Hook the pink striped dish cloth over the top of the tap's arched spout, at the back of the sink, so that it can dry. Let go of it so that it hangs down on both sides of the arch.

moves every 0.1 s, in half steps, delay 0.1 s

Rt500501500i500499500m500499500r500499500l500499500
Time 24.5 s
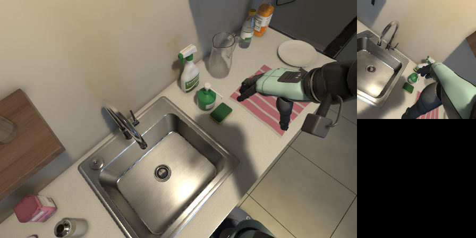C562 R542605308500600500430500572096t515488623i521606624m504606625r487607622l472604602e578607213

R508510507500502500500t500512501i500488501m500488500r500488500l500491505
R521528516500508500500t500512501i500486501l500492504
R542552531500514500500t500514501i500487500m500488500r500489500
R559572545500520500500t500513500i500488500m500488500r500488500l501489503
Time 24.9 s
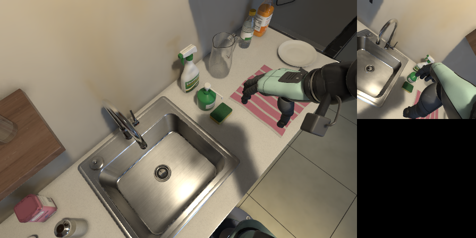C562 R545609310500600500433500574077t515501624i521591625m504594625r488594622l472594607e579607212

R571588555500524500500t500506500i500495500m500489500r500489500l500494502
R578596560500526500500t500505500i500495500m500495500r500496500l500495501e509504491
R579600562500528500500i500499500m500501500r500497500l499499499e507502497
R579600562502528499500t500511500i500494500m500499500l499501499
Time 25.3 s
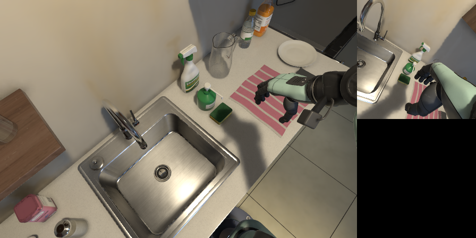C562 R557624320500600499444500583060t515509625i521584625m504585625r488585622l473583611e580607211

R579600562502528499500t500499500i500499500m500499500l499503498
R580600561502528499500t501510499i500494500m500495500l499503498
R581600563502528499500t500497500i500502500m500498500
R580602564500528500500e450486544
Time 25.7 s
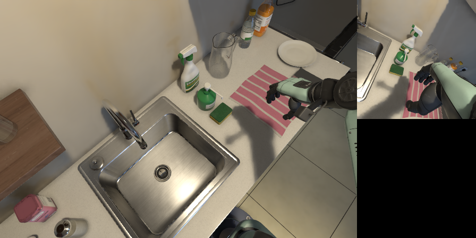C562 R570641330500600500458500591050t516516624i521579625m504582625r488583622l473582611e576606213

R573596560502526499500m500501500e447486552
R562584550502522499500e457490549
R556574542501520497500e499498538
R556578542501522497500e543506530
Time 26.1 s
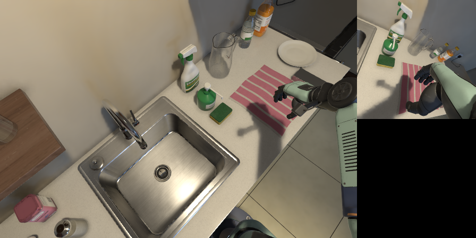C562 R581656339500600500471500596056t515511625i521583625m504583625r488583622l473582611e569604221

R558594547502524499500e573512532
R559610549502526499500
R557618550502528499500
R553624546502528499500
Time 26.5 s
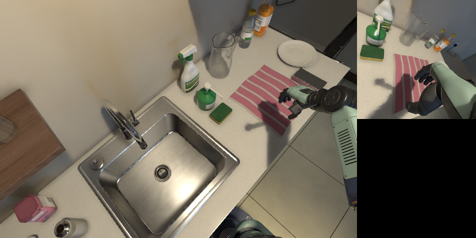C562 R591673347500600500485500599057t515511625i521583625m504583625r488583622l473582611e582607227

R549626541502528499500
R541628534502524499500
R529624524501518497500
R516612515e526516545
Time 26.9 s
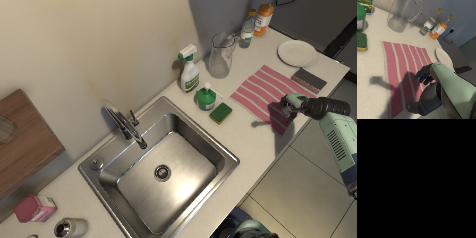C562 R599694353500600500500500600057t515511625i521583625m504583625r488583622l473582611e591610236

R505590506
R501560502500502500500
R500532500
hold
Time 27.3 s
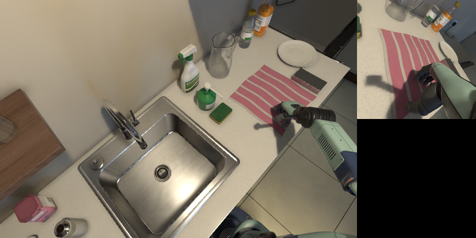C562 R599706354500600500502500600057t515511625i521583625m504583625r488583622l473582611e594612241

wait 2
R500502500
R500506500
R500510500
R500512500
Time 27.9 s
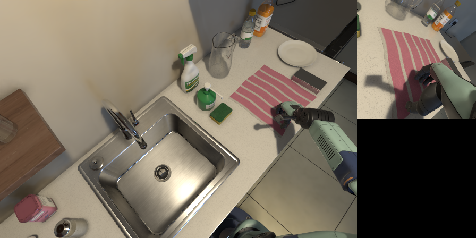C562 R599707354500600500502500600057t515511625i521583625m504583625r488583622l473582611e594612241

R500512500
R500512500
R500512500
R500514500
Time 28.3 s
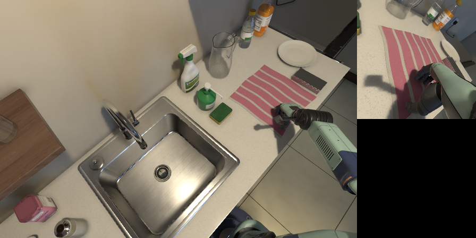C562 R599709354500600500502500600057t515511625i521583625m504583625r488583622l473582611e595613242

R500514500
R500514500
R500512500
R500512500
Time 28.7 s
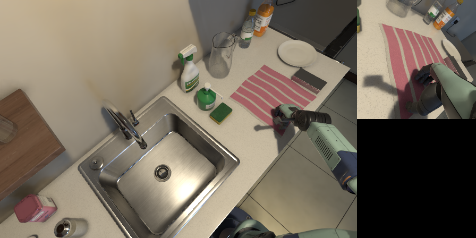C562 R599712354500600500502500600057t515511625i521583625m504583625r488583622l473582611e595613243

R500514500
R500516500
R500500500500500500500
hold
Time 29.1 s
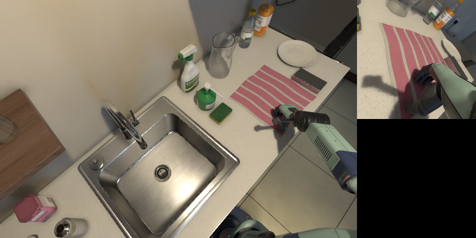C562 R600712354500600500502500600057t515511625i521583625m504582625r488583622l473582611e595614243

hold
Rm500501500
Rm500502500
hold
Rt500505500i500495500m500496500r500495500l499504498
R501502497l499504498
R501504497i500495500m500495500r500495500l499504498
Rt500504500i500495500m500495500r500495500l499504498
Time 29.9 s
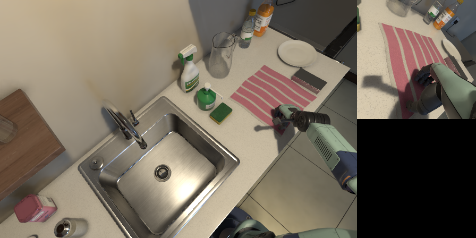C562 R600712354500600500502500600050t515514625i521578625m504579625r488579622l473582611e595613243

R500506500t500504500i500495500m500495500r500495500l499504498
Rt500505500i500495500m500495500r500495500l499504498
Ri500495500m500495500r500495500l499508498
Rt500505500i500495500m500495500r500495500
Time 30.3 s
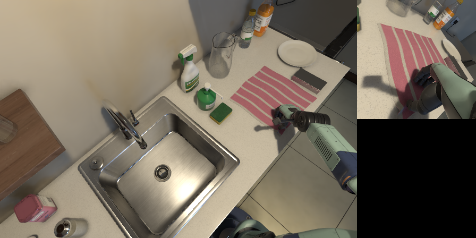C562 R600712354500600500502500600042t515516625i521573626m504573625r488572622l473584611e595613243

Rt500505500i500495500m500495500r500495500
Rt500506500i500494500m500495500r500495500
Ri500494500m500495500r500494500
Rt500506500i500494500m500495500r500494500
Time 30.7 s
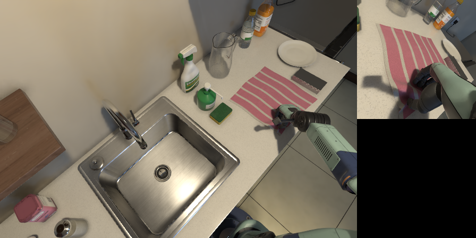C562 R600712354500600500502500600032t515520625i521568626m504567625r488566622l472590609e595613243

R500504500t500506500i500494500m500495500r500494500
Rt500506500i500494500m500495500r500494500
R500506500t500507499i500493499m500495500r500494500
Rt500507499i500493499m500495500r500494500
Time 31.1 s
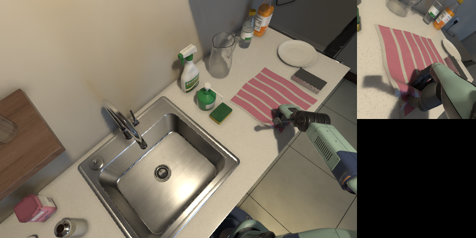C562 R600712354500600500502500600020t515526625i521561626m504560625r488558622l472590609e595613243

Ri500494500m500495500r500494500
Rt501505500i500496500m500495500r500494500
Ri500495500m500495500r500494499
Rt500504500i500494500m500495500r500495499
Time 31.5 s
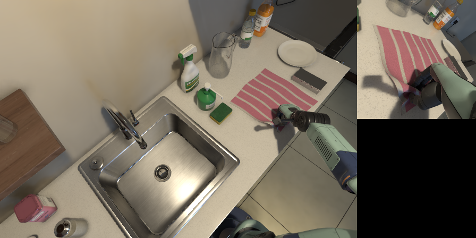C562 R600712354500600500502500600008t515531624i521554626m504554625r488550622l472590609e595614243

R499506498t500504500i500495500m500495500
Rt500505500i500494499m500495500r500498500
Rt500505500m500496500
Rt500505500m500497500
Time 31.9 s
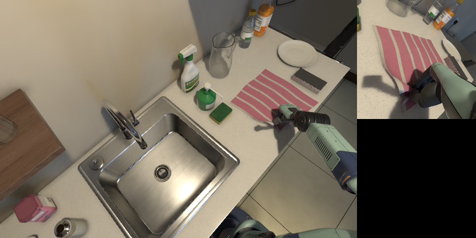C562 R600712354500600500502500600000t515535625i521549625m504548626r488547621l472590609e595613243

Rt501508498i499496499m500498499
Rt503523491i498488495m501494497
Rt505537481i497480490m501490494l501499500
Rt506541477i498478488m501488493
Rt506540478l500498500
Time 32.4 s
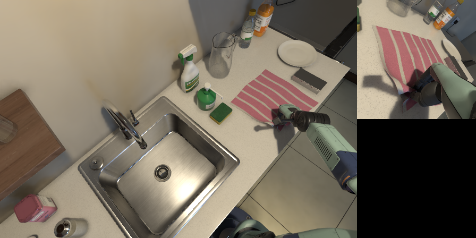C562 R599712354500600500502500600000t514536625i521548625m505547625r488547621l472589609e595613243

Rl500498501
Rl500498501
hold
Rl500501500
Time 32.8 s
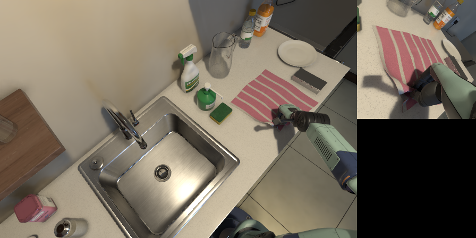C562 R599712354500600500502500600000t515537624i522549625m504547625r488547621l472588610e595613243

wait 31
R500478500
R498454501
R495418504
R494394505500502500500
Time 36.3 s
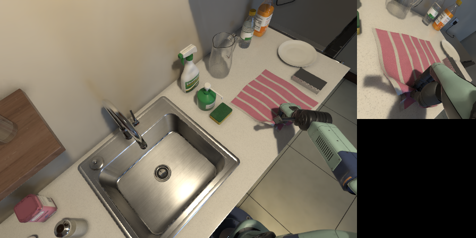C562 R599706354500600500502500600000t515537624i522549625m504547625r488547621l472588610e594612241

R492378506
R487368506e455480471
R484366508503500501500e455482475
R481362507e456484479
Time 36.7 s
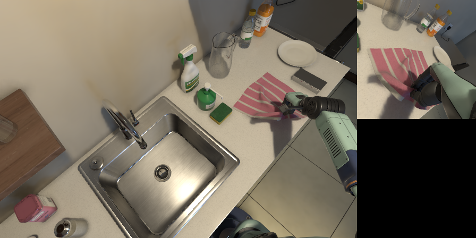C562 R597685355500600501503499600000t515537624i522549625m504547625r488547621l472588610e587609236

R479362508503498501500e463486482
R477360507503498501500
R477362507503498501500
R474362506503498501500
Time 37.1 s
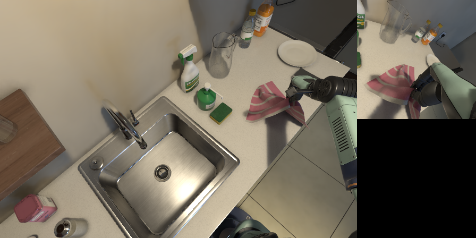C562 R594662356500600503502497600000t515537624i522549625m504547625r488547621l472588610e581607233

R469364506504496500500
R461364503504494500500e487498506
R450370502505492502500e488498508
R440374500506488504500e490498511
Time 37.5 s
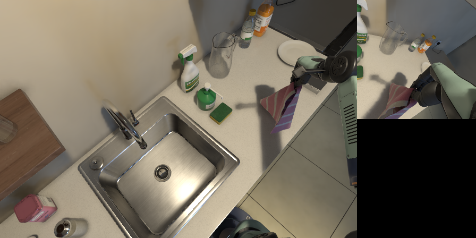C562 R588639357500600505499495600000t515537624i522549625m504547625r488547621l472588610e579606234

R428384497509484505500
R415392494509480505500
R403402491512478506500
R391412490512474506500
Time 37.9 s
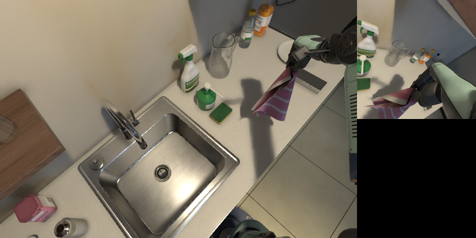C562 R574620357497599510489489599000t515537624i522549625m504547625r488547621l472588610e578606235

R385426487512472507500
R378438486512468507500
R374448483512468507500
R368454484512466507500e485498501
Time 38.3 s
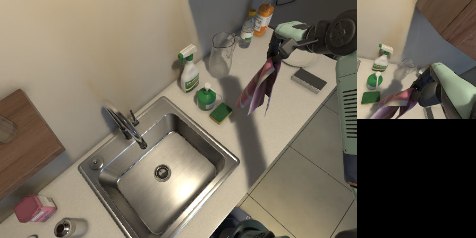C562 R554608355491598516473482594000t515537624i522549625m504547625r488547621l472588610e576606236

R368458484513466509500
R367462486513464509500
R367466491513464509500
R364470494515464508500
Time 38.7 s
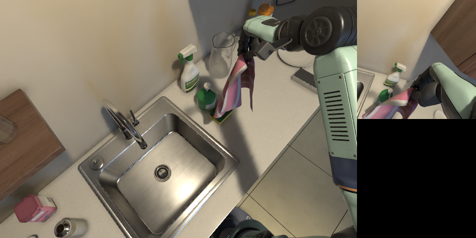C562 R531602352482596521455473585000t515537624i522549625m504547625r488547621l472588610e575606238

R365472501515464508500
R365476505515464508500
R365480514513466509500
R366486518513466509500e485522585
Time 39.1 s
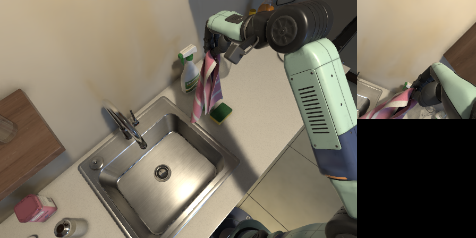C562 R508597353474593524440465572000t515537624i522549625m504547625r488547621l472588610e576608249

R374490523513468509500e477524586
R383492525512470507500e470526585
R399496524512474507500
R412498525510476506500
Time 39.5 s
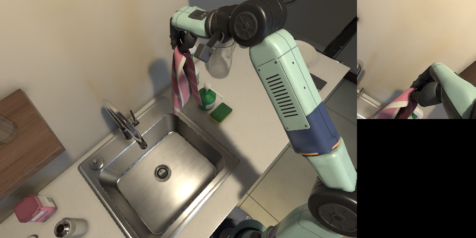C562 R488596357466590525430457558000t515537624i522548625m504547625r488547621l472588610e571613264

R428500521507480505500
R441500520506484504500
R457500512506490504500
R471500509504494503500
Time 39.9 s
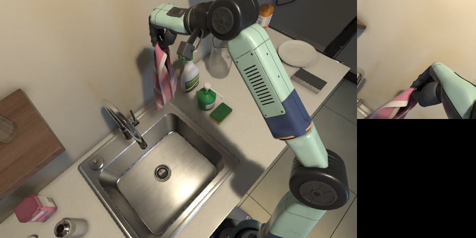C562 R477596360461589525426454548000t515537624i522548625m504547625r488547621l472588610e566617273

R485500505
R493500503501498502500
hold
hold
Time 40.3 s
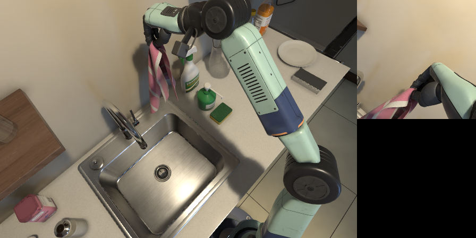C562 R475595361460588525426452547000t515537624i522548625m504547625r488547621l472588610e565618274

hold
hold
hold
hold
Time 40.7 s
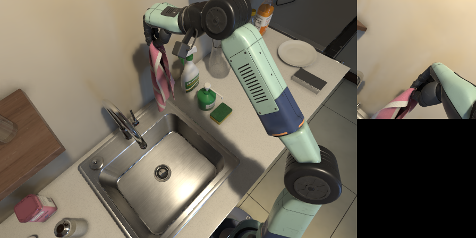C562 R475595361459588525426452547000t515537624i522548625m504547625r488547621l472588610e565617274

hold
hold
hold
hold
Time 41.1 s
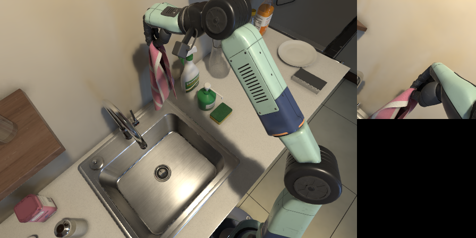C562 R475595361459588525426452547000t515537624i522548625m504547625r488547621l472588610e565617274

hold
hold
hold
hold
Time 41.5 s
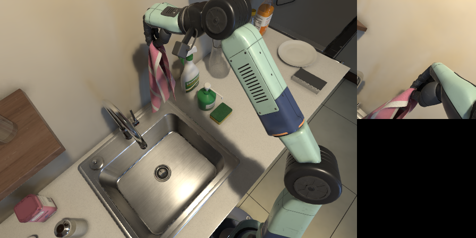C562 R475595361459588525426452547000t515537624i522548625m504547625r488547621l472588610e565617274

hold
hold
hold
hold
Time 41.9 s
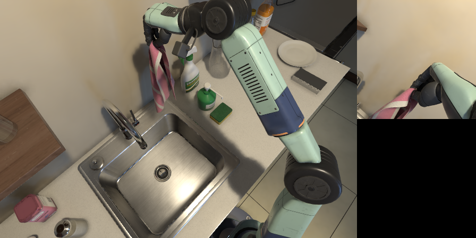C562 R475595361459588525426452547000t515537624i522548625m504547625r488547621l472588610e565617274

hold
hold
hold
hold
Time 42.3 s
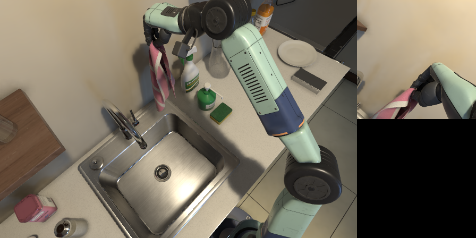C562 R475595361459588525426452547000t515537624i522548625m504547625r488547621l472588610e565617274

hold
hold
hold
hold
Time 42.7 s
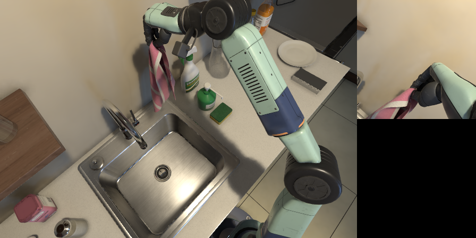C562 R475595361459588525426452547000t515537624i522548625m504547625r488547621l472588610e565617274

hold
hold
hold
hold
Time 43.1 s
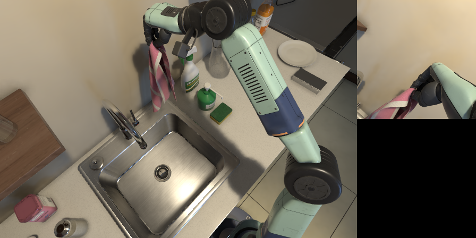C562 R475595361459588525426452547000t515537624i522548625m504547625r488547621l472588610e565617274

hold
hold
hold
hold
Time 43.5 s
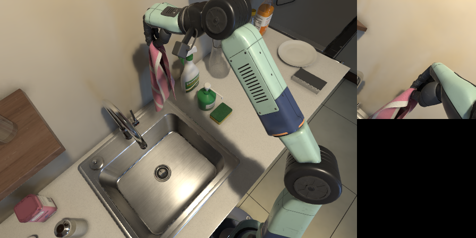C562 R475595361459588525426452547000t515537624i522548625m504547625r488547621l472588610e565617274

hold
hold
hold
hold
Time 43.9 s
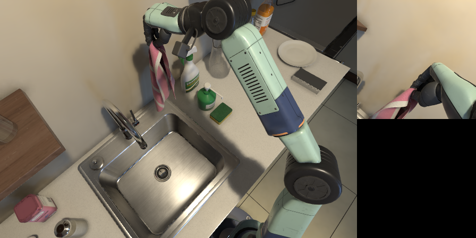C562 R475595361459588525426452547000t515537624i522548625m504547625r488547621l472588610e565617274

hold
hold
hold
hold
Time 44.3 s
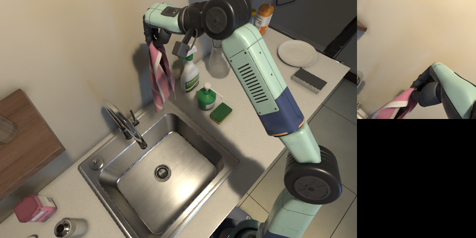C562 R475595361459588525426452547000t515537624i522548625m504547625r488547621l472588610e565617274

hold
hold
hold
hold
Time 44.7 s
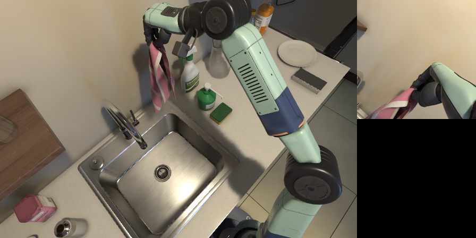C562 R475595361459588525426452547000t515537624i522548625m504547625r488547621l472588610e565617274

hold
hold
hold
hold
hold
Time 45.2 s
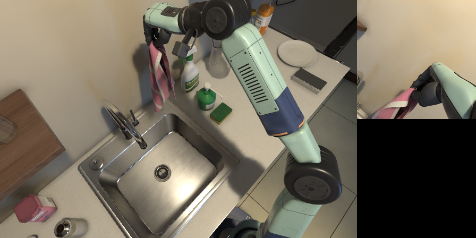C562 R475595361459588525426452547000t515537624i522548625m504547625r488547621l472588610e565617274

hold
hold
hold
R489500490
R474500477501500502500
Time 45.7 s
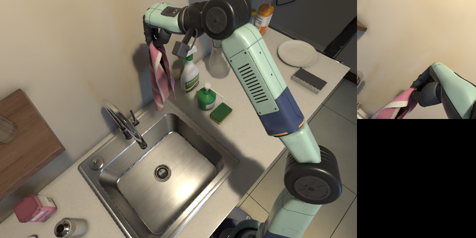C562 R475595361459588525426452547000t515537624i522548625m504547625r488547621l472588610e565617274

R457498461502500504500
R445498451504500505500
R436500440504498505500
R428500433505498506500e494476454
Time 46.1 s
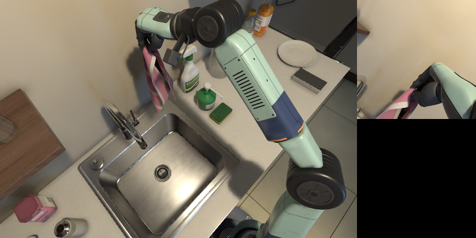C562 R467595354458587526427450546000t515537624i522548625m504547625r488547621l472588610e565615270

R423500428503500507500
R420500425504500509500
R421500427504500509500
R423500428505500506500
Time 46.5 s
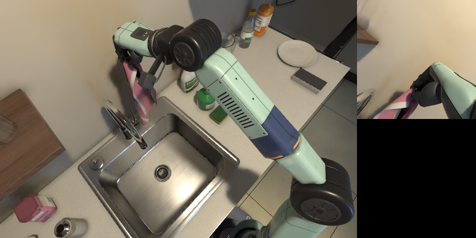C562 R454595342454584528428446545000t515537624i522548625m504547625r488547621l472588610e563611262

R428500428505500506500
R431502431505500506500
R432508433
R433516435503502505500
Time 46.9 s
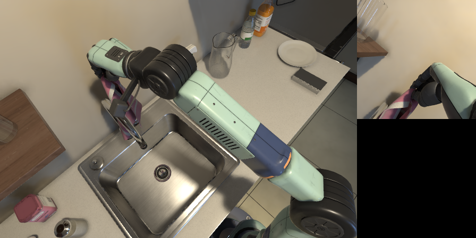C562 R442595331451582531431442543000t515537624i522548625m504547625r488547621l472588610e560609256

R433526435502504504500e476486458
R437536437e475488457
R441548442499506498500e475490466
R446558448496506495500e478496482
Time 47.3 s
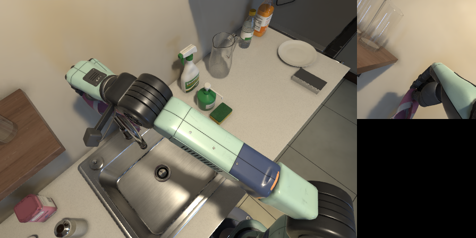C562 R431600320450581532432441544000t515537624i522548625m504547625r488547621l472588610e556607250

R453568454494506492500e479500499
R459576462492506488500e481504511
R468582471490506485500e484506521
R474588479487506482500e483510530
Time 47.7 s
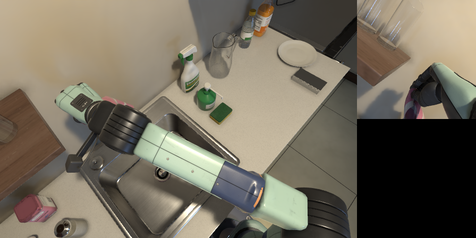C562 R423612312456584531431446548000t515537624i522548625m504547625r488547621l472588610e552607250

R484590490486508480500e484512536
R491590495486508480500
R496586500483508479500
R499582503483508479500e481516538
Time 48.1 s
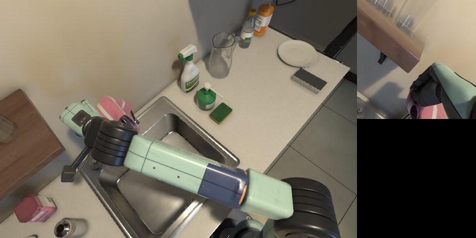C562 R421627310467591526428458555000t515538624i522548625m504547625r488547621l472588610e550609256

R501572506484508481500e481518543
R500558504488508484500e482516537
R501538502490506489500
hold
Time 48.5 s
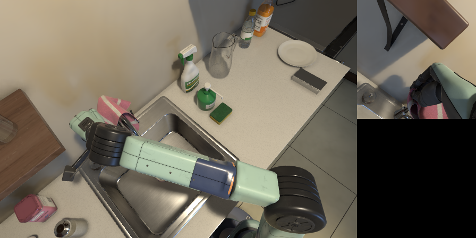C562 R422639311477596519427471562000t515538624i522549625m504547625r488547621l472588610e547611262

hold
hold
hold
hold
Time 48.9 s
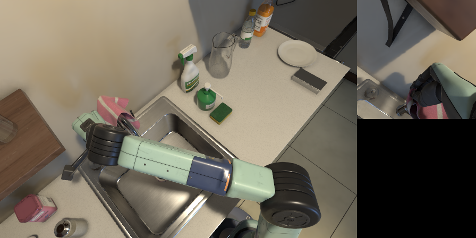C562 R422640311479596518427473563000t515538624i522549625m504547625r488547621l472588610e546612262

hold
hold
hold
hold
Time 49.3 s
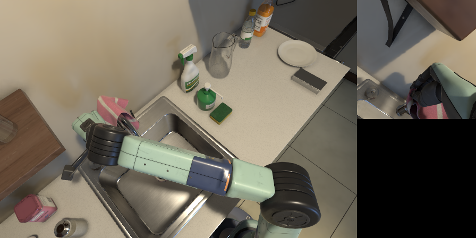C562 R422640311479596518427473563000t515538624i522549625m504547625r488547621l472588610e546612262

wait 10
Rt505535481i497481490m501491494r499502501
Rt503517492i499498498m500505499r499507501l501496501
Rt501491500i500518501m500518501r498522501l500495500
Rt500479501i500524501m500527501r500527500l501488500
Rt500474501i499521499m500523500l501494499
Rt500485500i499513499m500512499r500509499l500499498
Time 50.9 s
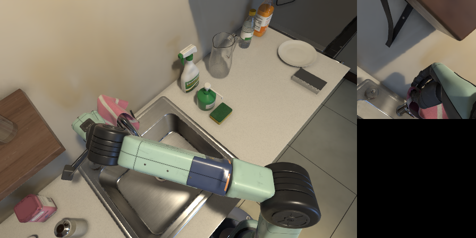C562 R422640311479596518427473563028t515526624i522568626m504569626r487570622l473577611e546612262

Rt500495500r501504500
hold
Rt500501500
Rt500501500
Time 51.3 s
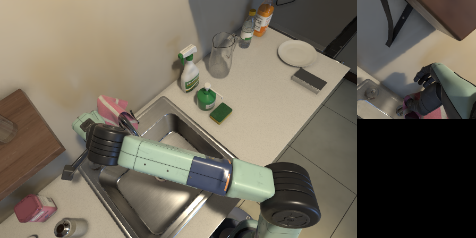C562 R422640311479596518427473563045t515517624i521576625m504576625r488576622l472579610e546612262

hold
hold
hold
hold
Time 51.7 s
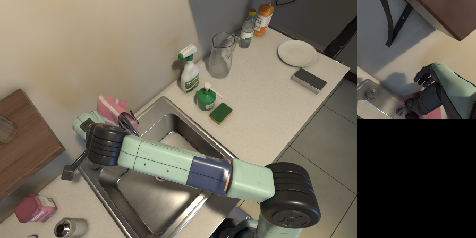C562 R422640311479596518427473563044t515517624i521576625m504576625r488577622l472579610e546612262

hold
hold
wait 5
R496498495
R490496489
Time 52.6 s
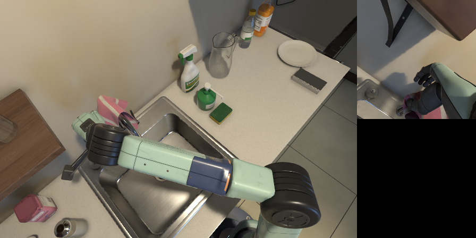C562 R422640311479596518427473563044t515517624i521576625m504576625r488577622l472579610e546612262

R489490486
R490484485
R496470487
R500460487
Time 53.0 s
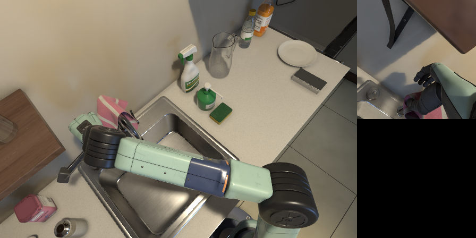C562 R420638308479596518427473563044t515517624i521576625m504576625r488577622l472579610e545612262

R506454488
R506454490
R505468493
R503482496
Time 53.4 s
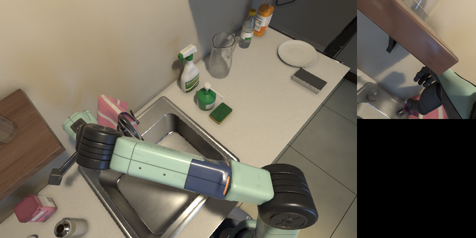C562 R421631307479596518427473563044t515517624i521576625m504576625r488577622l472579610e545611261

hold
hold
hold
hold
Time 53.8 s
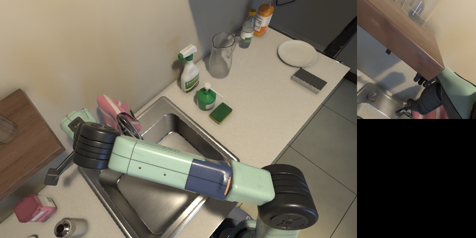C562 R421630306479596518427473563044t515517624i521576625m504576625r488577622l472579610e545611261

hold
hold
hold
hold
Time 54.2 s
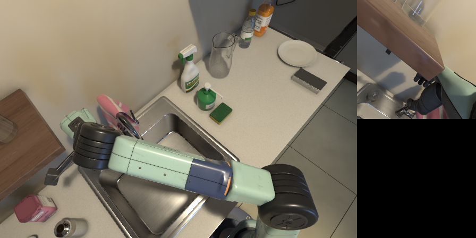C562 R421630306479596518427473563044t515517624i521576625m504576625r488577622l472579610e545611261

hold
hold
hold
hold
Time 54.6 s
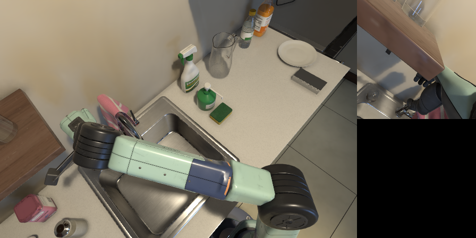C562 R421630306479596518427473563044t515517624i521576625m504576625r488577622l472579610e545611261

hold
hold
hold
hold
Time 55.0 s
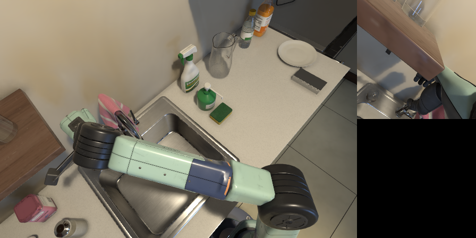C562 R421630306479596518427473563044t515517624i521576625m504576625r488577622l472579610e545611261

hold
hold
hold
hold
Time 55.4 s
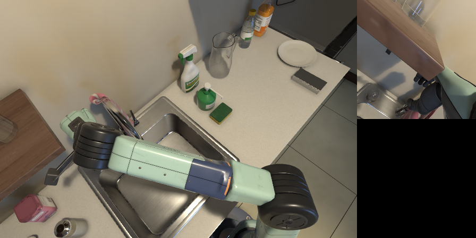C562 R421630306479596518427473563044t515517624i521576625m504576625r488577622l472579610e545611261

hold
hold
hold
hold
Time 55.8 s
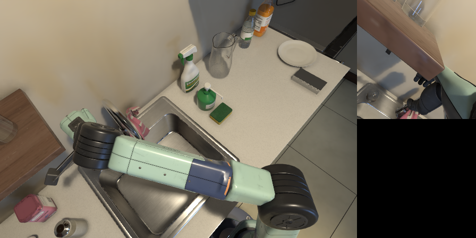C562 R421630306479596518427473563044t515517624i521576625m504576625r488577622l472579610e545611261

hold
hold
hold
hold
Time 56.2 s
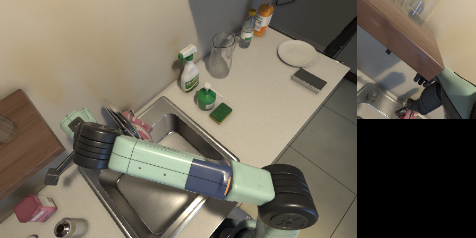C562 R421630306479596518427473563044t515517624i521576625m504576625r488577622l472579610e545611261

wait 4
R516500483t500488500i500512500m500512500r500513500l500511499
R533500467502498499500t500478500i500522500m500522500r500521499l501518497
R553506448504490498500t500480500r500518500
R560518440505482496500m500511500r500510499e570470420
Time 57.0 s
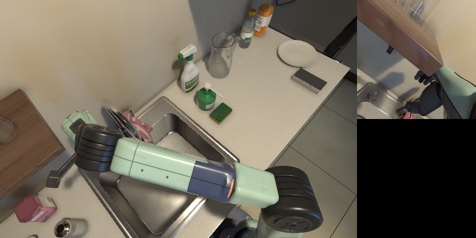C562 R424629303479596518427472562076t515502625i521593626m504592625r488593622l472593608e550609257

R554530447507470492500r500504500l500504498e565476429
R541538460508462489500l499503499e553488457
R531544476510458489500e545500496
R524544482511456490500e543508524
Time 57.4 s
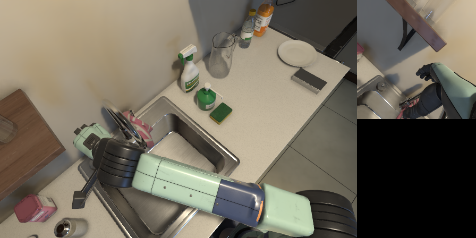C562 R433634295480596519416473547088t515495624i521598625m504599625r488599622l472599605e559606248

R523546484511456490500
R524548486511456490500
R525552488513456489500
R528556489515456490500
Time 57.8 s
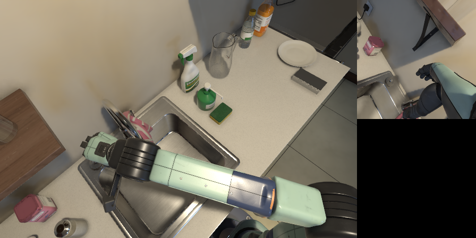C562 R437642292481596521406476523088t515495624i521598625m504599625r488599622l472599605e567609256

R530560488517458490500
R533566491518458491500
R534574492521460492500
R537582498523462493500
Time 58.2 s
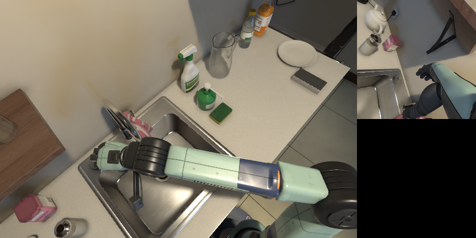C562 R442653291480595526402481497088t515495624i521598625m504599625r488599622l472599605e574614266

R540592501528464493500
R545600505533468495500
R547608506536468496500
R548610508537470498500
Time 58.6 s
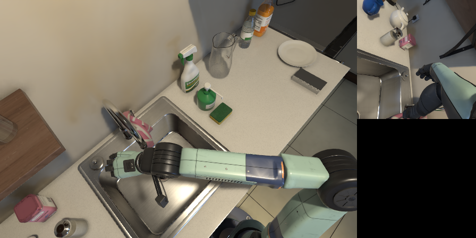C562 R448668292477590537404486474088t515495624i521598625m504599625r488599622l472599605e582620272

R545610514536470496500e541530525
R540606523536472496500e530528526
R531602536536472496500e517526530
R521596548539474497500e503522530
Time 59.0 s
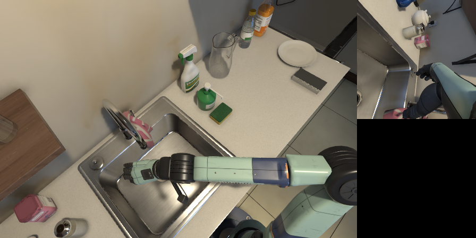C562 R456686295471581551410496456088t515495624i521598625m504599625r488599622l472599605e588624276

R505590566539476497500e486520536
R494582580539478497500
R482570593536480496500
R475556596533484495500
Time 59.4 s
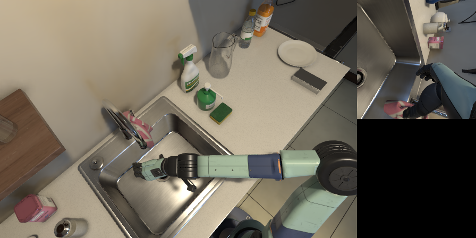C562 R456700307464569563417509444088t515495624i521598625m504599625r488599622l472599605e584628283

R474542584527488496500
R478530566521492497500
R486516540
hold
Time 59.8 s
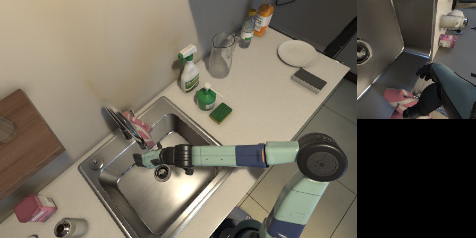C562 R452707320461559570422519440088t515495624i521598625m504599625r488599622l472599605e579632289

hold
R501500502
hold
hold
R501520511501494502500t500505500i500494500m500495500r500496500l500496502
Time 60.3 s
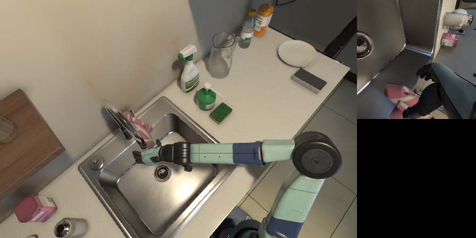C562 R451708322461559571422520440088t515495624i521598625m504599625r488599622l472599605e578632290

R501540521501490502500
R499560536500486500500t500505500m500495500r500496500l501496502
R496566542500486500500t500504501i500497501m500499500r500496500
R489562547500488500500t500514501i500492501m500496500l500498501
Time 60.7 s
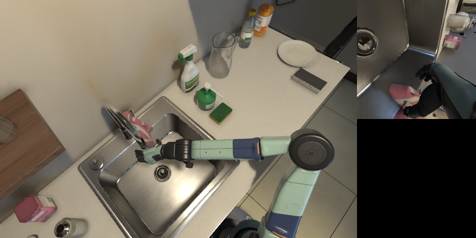C562 R451715327456558568426520436077t515501625i521592625m504593625r488594622l472595607e581644299

R482556546500490500500t500504500i500497500m500499500
R477544544t500510500i500495500m500497500
R476536538t500493499i500505500m500501500
R483522524
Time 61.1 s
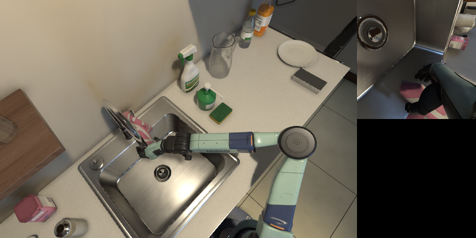C562 R448724334453558566429520432064t515510625i521587626m504591625r488592622l472593608e580658308

Rm500501500
hold
hold
Rt500505500i500497500m500495500r500496500l501495501
hold
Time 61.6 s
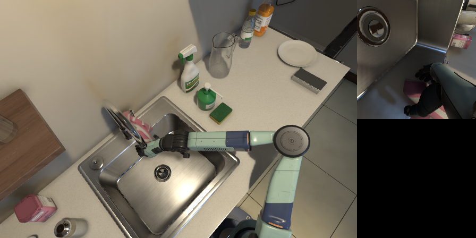C562 R447725336453558566429520432074t515502624i521592626m504592625r488592622l472593608e579660309

Rt500505500m500495500r500495500l500494501
Rt500505500i500497500m500495500r500495500l500494500
Rm500495500r500495500l500494500
Rt500504500i500497500m500495500r500495500l500495500
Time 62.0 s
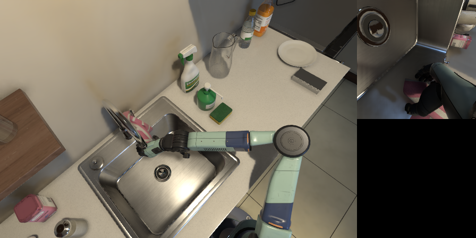C562 R447725336453558566429520432062t515509624i521588626m504585625r488586622l473584609e579660309

Rt500504500i500497500m500495500r500495500l500495500
Rt500504500m500495500r500495500l500495500
Rt500504500i501497500m500495500r500495500l500495500
Rt500504500i501497500m500495500r500495500l500495500
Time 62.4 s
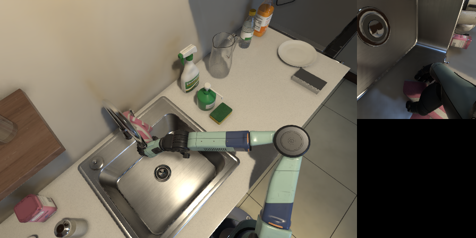C562 R447725336453558566429520432053t515514624i521584626m504578625r488579622l473577609e579660309

Rt500504500i500496500m500495500r500495500l500495500
Rt500504500i500496500m500495500r500495500l500495500
Rt500504500i500495500m500495500r500495500l500495500
Rt500504500i500494500m500495500r500495500l500495500
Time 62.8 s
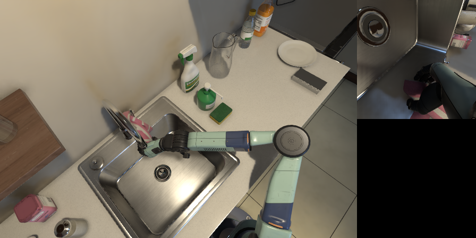C562 R447725336453558566429520432042t515518624i521580626m504572625r488573622l473571609e579660309

Rt500504500i500494500m500495500r500495500l500495500
Rt500504500i500493500m500495500r500495500l500495500
Rt500505500i500493500m500495500r500495500l500495500
Rt500505500i500493500m500495500r500495500l500495500
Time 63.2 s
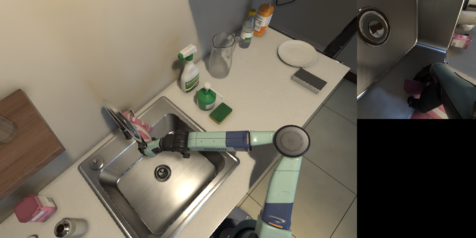C562 R447725336453558566429520432031t515523624i521572626m504566625r488567622l472565609e579660309

Rt500505500i500493500m500495500r500495500l500495500
Rt500505500i500493500m500495500r500495500l500495500
Rt500505500i500493500m500494500r500495500l500495500
Rt500505500i500493500m500494500r500494500l500495500
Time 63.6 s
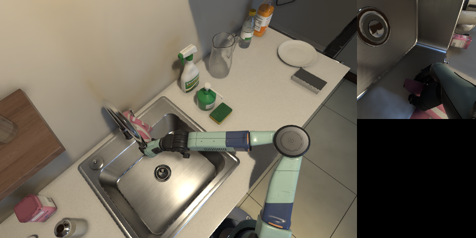C562 R447725336453558566429520432017t515529625i521563626m504559626r488560622l472558609e579660309

Rt499505500i500493500m500494500r500494500l500495500
Rt499505500i500492500m500494500r500494500l500495500
Rt500506500i500492499m500494500r500494500l501495500
Rt500506500i500491498m500494500r500494500
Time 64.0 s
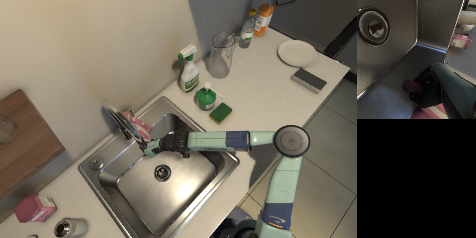C562 R447725336453558566429520432003t515535625i521554627m504552626r488553622l472552609e579660309

Rt500506500r500495499
Rt500508499l500499500
Rt502519493i498490496m500493496
Rt504534485i497482492m501489494
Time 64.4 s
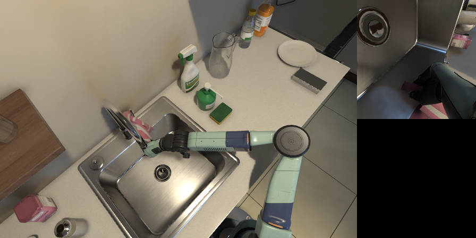C562 R447725336453558566429520432000t514537626i521551626m503549627r488547621l472549609e579660309

Rt506544475i497475487m502486491
hold
Rt506543476m502487492
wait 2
R503486483496500500500
R509472463491500500500
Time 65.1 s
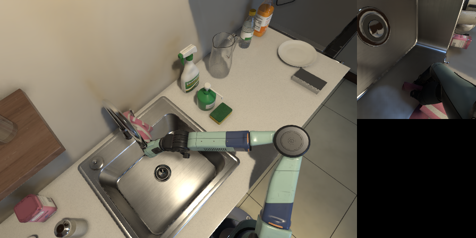C562 R447725336453558566429520432000t514538625i521550626m503548626r488547621l473549609e580659309

R513454440487500500500
R515448429485500501500
R516442423484500499500
R517442421482500500500
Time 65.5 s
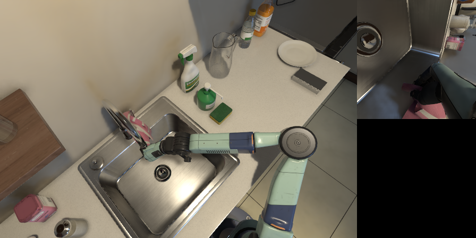C562 R449718326453563562429515431000t514538625i521550626m503548626r488547621l473549609e583654305

R519440420482500500500
R518442418482500500500
R519438420482500500500
R519432420482500500500
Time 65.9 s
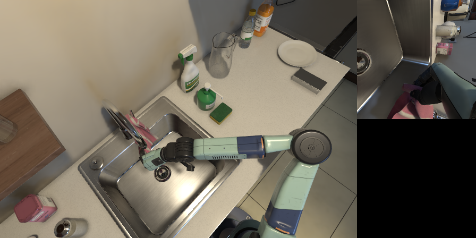C562 R452708312453569555429508430000t514538625i521550626m503548626r488547621l473549609e588649300

R520424422483502502500
R523416423486504502500
R524406426487506504500
R528396429488508503500
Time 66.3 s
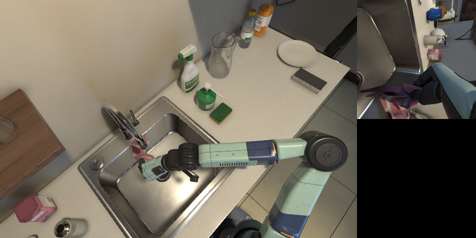C562 R456695299453573549428501431000t514538625i521550626m503548626r488547621l473549609e593643293

R526388434489508505500e538470450
R526380439490510507500e537472451
R523376447486512509500
R521372452485512510500
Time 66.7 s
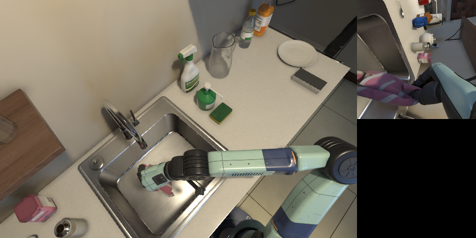C562 R460676287453575547424494435000t514538625i521550626m503548626r488547621l473549609e600638285

R517368461481512511500
R513366467477512513500
R507362477474514515500e505484478
R502362486470516517500e497484484
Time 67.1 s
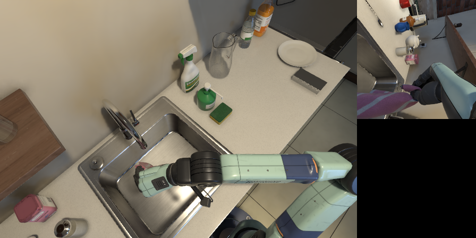C562 R463654281452577542421482442000t514538625i521550626m503548626r488547621l473549609e602635279

R497360493466516516500
R491362500464516517500
R488362508462514518500
R486366511460514519500
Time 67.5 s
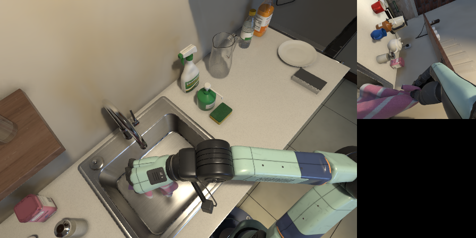C562 R462631279448579532418464455000t514538625i521550626m503548626r488547621l473549609e600631276

R484368517459514522500e471478494
R482370518459516522500e467476491
R476372525459516522500
R468376531461516521500
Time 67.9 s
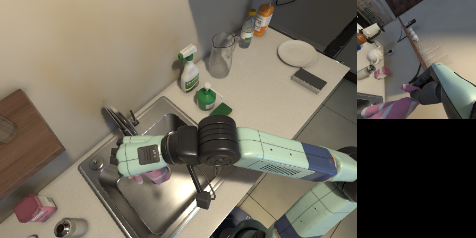C562 R459609281441579518420446473000t514538625i521550626m503548626r488547621l473549609e594627275

R456384543464518522500
R446394550468520522500
R435408563473520522500
R427424570479520521500
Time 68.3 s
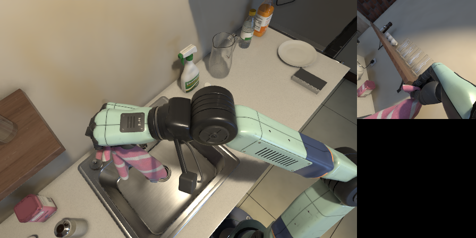C562 R451589288433574508426433493000t514538625i521550626m503548626r488547621l473549609e584620272

R423446575485518519500
R425462574492518515500
R429478570495516513500
R436488562499514512500
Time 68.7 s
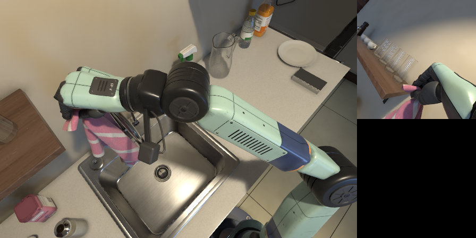C562 R439580300427568508433426507000t514538625i521550626m503548626r488547621l473549609e570617273

R445494551500512509500
R456498541501510506500
R468500531
R479500521502504504500
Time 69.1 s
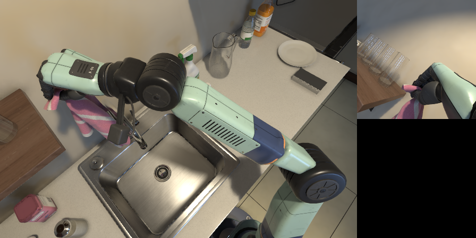C562 R429578308424564513437423511000t514538625i521550626m503549626r488547621l473549609e562618275

R488500512
R495500507501502502500
hold
hold
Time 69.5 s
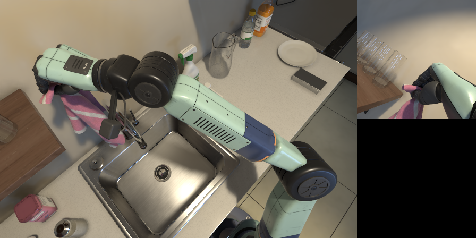C562 R427578311424563514438423512000t514539625i521550626m503549626r488547621l473549609e560618276

hold
hold
hold
hold
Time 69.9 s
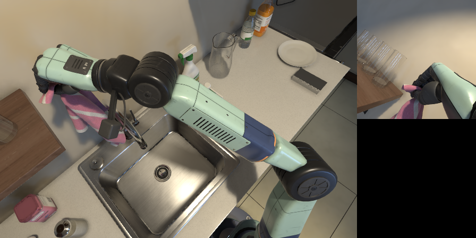C562 R427578311424563514438423512000t514539625i521550626m503549626r488547621l473549609e560618276

hold
hold
hold
hold
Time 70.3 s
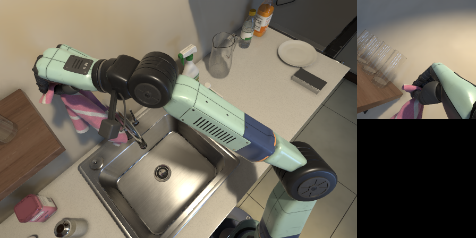C562 R427578311424563514438423512000t514539625i521550626m503549626r488547621l473549609e560618276

hold
hold
hold
hold
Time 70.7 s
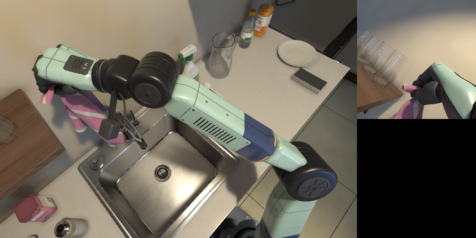C562 R427578311424563514438423512000t514539625i521550626m503549626r488547621l473549609e560618276

hold
hold
hold
hold
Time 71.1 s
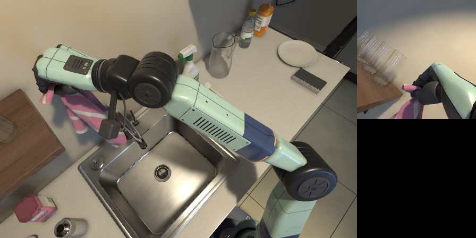C562 R427578311424563514438423512000t514539625i521550626m503549626r488547621l473549609e560618276

hold
hold
hold
hold
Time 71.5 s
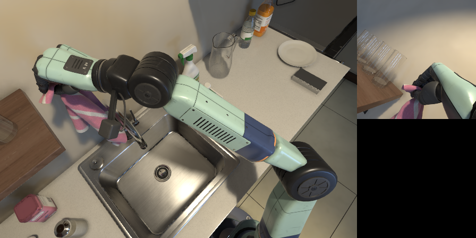C562 R427578311424563514438423512000t514539625i521550626m503549626r488547621l473549609e560618276

hold
hold
hold
hold
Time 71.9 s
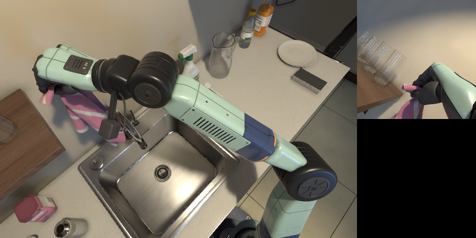C562 R427578311424563514438423512000t514539625i521550626m503549626r488547621l473549609e560618276

hold
hold
hold
hold
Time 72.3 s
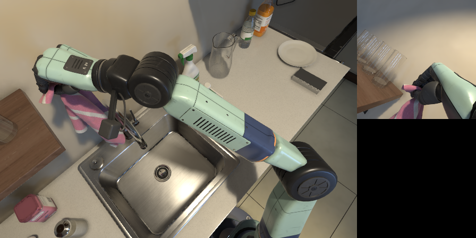C562 R427578311424563514438423512000t514539625i521550626m503549626r488547621l473549609e560618276

hold
hold
hold
hold
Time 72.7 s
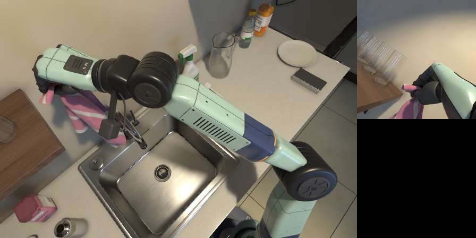C562 R427578311424563514438423512000t514539625i521550626m503549626r488547621l473549609e560618276

hold
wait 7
R511504513499504498500
R522508527500506496500
R540512545498512492500
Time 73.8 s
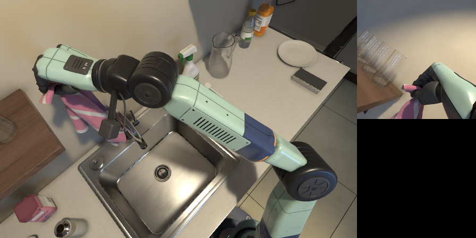C562 R428579312424564515438423513000t514539625i521550626m503549626r488547621l473549609e561618275

R549516556497514490500
R562520568497516488500
R568526576496518487500
R573530578496518487500
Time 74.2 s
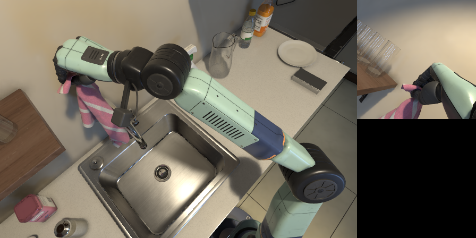C562 R437582322429568520435427519000t514539625i521550626m503549626r488547621l473549609e566618274

R575534577495518485500
R576542575495516485500
R572552572494516483500
R567564565494516483500
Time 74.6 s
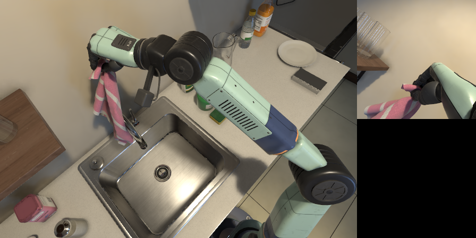C562 R449588335438574524431433527000t514539625i521550626m503549626r488547621l473549609e572618274

R560574560494516483500
R554584552492516484500
R547592546492516484500
R536600538491514482500
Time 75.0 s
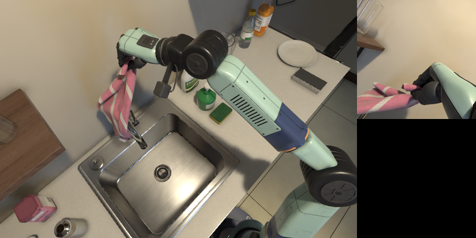C562 R460601345447581527428441536000t514539625i521550626m503548626r488547621l473549609e577619272

R528606531491510482500
R517610521489504481500
R508612512489500481500
R496614500488496479500
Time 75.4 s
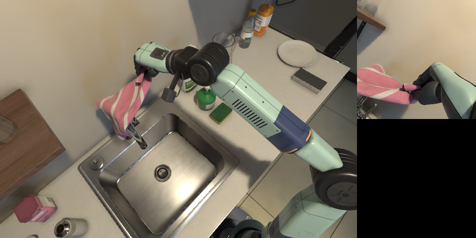C562 R465619350457587524425451543000t514539625i521550626m503548626r488547621l473549609e580619272

R486612489490494478500
R475606481490494478500
R467598474490494480500
R462586467490494480500
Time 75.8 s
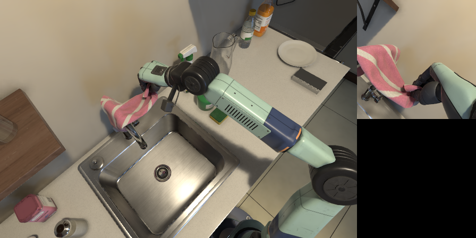C562 R463638348467593518418463544000t514539625i521550626m503548626r488547621l473549609e579620275

R460574464491494482500
R464560466492496484500
R471546472494496487500
R481528483
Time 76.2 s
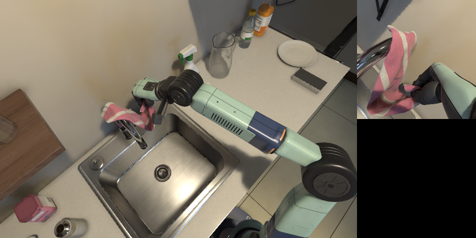C562 R457650342477596512413474543000t514539625i521550626m503548626r488547621l473549609e574620276

hold
hold
hold
hold
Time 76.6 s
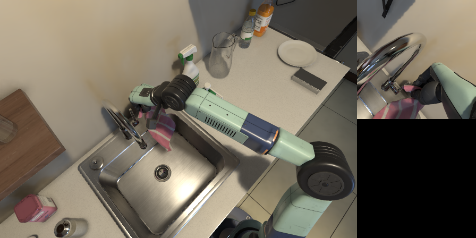C562 R455653340479597511412476542000t514539625i521550626m503548626r488547621l473549609e573620277

hold
hold
hold
hold
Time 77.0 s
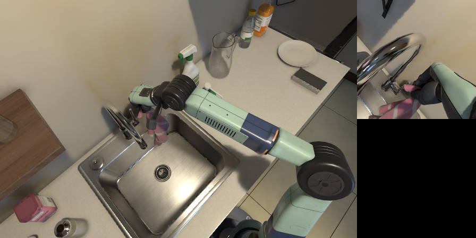C562 R455653340479597511413476542000t514539625i521550626m503548626r488547621l473549609e573620277

hold
hold
hold
hold
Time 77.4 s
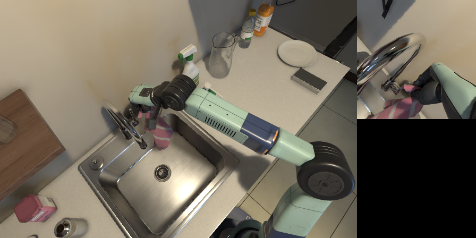C562 R455653340478597511413476542000t514539625i521550626m503548626r488547621l473549609e573620277

hold
hold
hold
hold
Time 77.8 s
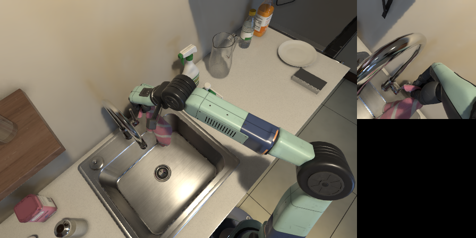C562 R455653340478597511413476542000t514539625i521550626m503548626r488547621l473549609e573620277

hold
hold
hold
hold
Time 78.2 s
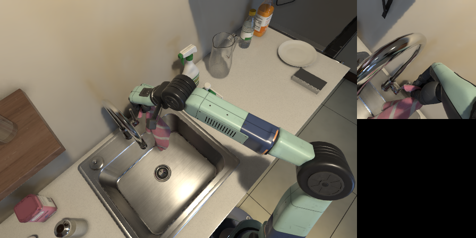C562 R455653340478597511413476542000t514539625i521550626m503548626r488547621l473549609e573620277

hold
hold
hold
hold
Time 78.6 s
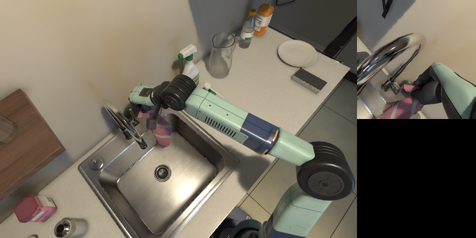C562 R455653340478597511413476542000t514539625i521550626m503548626r488547621l473549609e573620277

hold
hold
hold
hold
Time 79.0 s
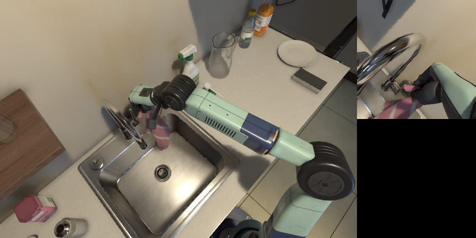C562 R455653340478597511413476542000t514539625i521550626m503548626r488547621l473549609e573620277

hold
hold
hold
hold
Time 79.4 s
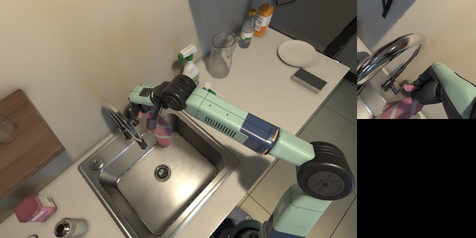C562 R455653340478597511413476542000t514539625i521550626m503548626r488547621l473549609e573620277

hold
hold
hold
hold
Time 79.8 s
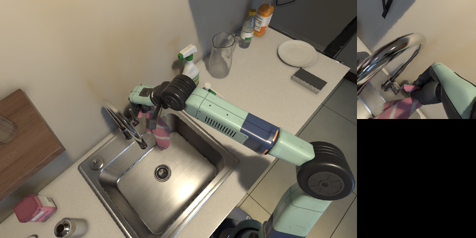C562 R455653340478597511413476542000t514539625i521550626m503548626r488547621l473549609e573620277

hold
hold
hold
hold
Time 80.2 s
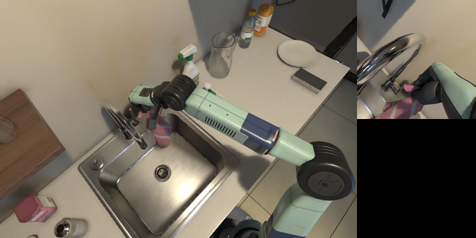C562 R455653340478597511413476542000t514539625i521550626m503548626r488547621l473549609e573620277

hold
hold
hold
hold
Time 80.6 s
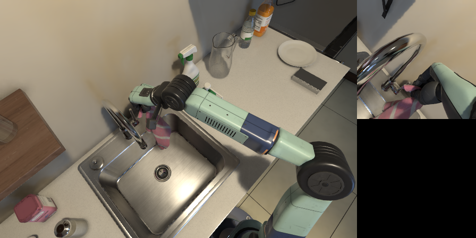C562 R455653340478597511413476542000t514539625i521550626m503548626r488547621l473549609e573620277

hold
hold
hold
hold
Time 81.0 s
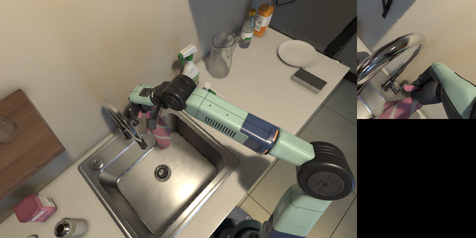C562 R455653340478597511413476542000t514539625i521550626m503548626r488547621l473549609e573620277

hold
hold
hold
hold
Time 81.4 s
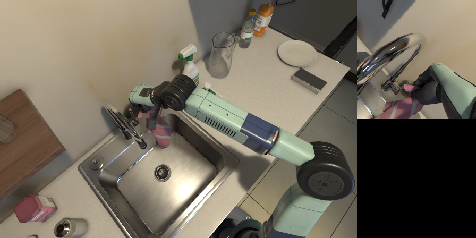C562 R455653340478597511413476542000t514539625i521550626m503548626r488547621l473549609e573620277

hold
hold
hold
hold
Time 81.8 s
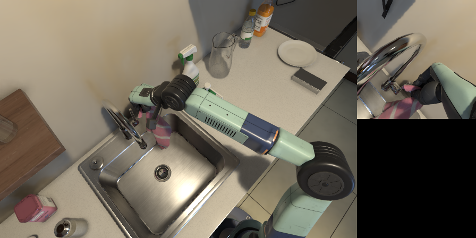C562 R455653340478597511413476542000t514539625i521550626m503548626r488547621l473549609e573620277

hold
hold
hold
hold
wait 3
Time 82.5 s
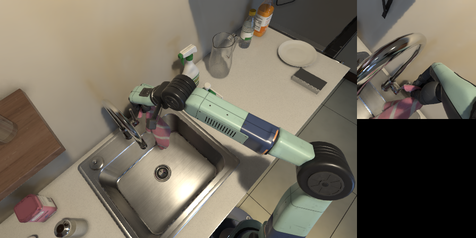C562 R455653340478597511413476542000t514539625i521550626m503548626r488547621l473549609e573620277

hold
hold
R504480503502502504500
R506456508503502507500
R511422514506504513500
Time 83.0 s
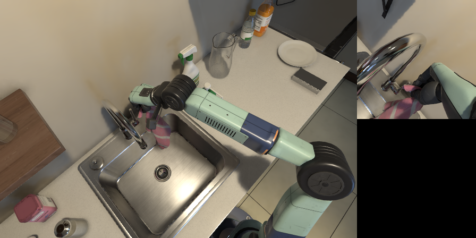C562 R455651341478597511413475542000t514539625i521550626m503548626r488547621l473549609e573620276

R516400519507504514500
R519384522509506518500
R518378523510506520500
R518374524510506520500
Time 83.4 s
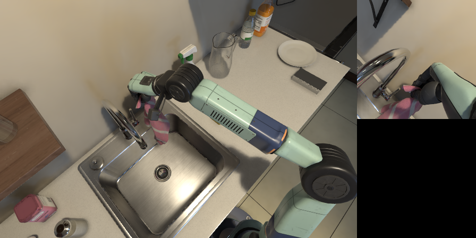C562 R457635344470594516417466543000t514539625i521550626m503548626r488547621l473549609e574619274

R519376526510506520500
R518382524509504518500
R518392523510504517500
R514404520510504515500
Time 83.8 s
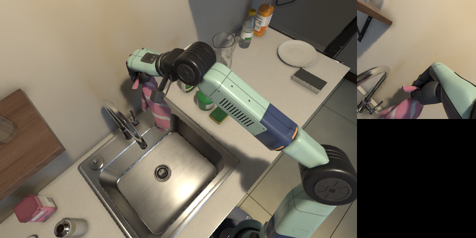C562 R460614348460589522422454544000t514539625i521550626m503548626r488547621l473549609e573619274

R513418518509504514500
R511432514505504511500
R508446512504502509500
R507460510503502507500
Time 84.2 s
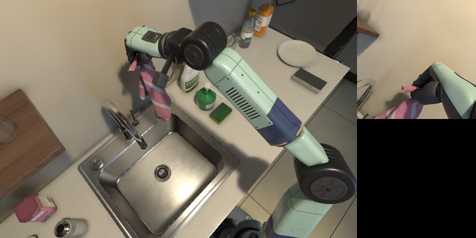C562 R462600351454585527427447543000t514539625i521550626m503548626r488547621l473549609e571619275

R503472507
R502484504
hold
hold
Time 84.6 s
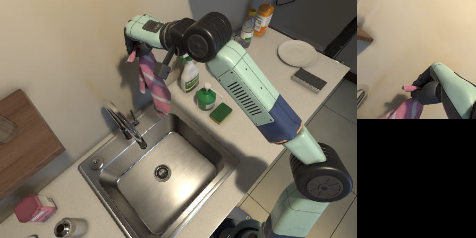C562 R463595352452583528429445543000t514539625i521550626m503548626r488547621l473549609e569619276

hold
hold
hold
hold
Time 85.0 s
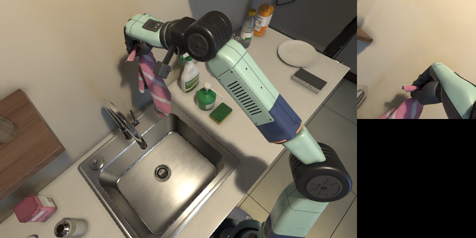C562 R463595353452583528429444543000t514539625i521550626m503548626r488547621l473549609e569619276

hold
hold
hold
hold
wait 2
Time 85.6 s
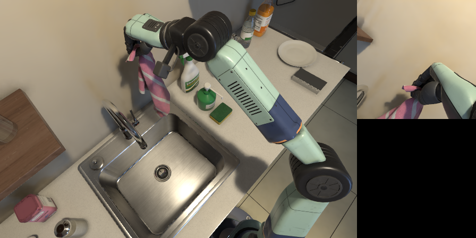C562 R463595352452583528429444543000t514539625i521550626m503548626r488547621l473549609e569619276

hold
hold
hold
hold
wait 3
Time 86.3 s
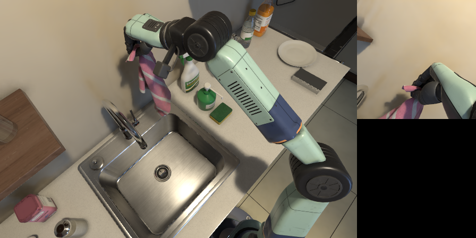C562 R463595352452583528429444543000t514539625i521550626m503548626r488547621l473549609e569619276

hold
hold
hold
hold
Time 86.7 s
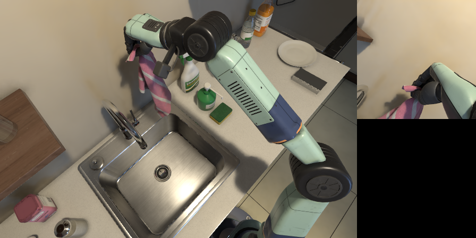C562 R463595352452583528429444543000t514539625i521550626m503548626r488547621l473549609e569619276

hold
hold
hold
hold
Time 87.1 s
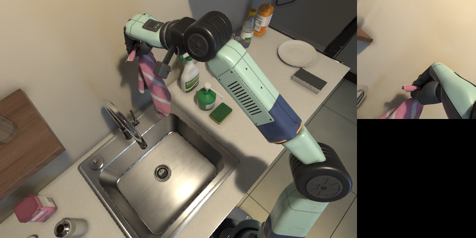C562 R463595352452583528429444543000t514539625i521550626m503548626r488547621l473549609e569619276

R499500498
R488500488
R474500475
R459500460
R449500449
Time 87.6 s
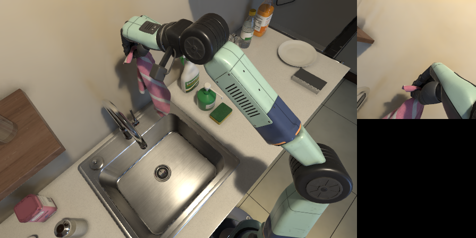C562 R459595349452583528429444543000t514539625i521550626m503548626r488547621l473549609e568618274

R441498442501500502500
R437498437
R437500437
R436500436
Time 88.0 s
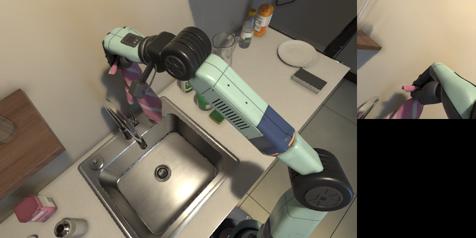C562 R449595339452583528429444542000t514539625i521550626m503548626r488547621l473549609e565615270

R437502437500502500500
R434504436
R434510436500504500500
R437518437499504498500
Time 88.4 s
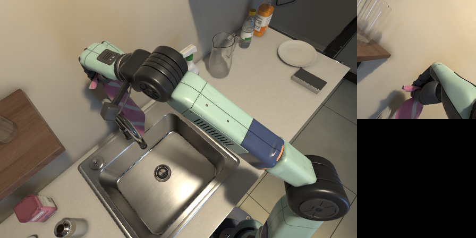C562 R438596328452583529429444543000t514539625i521550626m503548626r488547621l473549609e560612265

R440528440499506498500
R442538444499506498500
R446548448499506498500
R451558453499506498500
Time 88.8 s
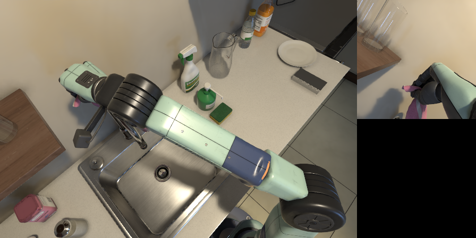C562 R428601319454584530430445546000t514539625i521550626m503548626r488547621l473549609e555610260

R456566459498508496500
R463572465498508496500
R471580472498508496500
R480584481499508498500
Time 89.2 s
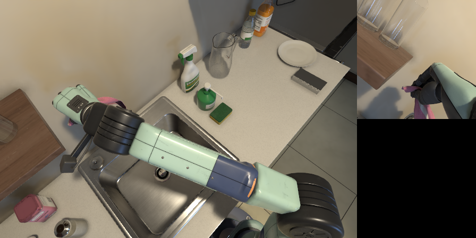C562 R422613313457585531431447549000t514539625i521550626m503548626r488547621l473549609e552608255

R487586486498508496500
R492584493496510497500
R494580496496512495500e493500499
R496578497496512495500e492504511
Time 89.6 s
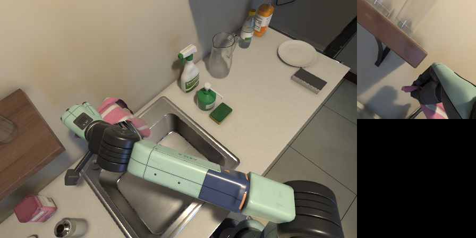C562 R420627311460586532433449554000t514539625i521550626m503548626r488547621l473549609e552607252

R497576499495514494500e490506516
R496572497495514494500e490506516
R496564497495512494500e488508521
R497556499496510495500e492510524
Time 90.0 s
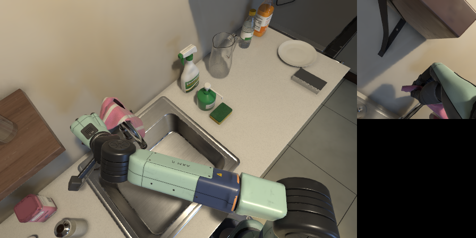C562 R419640311465588532436453560000t514539625i521550626m503548626r488547621l473549609e550608255

R498536501e496508520
hold
hold
hold
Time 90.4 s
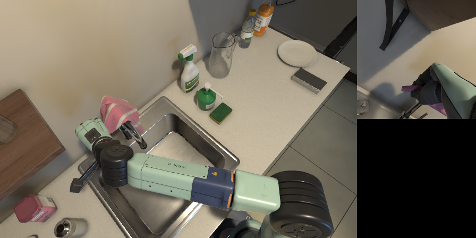C562 R419644311467589532437454563000t514539625i521550626m503548626r488547621l473549609e549609258

hold
hold
hold
hold
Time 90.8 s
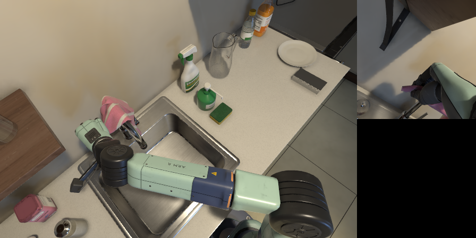C562 R419644311467589532437454563000t514539625i521550626m503548626r488547621l473549609e549609258

hold
hold
hold
hold
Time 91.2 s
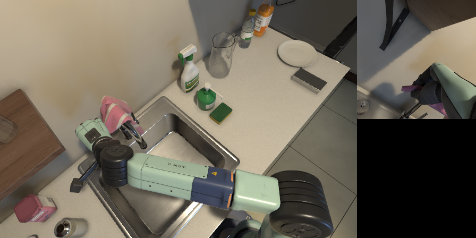C562 R419644311467589532437454563000t514539625i521550626m503548626r488547621l473549609e549609258

hold
hold
hold
hold
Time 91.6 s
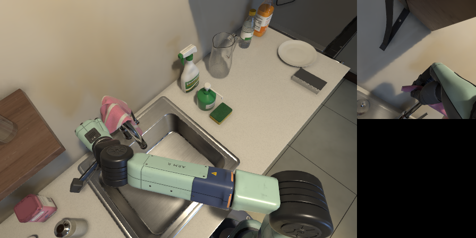C562 R419644311467589532437454563000t514539625i521550626m503548626r488547621l473549609e549609258

hold
hold
hold
hold
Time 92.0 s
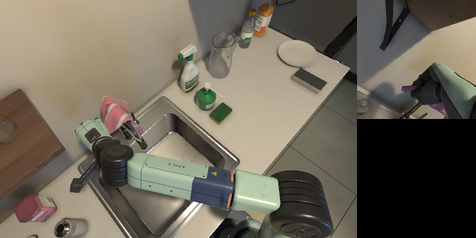C562 R419644311467589532437454563000t514539625i521550626m503548626r488547621l473549609e549609258

hold
hold
hold
hold
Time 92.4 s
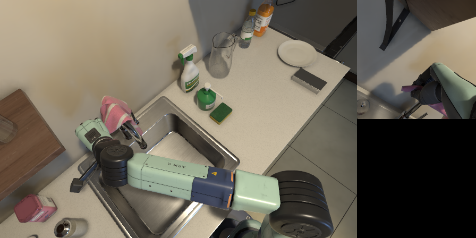C562 R419644311467589532437454563000t514539625i521550626m503548626r488547621l473549609e549609258

hold
hold
hold
hold
R501512497499502498500
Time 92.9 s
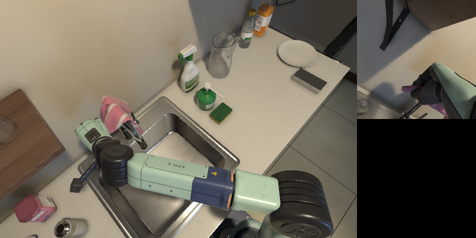C562 R419644311467589532437454563000t514539625i521550626m503548626r488547621l473549609e549609258

R500522496498504496500
R499532494496504497500
R499536494496504497500e494506512
R499536494496504497500e495508518
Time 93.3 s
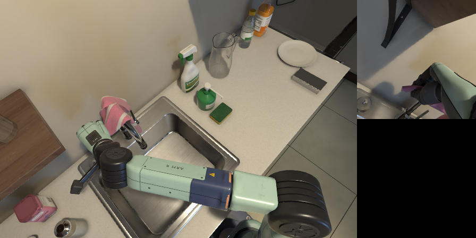C562 R419649310469590531438456565000t514539625i521550626m503548626r488547621l473549609e549610258

R500534496496504497500e494508520
R500534496496504497500
R500532496496504497500
R499526494498504496500
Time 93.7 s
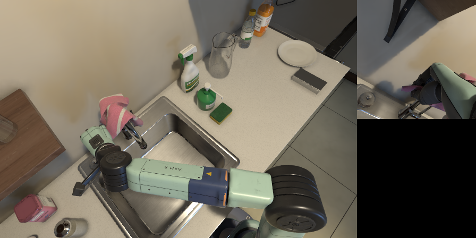C562 R419655309471591530438458567000t514539625i521550626m503548626r488547621l473549609e548611261

R498518496
R499512498499502498500
R500506500
hold
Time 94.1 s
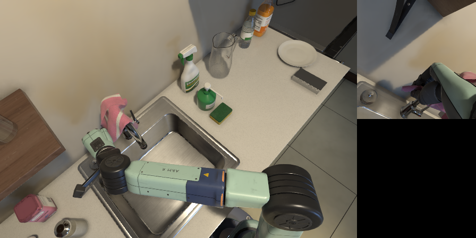C562 R419657309473591530439459568000t514539625i521550626m503548626r488547621l473549609e547611261

hold
hold
hold
hold
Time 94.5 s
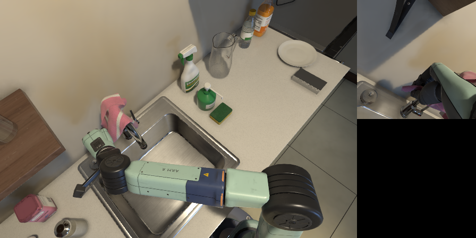C562 R419657309473591530439459568000t514539625i521550626m503548626r488547621l473549609e547611261

hold
hold
hold
hold
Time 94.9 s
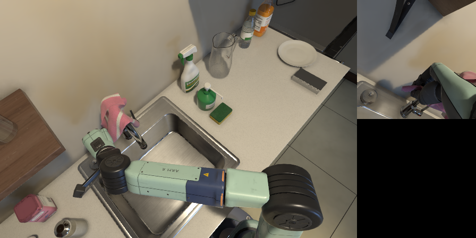C562 R419657309473591530439459568000t514539625i521550626m503548626r488547621l473549609e547611261

hold
hold
hold
hold
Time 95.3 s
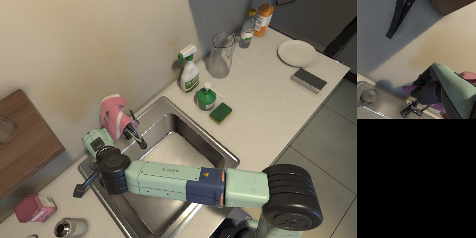C562 R419657309473591530439459568000t514539625i521550626m503548626r488547621l473549609e547611261

hold
hold
Rt507540477i497476488m503488493r500500501l500501500
Rt504524488i499490495m501500497r499509502l498507501
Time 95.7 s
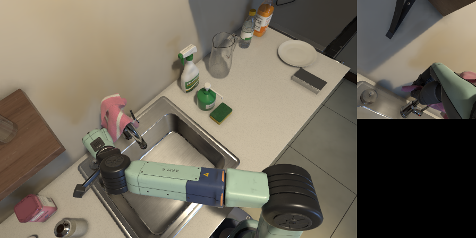C562 R419657309473591530439459568000t514539625i521550626m502548626r488547621l473549609e547611261

Rt502495498i500513500m501518500r499520502l497520502
Rt501475500i500528500m500525500r499527500l499527501
Rt501470501i499528499m501524500r501523499
Rt500478501m502516499r501513499
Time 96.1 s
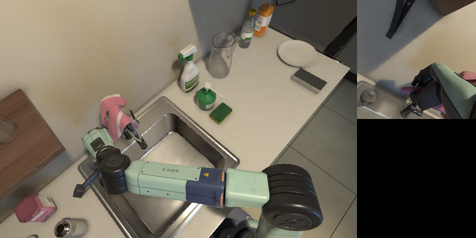C562 R419657309473591530439459568038t515521625i521575626m502572626r487574623l471575611e547611261

Rt500492500i499506500m502509500r501507499l502508498
Rt500499500i500501500m501504500
Rm500501500
hold
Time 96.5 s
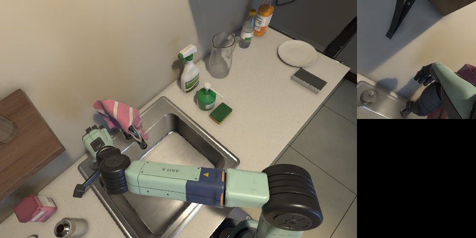C562 R419657309473591530439459568053t515513624i521581625m504580625r488581622l473583609e547611261

hold
hold
hold
hold
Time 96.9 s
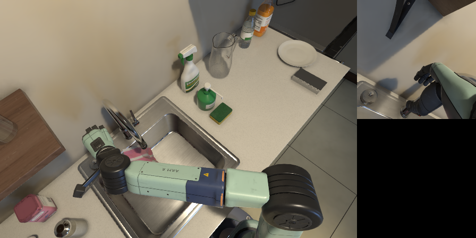C562 R419657309473591530439459568052t515513624i521581625m504580625r488581622l473583609e547611261

hold
hold
hold
hold
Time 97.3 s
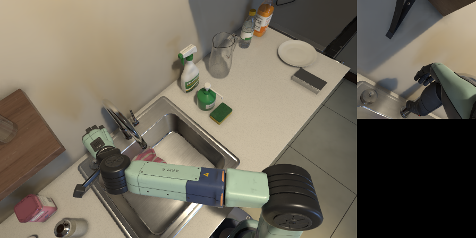C562 R419657309473591530439459568052t515513624i521581625m504580625r488581622l473583609e547611261

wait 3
R510516489499500498500t500498500i500502500m500503500r500503500l500502500
R524536475496500497500
R539564457494500496500t500498500l500502500
R550582447492502493500
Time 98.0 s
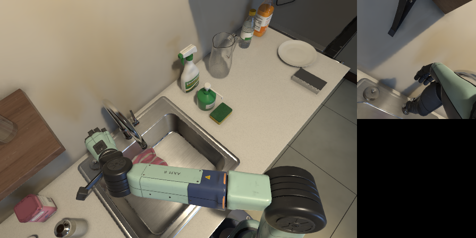C562 R423662305474592529438461569056t515511624i521582625m504583625r488583622l473585609e549610259

R554598441491502491500
R554606441488502488500e513488463
R551614444485502487500e505494482
R546618449481502485500e500506518
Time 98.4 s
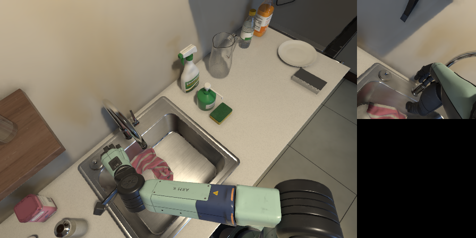C562 R432679295479595523437469571057t515511624i521582625m504583625r488584622l473586609e551607252

R539622452481502483500e493516546
R536624458478502482500e484522559
R537626467477504480500e478524560
R543626479477504480500e477526558
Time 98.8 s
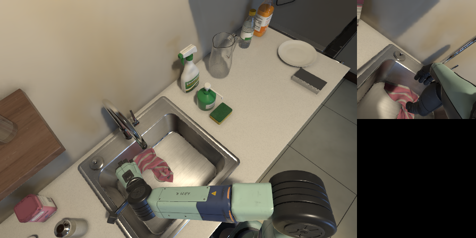C562 R439700288489599512436484575057t515511624i521582625m504583625r488584622l473586609e550610260

R554620496480502481500e488524553
R565610515481502485500
R575594535485502487500
R582580550489502490500
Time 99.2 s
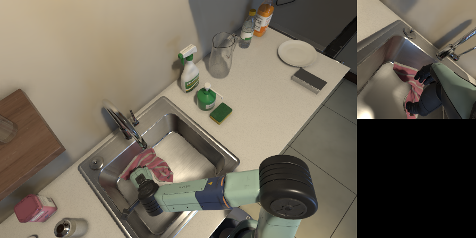C562 R449719289499600501436499577057t515511624i521582625m504583625r488584622l473586609e549614268

R584566559
R583556562494500496500e536506516
R571546555
R556536542496500497500
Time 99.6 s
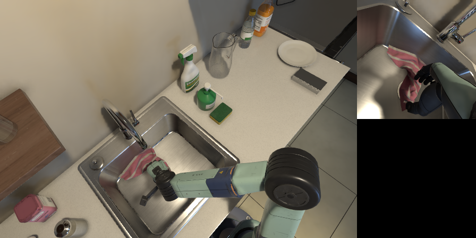C562 R463730298502600497437504577057t515511624i521582625m504583625r488584622l473586609e555616272

R533520526
R516510515
R504502505
hold
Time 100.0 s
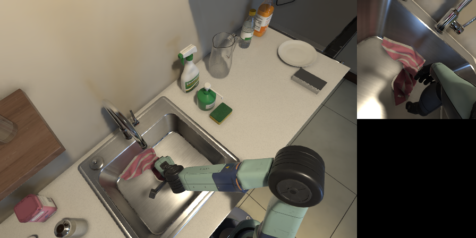C562 R467732302503600496437505577057t515511624i521582625m504583625r488584622l473586609e557616273

hold
R496518502e496514524
R490538503503498501500e492530548
R483562506504494503500e485552576
R479572508504492505500e487570593
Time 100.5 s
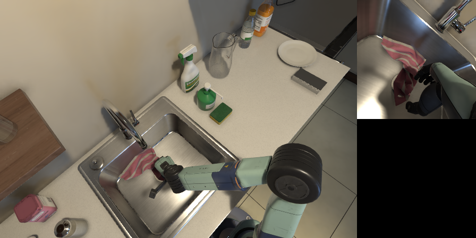C562 R466736302503600497436504577057t515511624i521582625m504583625r488584622l473586609e555620279

R482570509504494505500e488570586
R486556507504496505500e489556565
R490534503
hold
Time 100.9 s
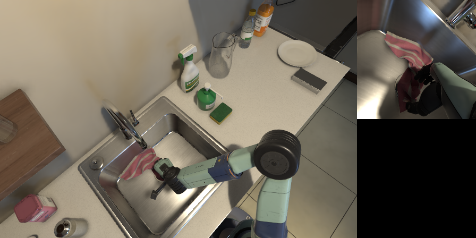C562 R463747303501600499433501575057t515511624i521582625m504583625r488584622l473586609e553630291

hold
hold
hold
R500502500
R500506500
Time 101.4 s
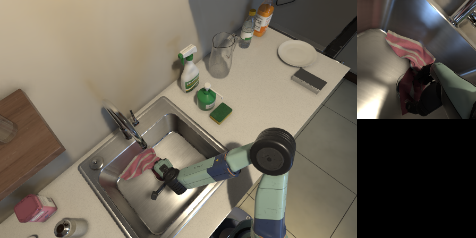C562 R463748303500600500433500575057t515511624i521582625m504583625r488584622l473586609e553631292

R500512500
R500514500e504518518
R500514500e509524524
R501512502e513528527
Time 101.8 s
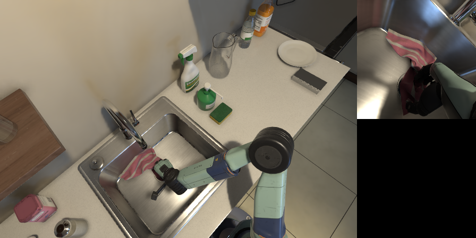C562 R463750303500600500433500575057t515511624i521582625m504583625r488584622l473586609e553633294

R500512500e509526524
R500514500
R500514500
R500514500
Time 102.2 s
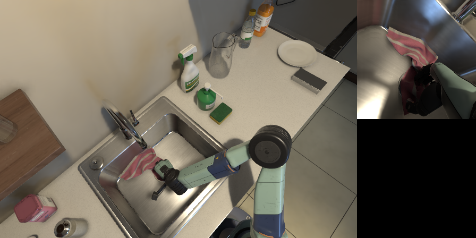C562 R463752304500600500433500575057t515511624i521582625m504583625r488584622l473586609e554637298

R500514500
R500514500
R500514500
R500514500
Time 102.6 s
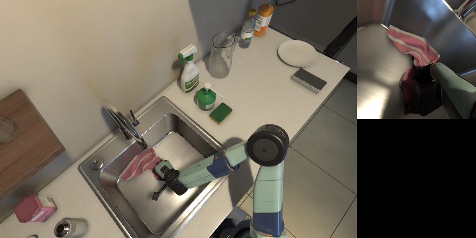C562 R463754304500600500433500575057t515511624i521582625m504583625r488584622l473586609e554639300

R500514500
R500500500500500500500
Ri500502501
hold
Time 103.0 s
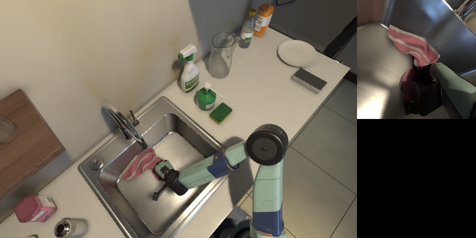C562 R462754304500600501433499575057t515511624i521582625m504583625r488584622l473586609e554640300

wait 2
Ri501501500
Rt500501500i501500500m500499500r500499500l500498500
R502502499t500505500i500496500m500495500r500495500l500494500
hold
Rt500505500i500495500m500495500r500495500l500495500
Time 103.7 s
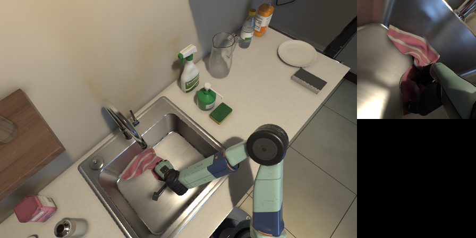C562 R462754304500600500433499575051t515514624i521580626m504580625r488580622l473580609e554640300

Rt500504500i500495500m500495500r500495500l500494500
Rt500504500i500495500m500495500r500495500
Rt500504500i500494500m500495500r500495500l500495500
Rt500504500i500494500m500495500r500495500l500495500
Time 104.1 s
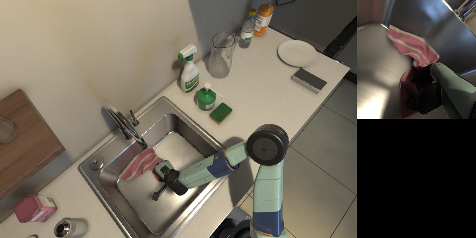C562 R463754304500600500433499575040t515519624i521575626m504574625r488574622l473574609e554640300

Rt500504500i500494500m500495500r500495500l500495500
Rt500504500i500494500m500495500r500495500l500495500
Rt500504500i500494500m500495500r500495500l500495500
R500504500t500505500i500494500m500495500r500495500l500495500
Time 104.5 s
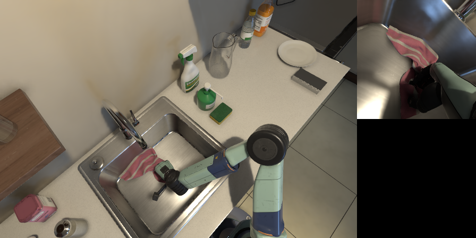C562 R463754304500600500433499575029t515524625i521568626m504567625r488567622l472568609e554640300

Rt500505500i500494500m500495500r500495500l500495500
R502506499t500505500i500494500m500495500r500495500l500495500
Rt500505500i500494500m500495500r500495500l500495500
Rt500505500i500494500m500495500r500495500l500495500
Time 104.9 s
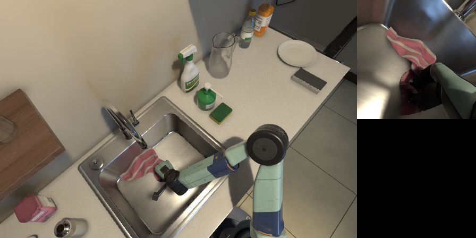C562 R462754304500600501433499575016t515530625i521560626m504561625r488561622l472561609e554640300

Rt500505500i500494500m500495500r500495500l500495500
Rt500505500i500494500m500495500r500495500l500495500
Rt500506500i500494500m500495500r500495500l500495500
Rt500506499i500494499m500495500r500495500l500495500
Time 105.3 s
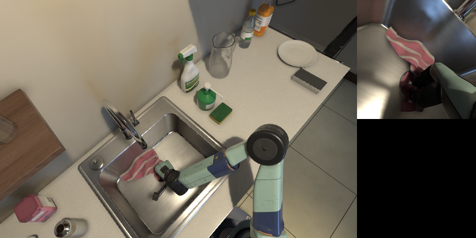C562 R462754304500600501433499575004t515535625i521553626m504555625r488555622l472555609e554640300

Rt500506500i500494499m500495500r500495500l500495500
Rt500507500m500495500r500495500l500496500
Rt500502499i500498499m500494499r500495500
Rt501514495i499493497m500496498
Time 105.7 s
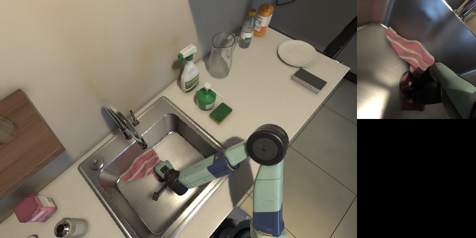C562 R463754304500600500433499575000t515536626i521551626m504550626r488549622l472550609e554640300

Rt503530488i498484494m500493496
Rt505542478i498477489m501490494
Rt505544476i496477488m501489494
R500504500
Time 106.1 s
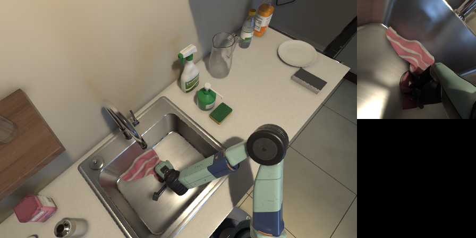C562 R463754304500600500433500575000t516540625i523551626m506550625r488547622l472549609e554640300

Ri495476488
hold
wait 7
R499496498500498500500
R494478496501492502500
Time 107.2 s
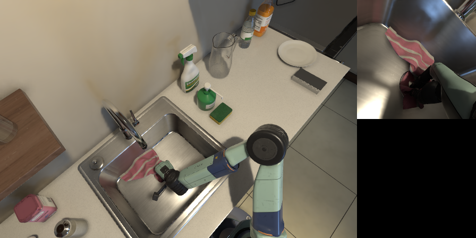C562 R463754304500600500433500574000t516540625i523551626m507550626r488547622l472549609e554640300

R487454491502484504500
R478422486503476505500e524446453
R473398480505470506500e530430432
R469382477506466508500e533422420
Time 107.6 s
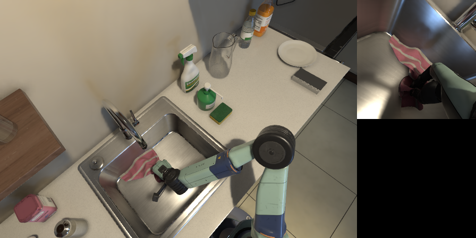C562 R459743302497600502425497566000t516540625i523551626m507550625r488547622l472549609e557632294

R472376474506468508500
R476372469504472509500
R483370464503478507500
R492368455503486507500
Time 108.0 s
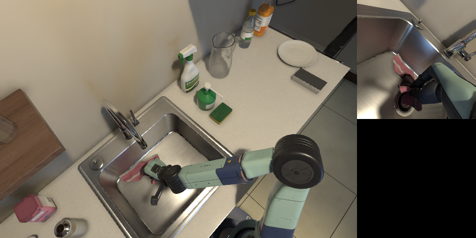C562 R455722297492600504415491552000t517540625i523551626m507550625r488547622l472549609e564621280

R500366449505494506500
R508368443504504505500e561470428
R512368443502510504500e561478437
R514368447502512504500e560490454
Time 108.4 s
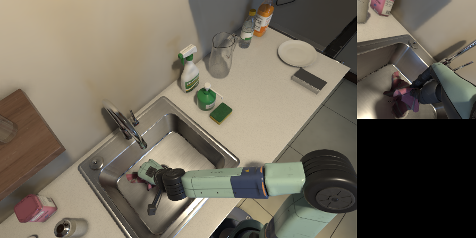C562 R456700288489599507416487552000t516540625i523551626m507550625r488547622l472549609e575615267

R514364451502512504500e556498469
R510360460503512505500e546506485
R503356470503510505500e533508495
R496356482503508505500e519506502
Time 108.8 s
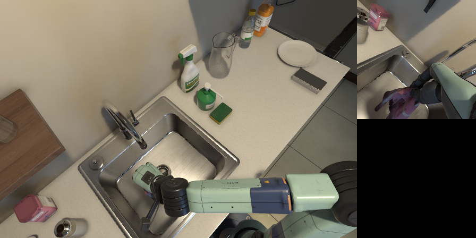C562 R457677281487599510420483557000t516540625i523551626m507550625r488547622l472549609e583615263

R492354493503506505500e506504504
R487354504503504507500e495500503
R484356512505502506500e485496501
R478358519505500506500e475492499
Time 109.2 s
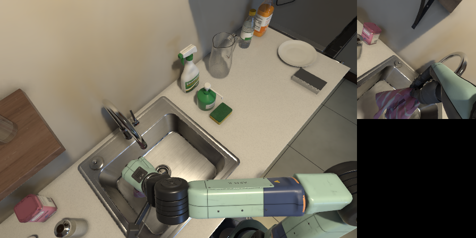C562 R455652281483598512422479559000t516540625i523551626m507550625r488547622l472549609e583615263

R477358522505498506500e467488496
R475358527505498506500e461486492
R475360527505498506500e454484491
R471362532506496508500e447486492
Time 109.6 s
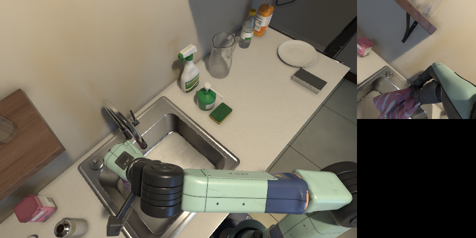C562 R451628285480597515422475557000t516540625i523551626m507550625r488547622l472549609e577613262

R465366537507494510500e441488497
R455376549507488514500e436494511
R445390557509484518500e432504530
R437412568510478520500e431518551
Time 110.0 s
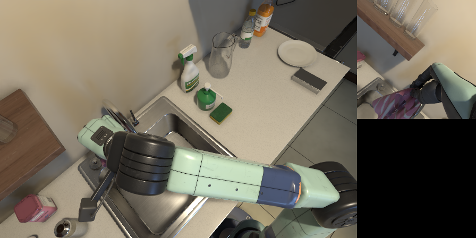C562 R444607292472595517421468552000t516540625i523551626m507550625r488547622l472549609e566612264

R431432573512476521500e434528565
R431456573512476521500
R437472568511476519500
R445486557509478518500
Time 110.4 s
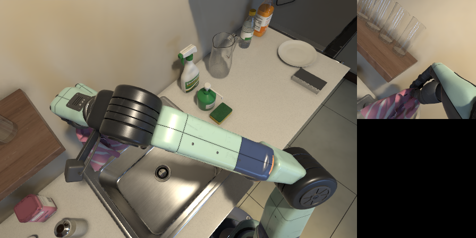C562 R432597304460590518419456538000t517540625i523551626m507550625r488547622l472549609e555617274

R455492549507482514500
R465498534506488513500
R476500525504492509500
hold
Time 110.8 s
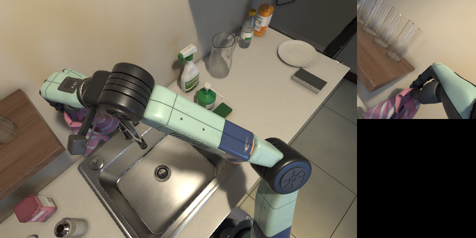C562 R425596311452586517419449529000t517540625i523551626m507550625r488547622l472549609e550622281

hold
hold
hold
hold
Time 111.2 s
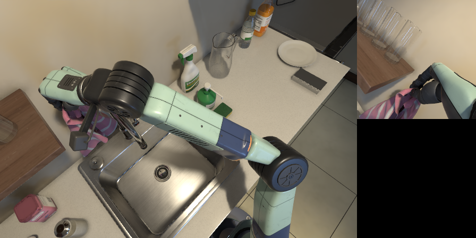C562 R425596311451585517420448528000t517540625i523551626m507550625r488547622l472549609e550622281

R500500500500498500500
hold
hold
hold
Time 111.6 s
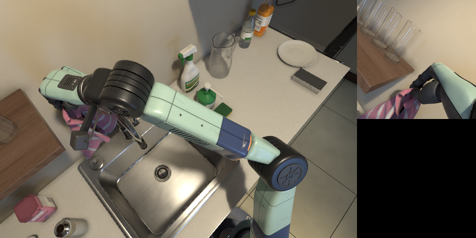C562 R425596311451585517419448528000t517540625i523551626m507550625r488547622l472549609e549622282

hold
hold
hold
hold
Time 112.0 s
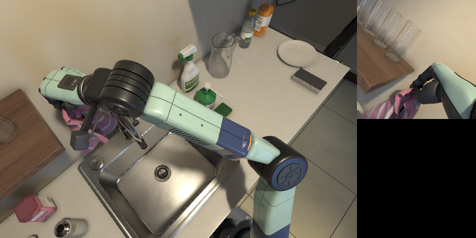C562 R425596311451585517419448528000t517540625i523551626m507550625r488547622l472549609e549622282

hold
hold
hold
hold
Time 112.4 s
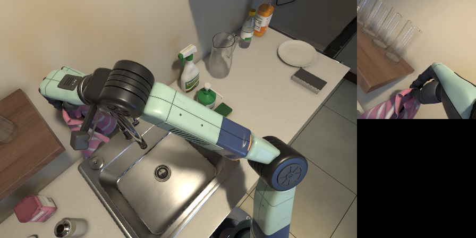C562 R425596311451585517419448528000t517540625i523551626m507550625r488547622l472549609e549622282

hold
hold
hold
hold
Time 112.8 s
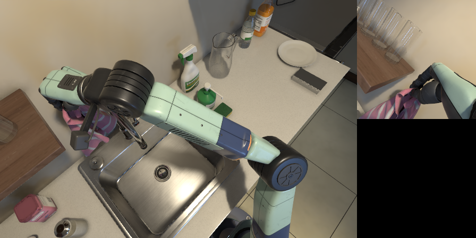C562 R425596311451585517419448528000t517540625i523551626m507550625r488547622l472549609e549622282

hold
hold
hold
hold
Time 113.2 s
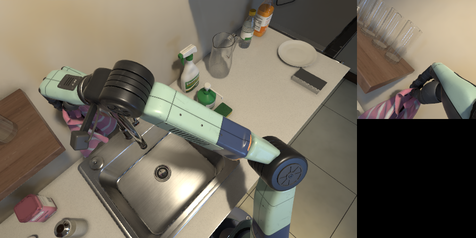C562 R425596311451585517419448528000t517540625i523551626m507550625r488547622l472549609e549622282

hold
hold
hold
hold
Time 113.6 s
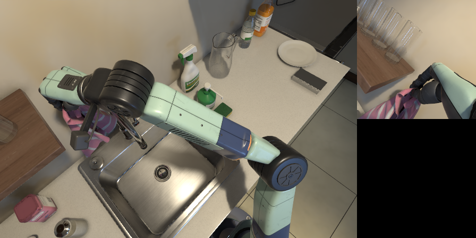C562 R425596311451585517419448528000t517540625i523551626m507550625r488547622l472549609e549622282

hold
hold
hold
hold
R502498499
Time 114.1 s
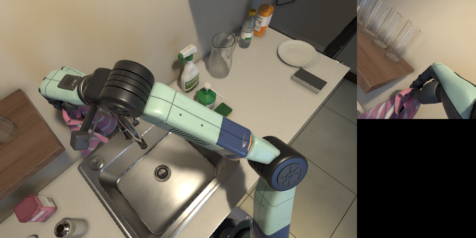C562 R425596311451585517419448528000t517540625i523551626m507550625r488547622l472549609e549622282

R506498499
R512498503
R517500507
R526500516
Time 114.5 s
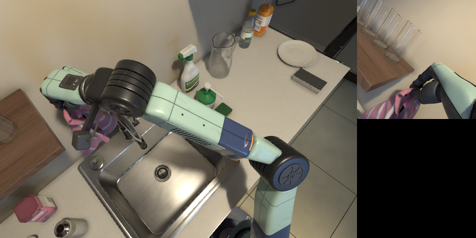C562 R426596312451585517419448528000t517540625i523551626m507550625r488547622l472549609e551622282

R536500525
R550498540
R561498548
R567502556501498502500
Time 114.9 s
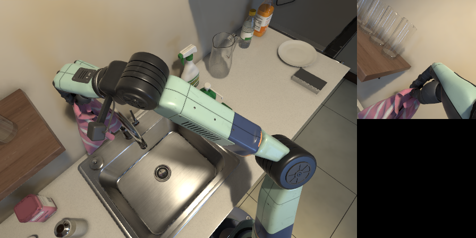C562 R434595317451585517419448528000t517540625i523551626m507550625r488547622l472549609e556623284

R569506560
R568514563502494504500
R566520564500494504500e552540539
R566532564501492506500
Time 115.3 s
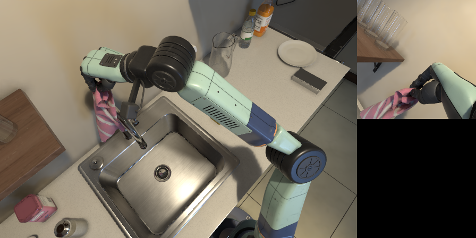C562 R445597328449584516420446526000t517540625i523551626m507550625r488547622l472549609e565628288

R562542559501492506500
R556554553503490505500
R549564547501490506500
R541572540501490506500
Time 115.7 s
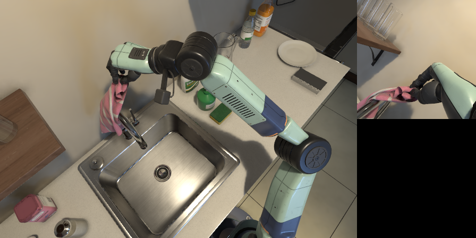C562 R455605337445582514421443521000t517540625i523551626m507550625r488547622l472549609e575637295

R534580535502490508500
R527584525502488508500
R519584517502488508500
R511580510501486506500e533574535
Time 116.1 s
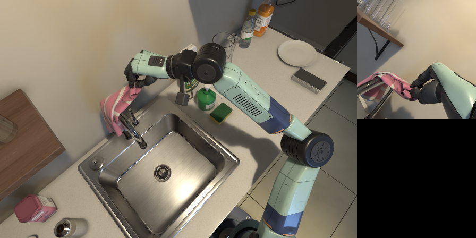C562 R459619342440579512422439515000t517540625i523551626m507550625r488547622l472549609e584648301

R504574503501486506500e523572533
R496570497501484506500e514570533
R492566493501484506500e509566529
R486562489501484506500e502564528
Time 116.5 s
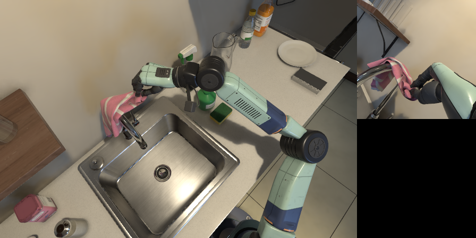C562 R459631341436577507424436508000t517540625i523551626m507550625r488547622l472549609e588660306

R481560485501484506500
R476556478501484506500
R474552475499484507500e493546519
R471546472499482507500e493532512
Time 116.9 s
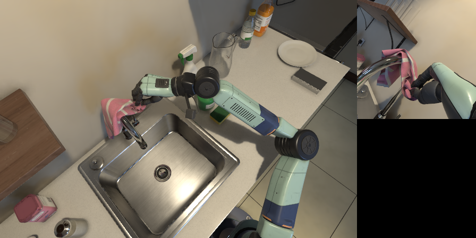C562 R456640338433574501426433501000t517540625i523551626m507550625r488547622l472549609e587669310

R471542472499484507500e493518508
R473532475500486504500e494510505
R480522481500490504500e495504503
R488512488e496502502
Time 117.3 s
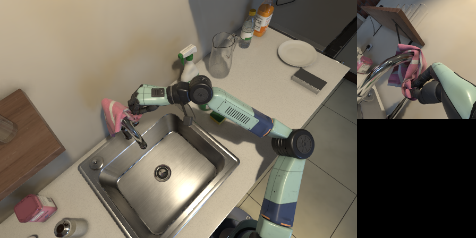C562 R451646334431572495428431495000t517540625i523551626m507550625r488547622l472549609e586672312

R495506494
hold
hold
hold
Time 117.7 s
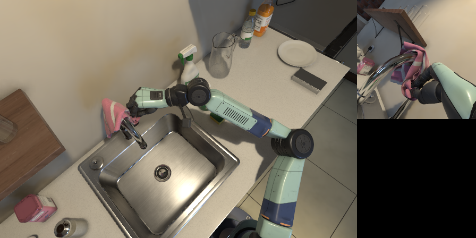C562 R450647333430572495429430495000t517540625i523551626m507550625r488547622l472549609e586672312

hold
hold
hold
hold
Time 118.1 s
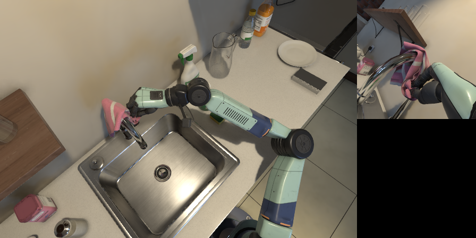C562 R450647333430572495429430495000t517540625i523551626m507550625r488547622l472549609e586672312

hold
hold
hold
hold
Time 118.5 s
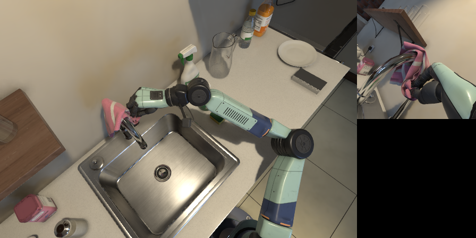C562 R450647333430572495429430495000t517540625i523551626m507550625r488547622l472549609e586672312

hold
hold
hold
hold
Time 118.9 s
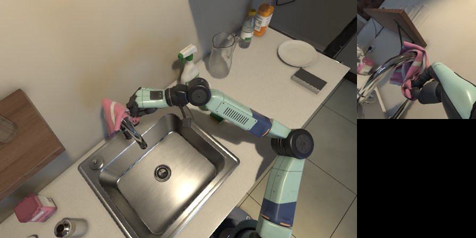C562 R450647333430572495429430495000t517540625i523551626m507550625r488547622l472549609e586672312

hold
R509482509501504497500
R517460516500508496500
R527438525499514494500
R531424527499516494500
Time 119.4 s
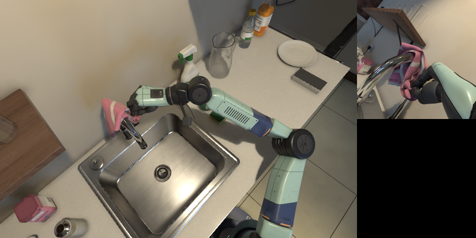C562 R452643334432573496427431497000t517540625i523551626m507550625r488547622l472549609e587667310

R531414527501518493500
R525408524501518493500
R519400515502520495500
R511396510500518496500
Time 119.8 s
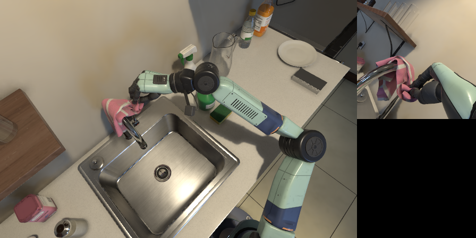C562 R457629339435576503425434504000t517540625i523551626m507550625r488547622l472549609e587654304

R504392503500518496500
R496390495500516496500e457424461
R486390485500516496500e450426460
R478394477500516496500
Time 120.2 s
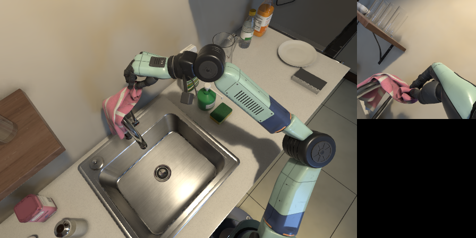C562 R458611340437577510423437512000t517540625i523551626m507550625r488547622l472549609e580641297

R467398467498516496500
R459404460499514498500
R451412453499514498500
R445422446500512496500
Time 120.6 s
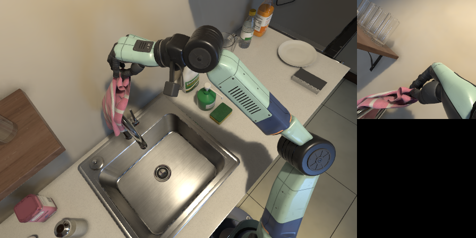C562 R452594335440579514423438519000t517540625i523551626m507550625r488547622l472549609e569629289

R437436439500510496500
R433450435500508496500
R429472432500508496500
R429490430499506494500
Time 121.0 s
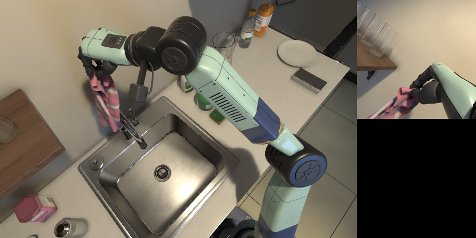C562 R442584325443581517423441523000t517540625i523551626m507550625r488547622l472549609e557622281

R432512433499506494500
R437528439499504494500
R450546451497502495500
R464556466497500495500
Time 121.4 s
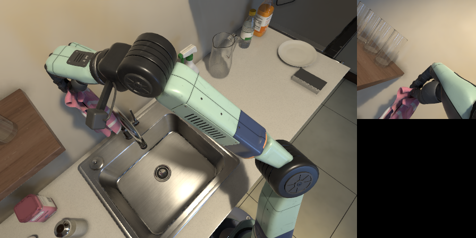C562 R431586314447583518422444526000t517540625i523551626m507550625r488547622l472549609e552619277

R480558481497500495500
R491554491
R496542497498500496500
R500530500
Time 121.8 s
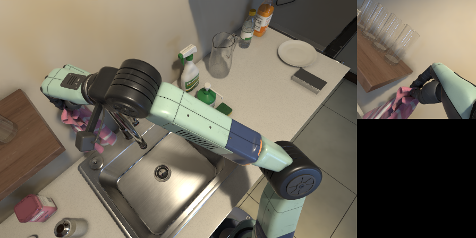C562 R427595310449584517420446527000t517540625i523551626m507550625r488547622l472549609e555619277

R500516500
hold
R500502500
hold
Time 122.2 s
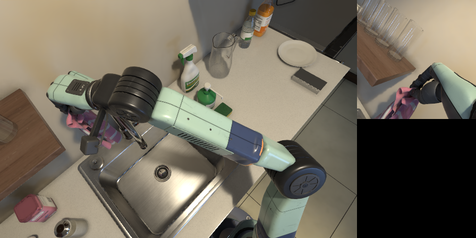C562 R427598310450585517420447527000t517540625i523551626m507550625r488547622l472549609e556619277

hold
hold
hold
hold
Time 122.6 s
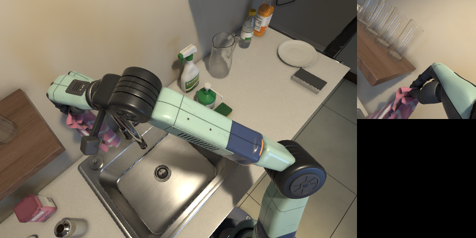C562 R427598310450585517420447527000t517540625i523551626m507550625r488547622l472549609e556619277

hold
hold
hold
hold
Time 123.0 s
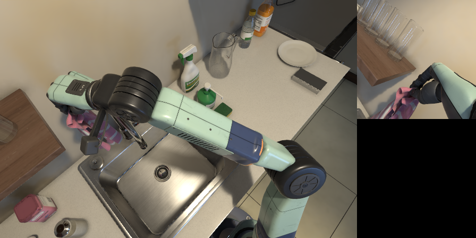C562 R427598310450585517420447527000t517540625i523551626m507550625r488547622l472549609e556619277

hold
hold
hold
hold
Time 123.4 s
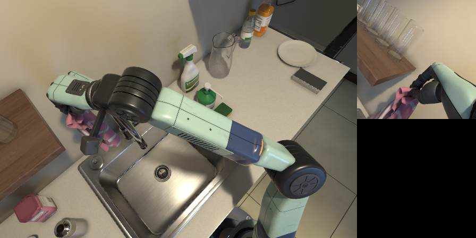C562 R427598310450585517420447527000t517540625i523551626m507550625r488547622l472549609e556619277

hold
hold
hold
hold
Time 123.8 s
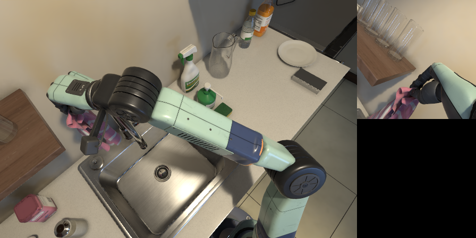C562 R427598310450585517420447527000t517540625i523551626m507550625r488547622l472549609e556619277

hold
hold
hold
hold
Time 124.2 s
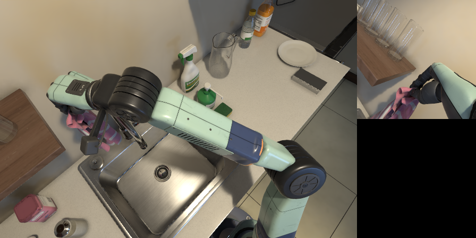C562 R427598310450585517420447527000t517540625i523551626m507550625r488547622l472549609e556619277

hold
hold
hold
hold
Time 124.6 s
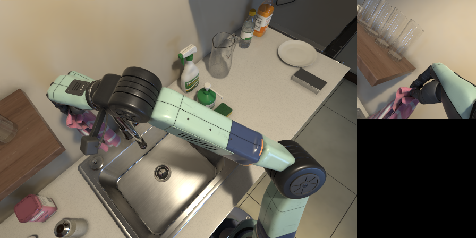C562 R427598310450585517420447527000t517540625i523551626m507550625r488547622l472549609e556619277

hold
hold
hold
hold
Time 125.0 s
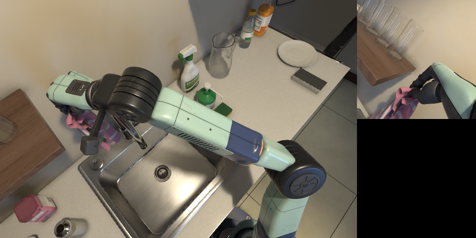C562 R427598310450585517420447527000t517540625i523551626m507550625r488547622l472549609e556619277

hold
hold
hold
hold
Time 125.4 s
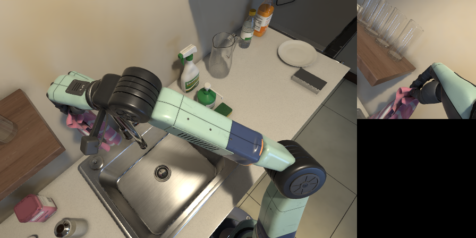C562 R427598310450585517420447527000t517540625i523551626m507550625r488547622l472549609e556619277

hold
hold
hold
hold
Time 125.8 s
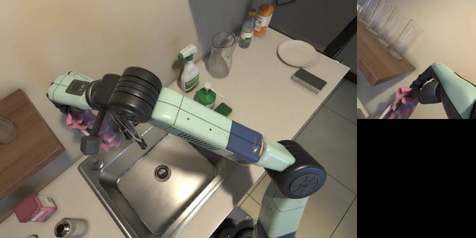C562 R427598310450585517420447527000t517540625i523551626m507550625r488547622l472549609e556619277

hold
hold
hold
hold
R511500510
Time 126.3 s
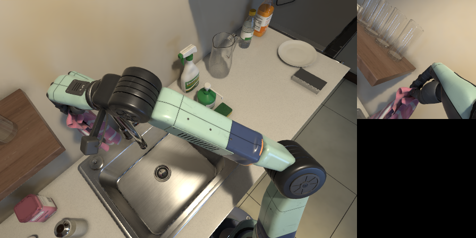C562 R427598310450585517420447527000t517540625i523551626m507550625r488547622l472549609e556619277

R524500522
R538500537
R546500545
R553500550
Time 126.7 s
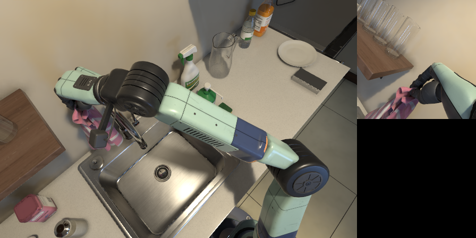C562 R432598315450585517420447527000t517540625i523551626m507550625r488547622l472549609e559620279

R557502555e533518522
R557504555e536520525
R556510553e537522527
R554516552501498502500
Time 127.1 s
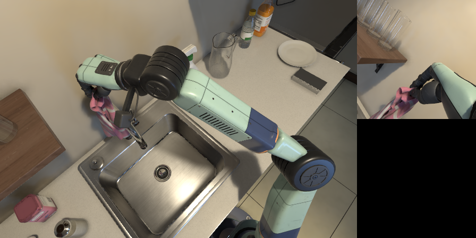C562 R442599324450585517420447527000t517540625i523551626m507550625r488547622l472549609e565623283

R550524549502496504500
R547532546503494505500
R544538541503494505500
R540542536503494505500
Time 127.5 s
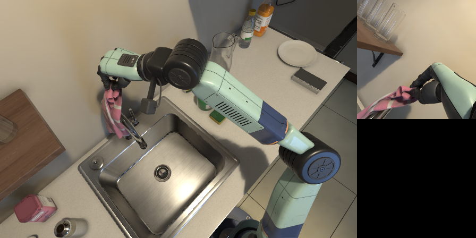C562 R450604332447583517420445524000t517540625i523551626m507550625r488547622l472549609e573628287

R535546532500494504500
R528550526500494504500
R524554522500494504500
R519554517503496505500
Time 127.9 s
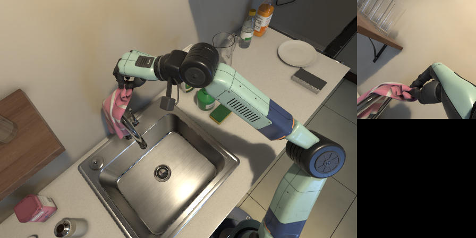C562 R455612337444582515421442521000t517540625i523551626m507550625r488547622l472549609e581635291

R513556514501496506500
R509556509500494504500
R504556505500494504500
R499552498502494504500
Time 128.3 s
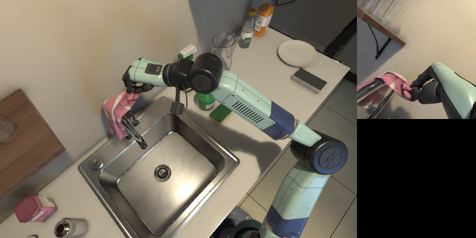C562 R457621339441580514423440519000t517540625i523551626m507550625r488547622l472549609e587641295

R497550495503494505500
R494546492
R491544491500496504500
R489536490500496504500
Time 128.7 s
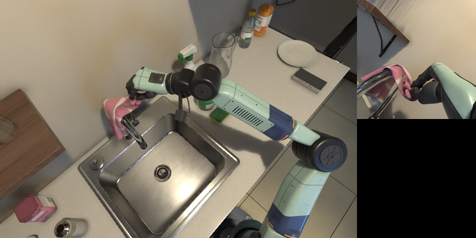C562 R456629337439578513424437516000t517540625i523551626m507550625r488547622l472549609e590645297

R492528493
R496516495
hold
hold
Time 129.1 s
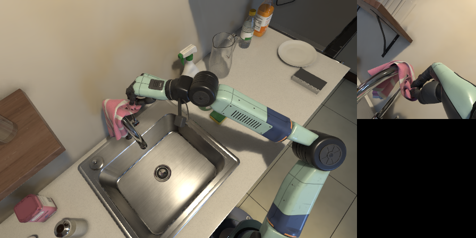C562 R454632336437577512424436515000t517540625i523551626m507550625r488547622l472549609e591647298

hold
hold
hold
hold
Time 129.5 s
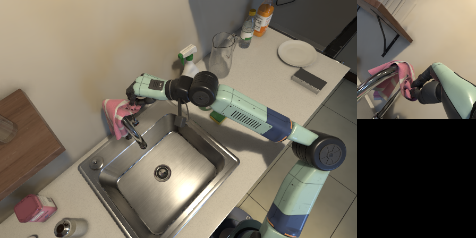C562 R454633336437577512424436515000t517540625i523551626m507550625r488547622l472549609e591647298

hold
hold
hold
hold
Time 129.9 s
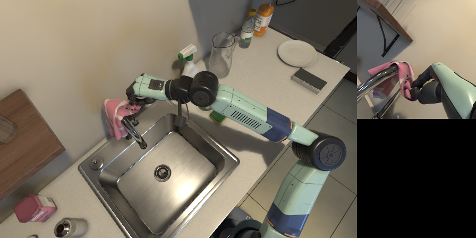C562 R454632336437577512424436515000t517540625i523551626m507550625r488547622l472549609e591647298

Rt504541477
Rt502528486i497487494m497495496r499507501l499506501
Rt499502496i499506499m498509499r499516501l498515501
Rt499483500i499518500m499522501r499523500l499523500
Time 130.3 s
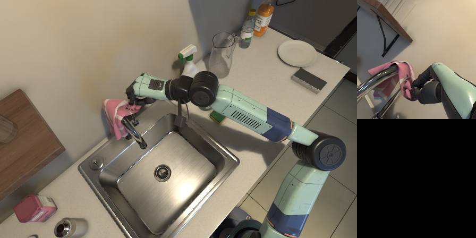C562 R454632336437577512424436515000t516541624i522553626m505553625r487554623l471556610e591647298

Rt499479500i499521499m499520500r501517500l501516499
Rt500480501m499514500r501509499l501509499
Rt500492500i499507500m499504500r500505499l502505499
Rt500499500i500501500r500503499
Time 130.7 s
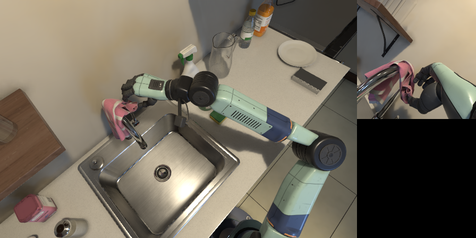C562 R454632336437577512424436515038t515520624i521573625m504573625r488571622l472573609e591647298

Rl501502500
hold
hold
hold
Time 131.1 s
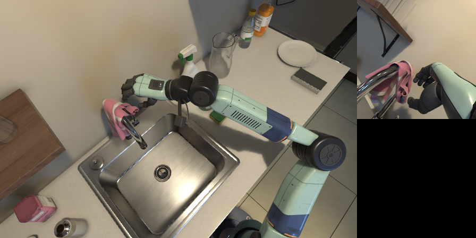C562 R454633336437577512424436515037t515521624i521573625m504573626r488573621l473575609e591647298

hold
hold
hold
hold
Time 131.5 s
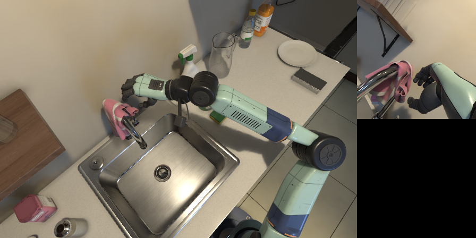C562 R454633336437577512424436515037t515521624i521573625m504573626r488573621l473575609e591647298

hold
hold
hold
hold
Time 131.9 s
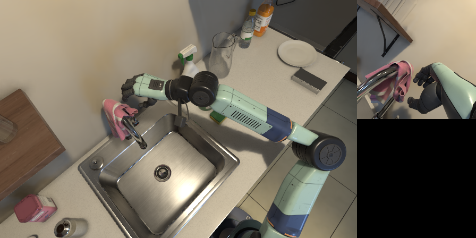C562 R454633336437577512424436515037t515521624i521573625m504573626r488573621l473575609e591647298

hold
hold
hold
hold
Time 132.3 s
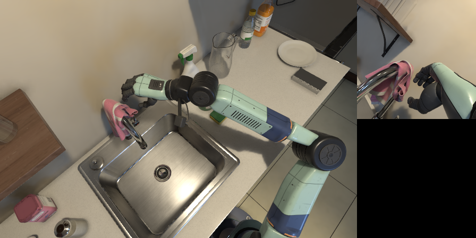C562 R454633336437577512424436515037t515521624i521573625m504573626r488573621l473575609e591647298

hold
R523498498t500494500i500506500m500506500r500506500l500506500e518514500
R548494494t500482500i500518500m500518500r500518500l500515500e537518493
R581486488r500516500l500514499e560522482
R597476480r500511500e572518470
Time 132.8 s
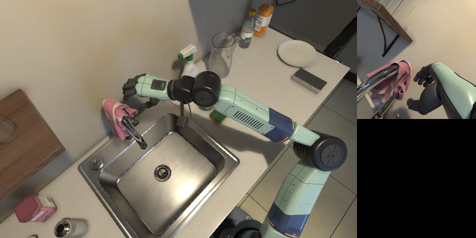C562 R459632336437577512424436515059t515510624i521585626m504585626r488585622l472587610e596649297

R610462471500498500500l500503499e578516460
R616452464e577514456
R614446461500498500500e571512455
R608446461500498500500
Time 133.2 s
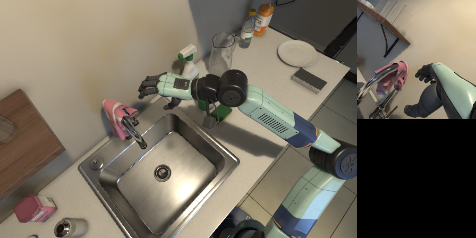C562 R477626331437577512425436514072t515503624i521591625m504591626r488591622l473592608e609652290

R590454466
R567466474
R540480485
R519490493
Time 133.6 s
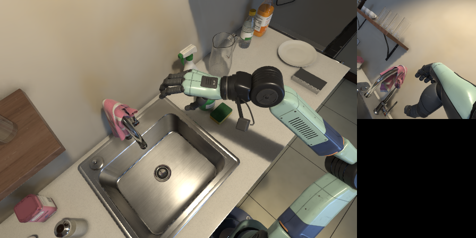C562 R492618326437577512425436514073t515503624i521591625m504591626r488591622l472592608e616653284

hold
hold
hold
hold
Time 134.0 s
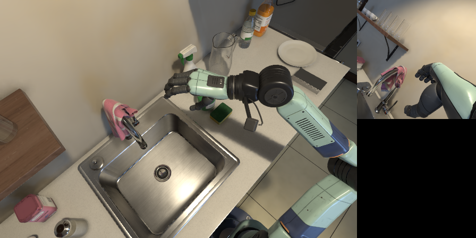C562 R493618325437577512425436514073t515503624i521591625m504591626r488591622l472592608e616653284

hold
hold
hold
hold
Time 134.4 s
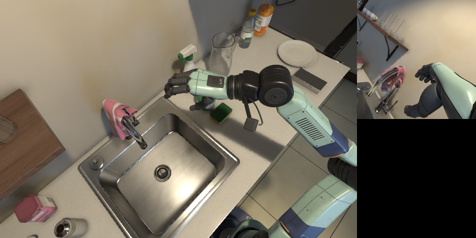C562 R493618325437577512425436514073t515503624i521591625m504591626r488591622l472592608e616653284

hold
hold
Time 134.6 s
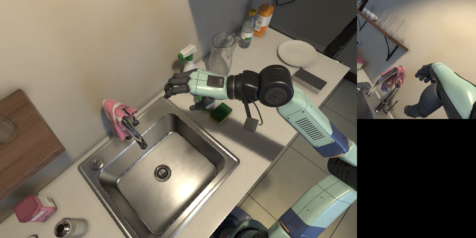C562 R493618325437577512425436514073t515503624i521591625m504591626r488591622l472592608e616653284

hold
hold
hold
hold
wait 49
done
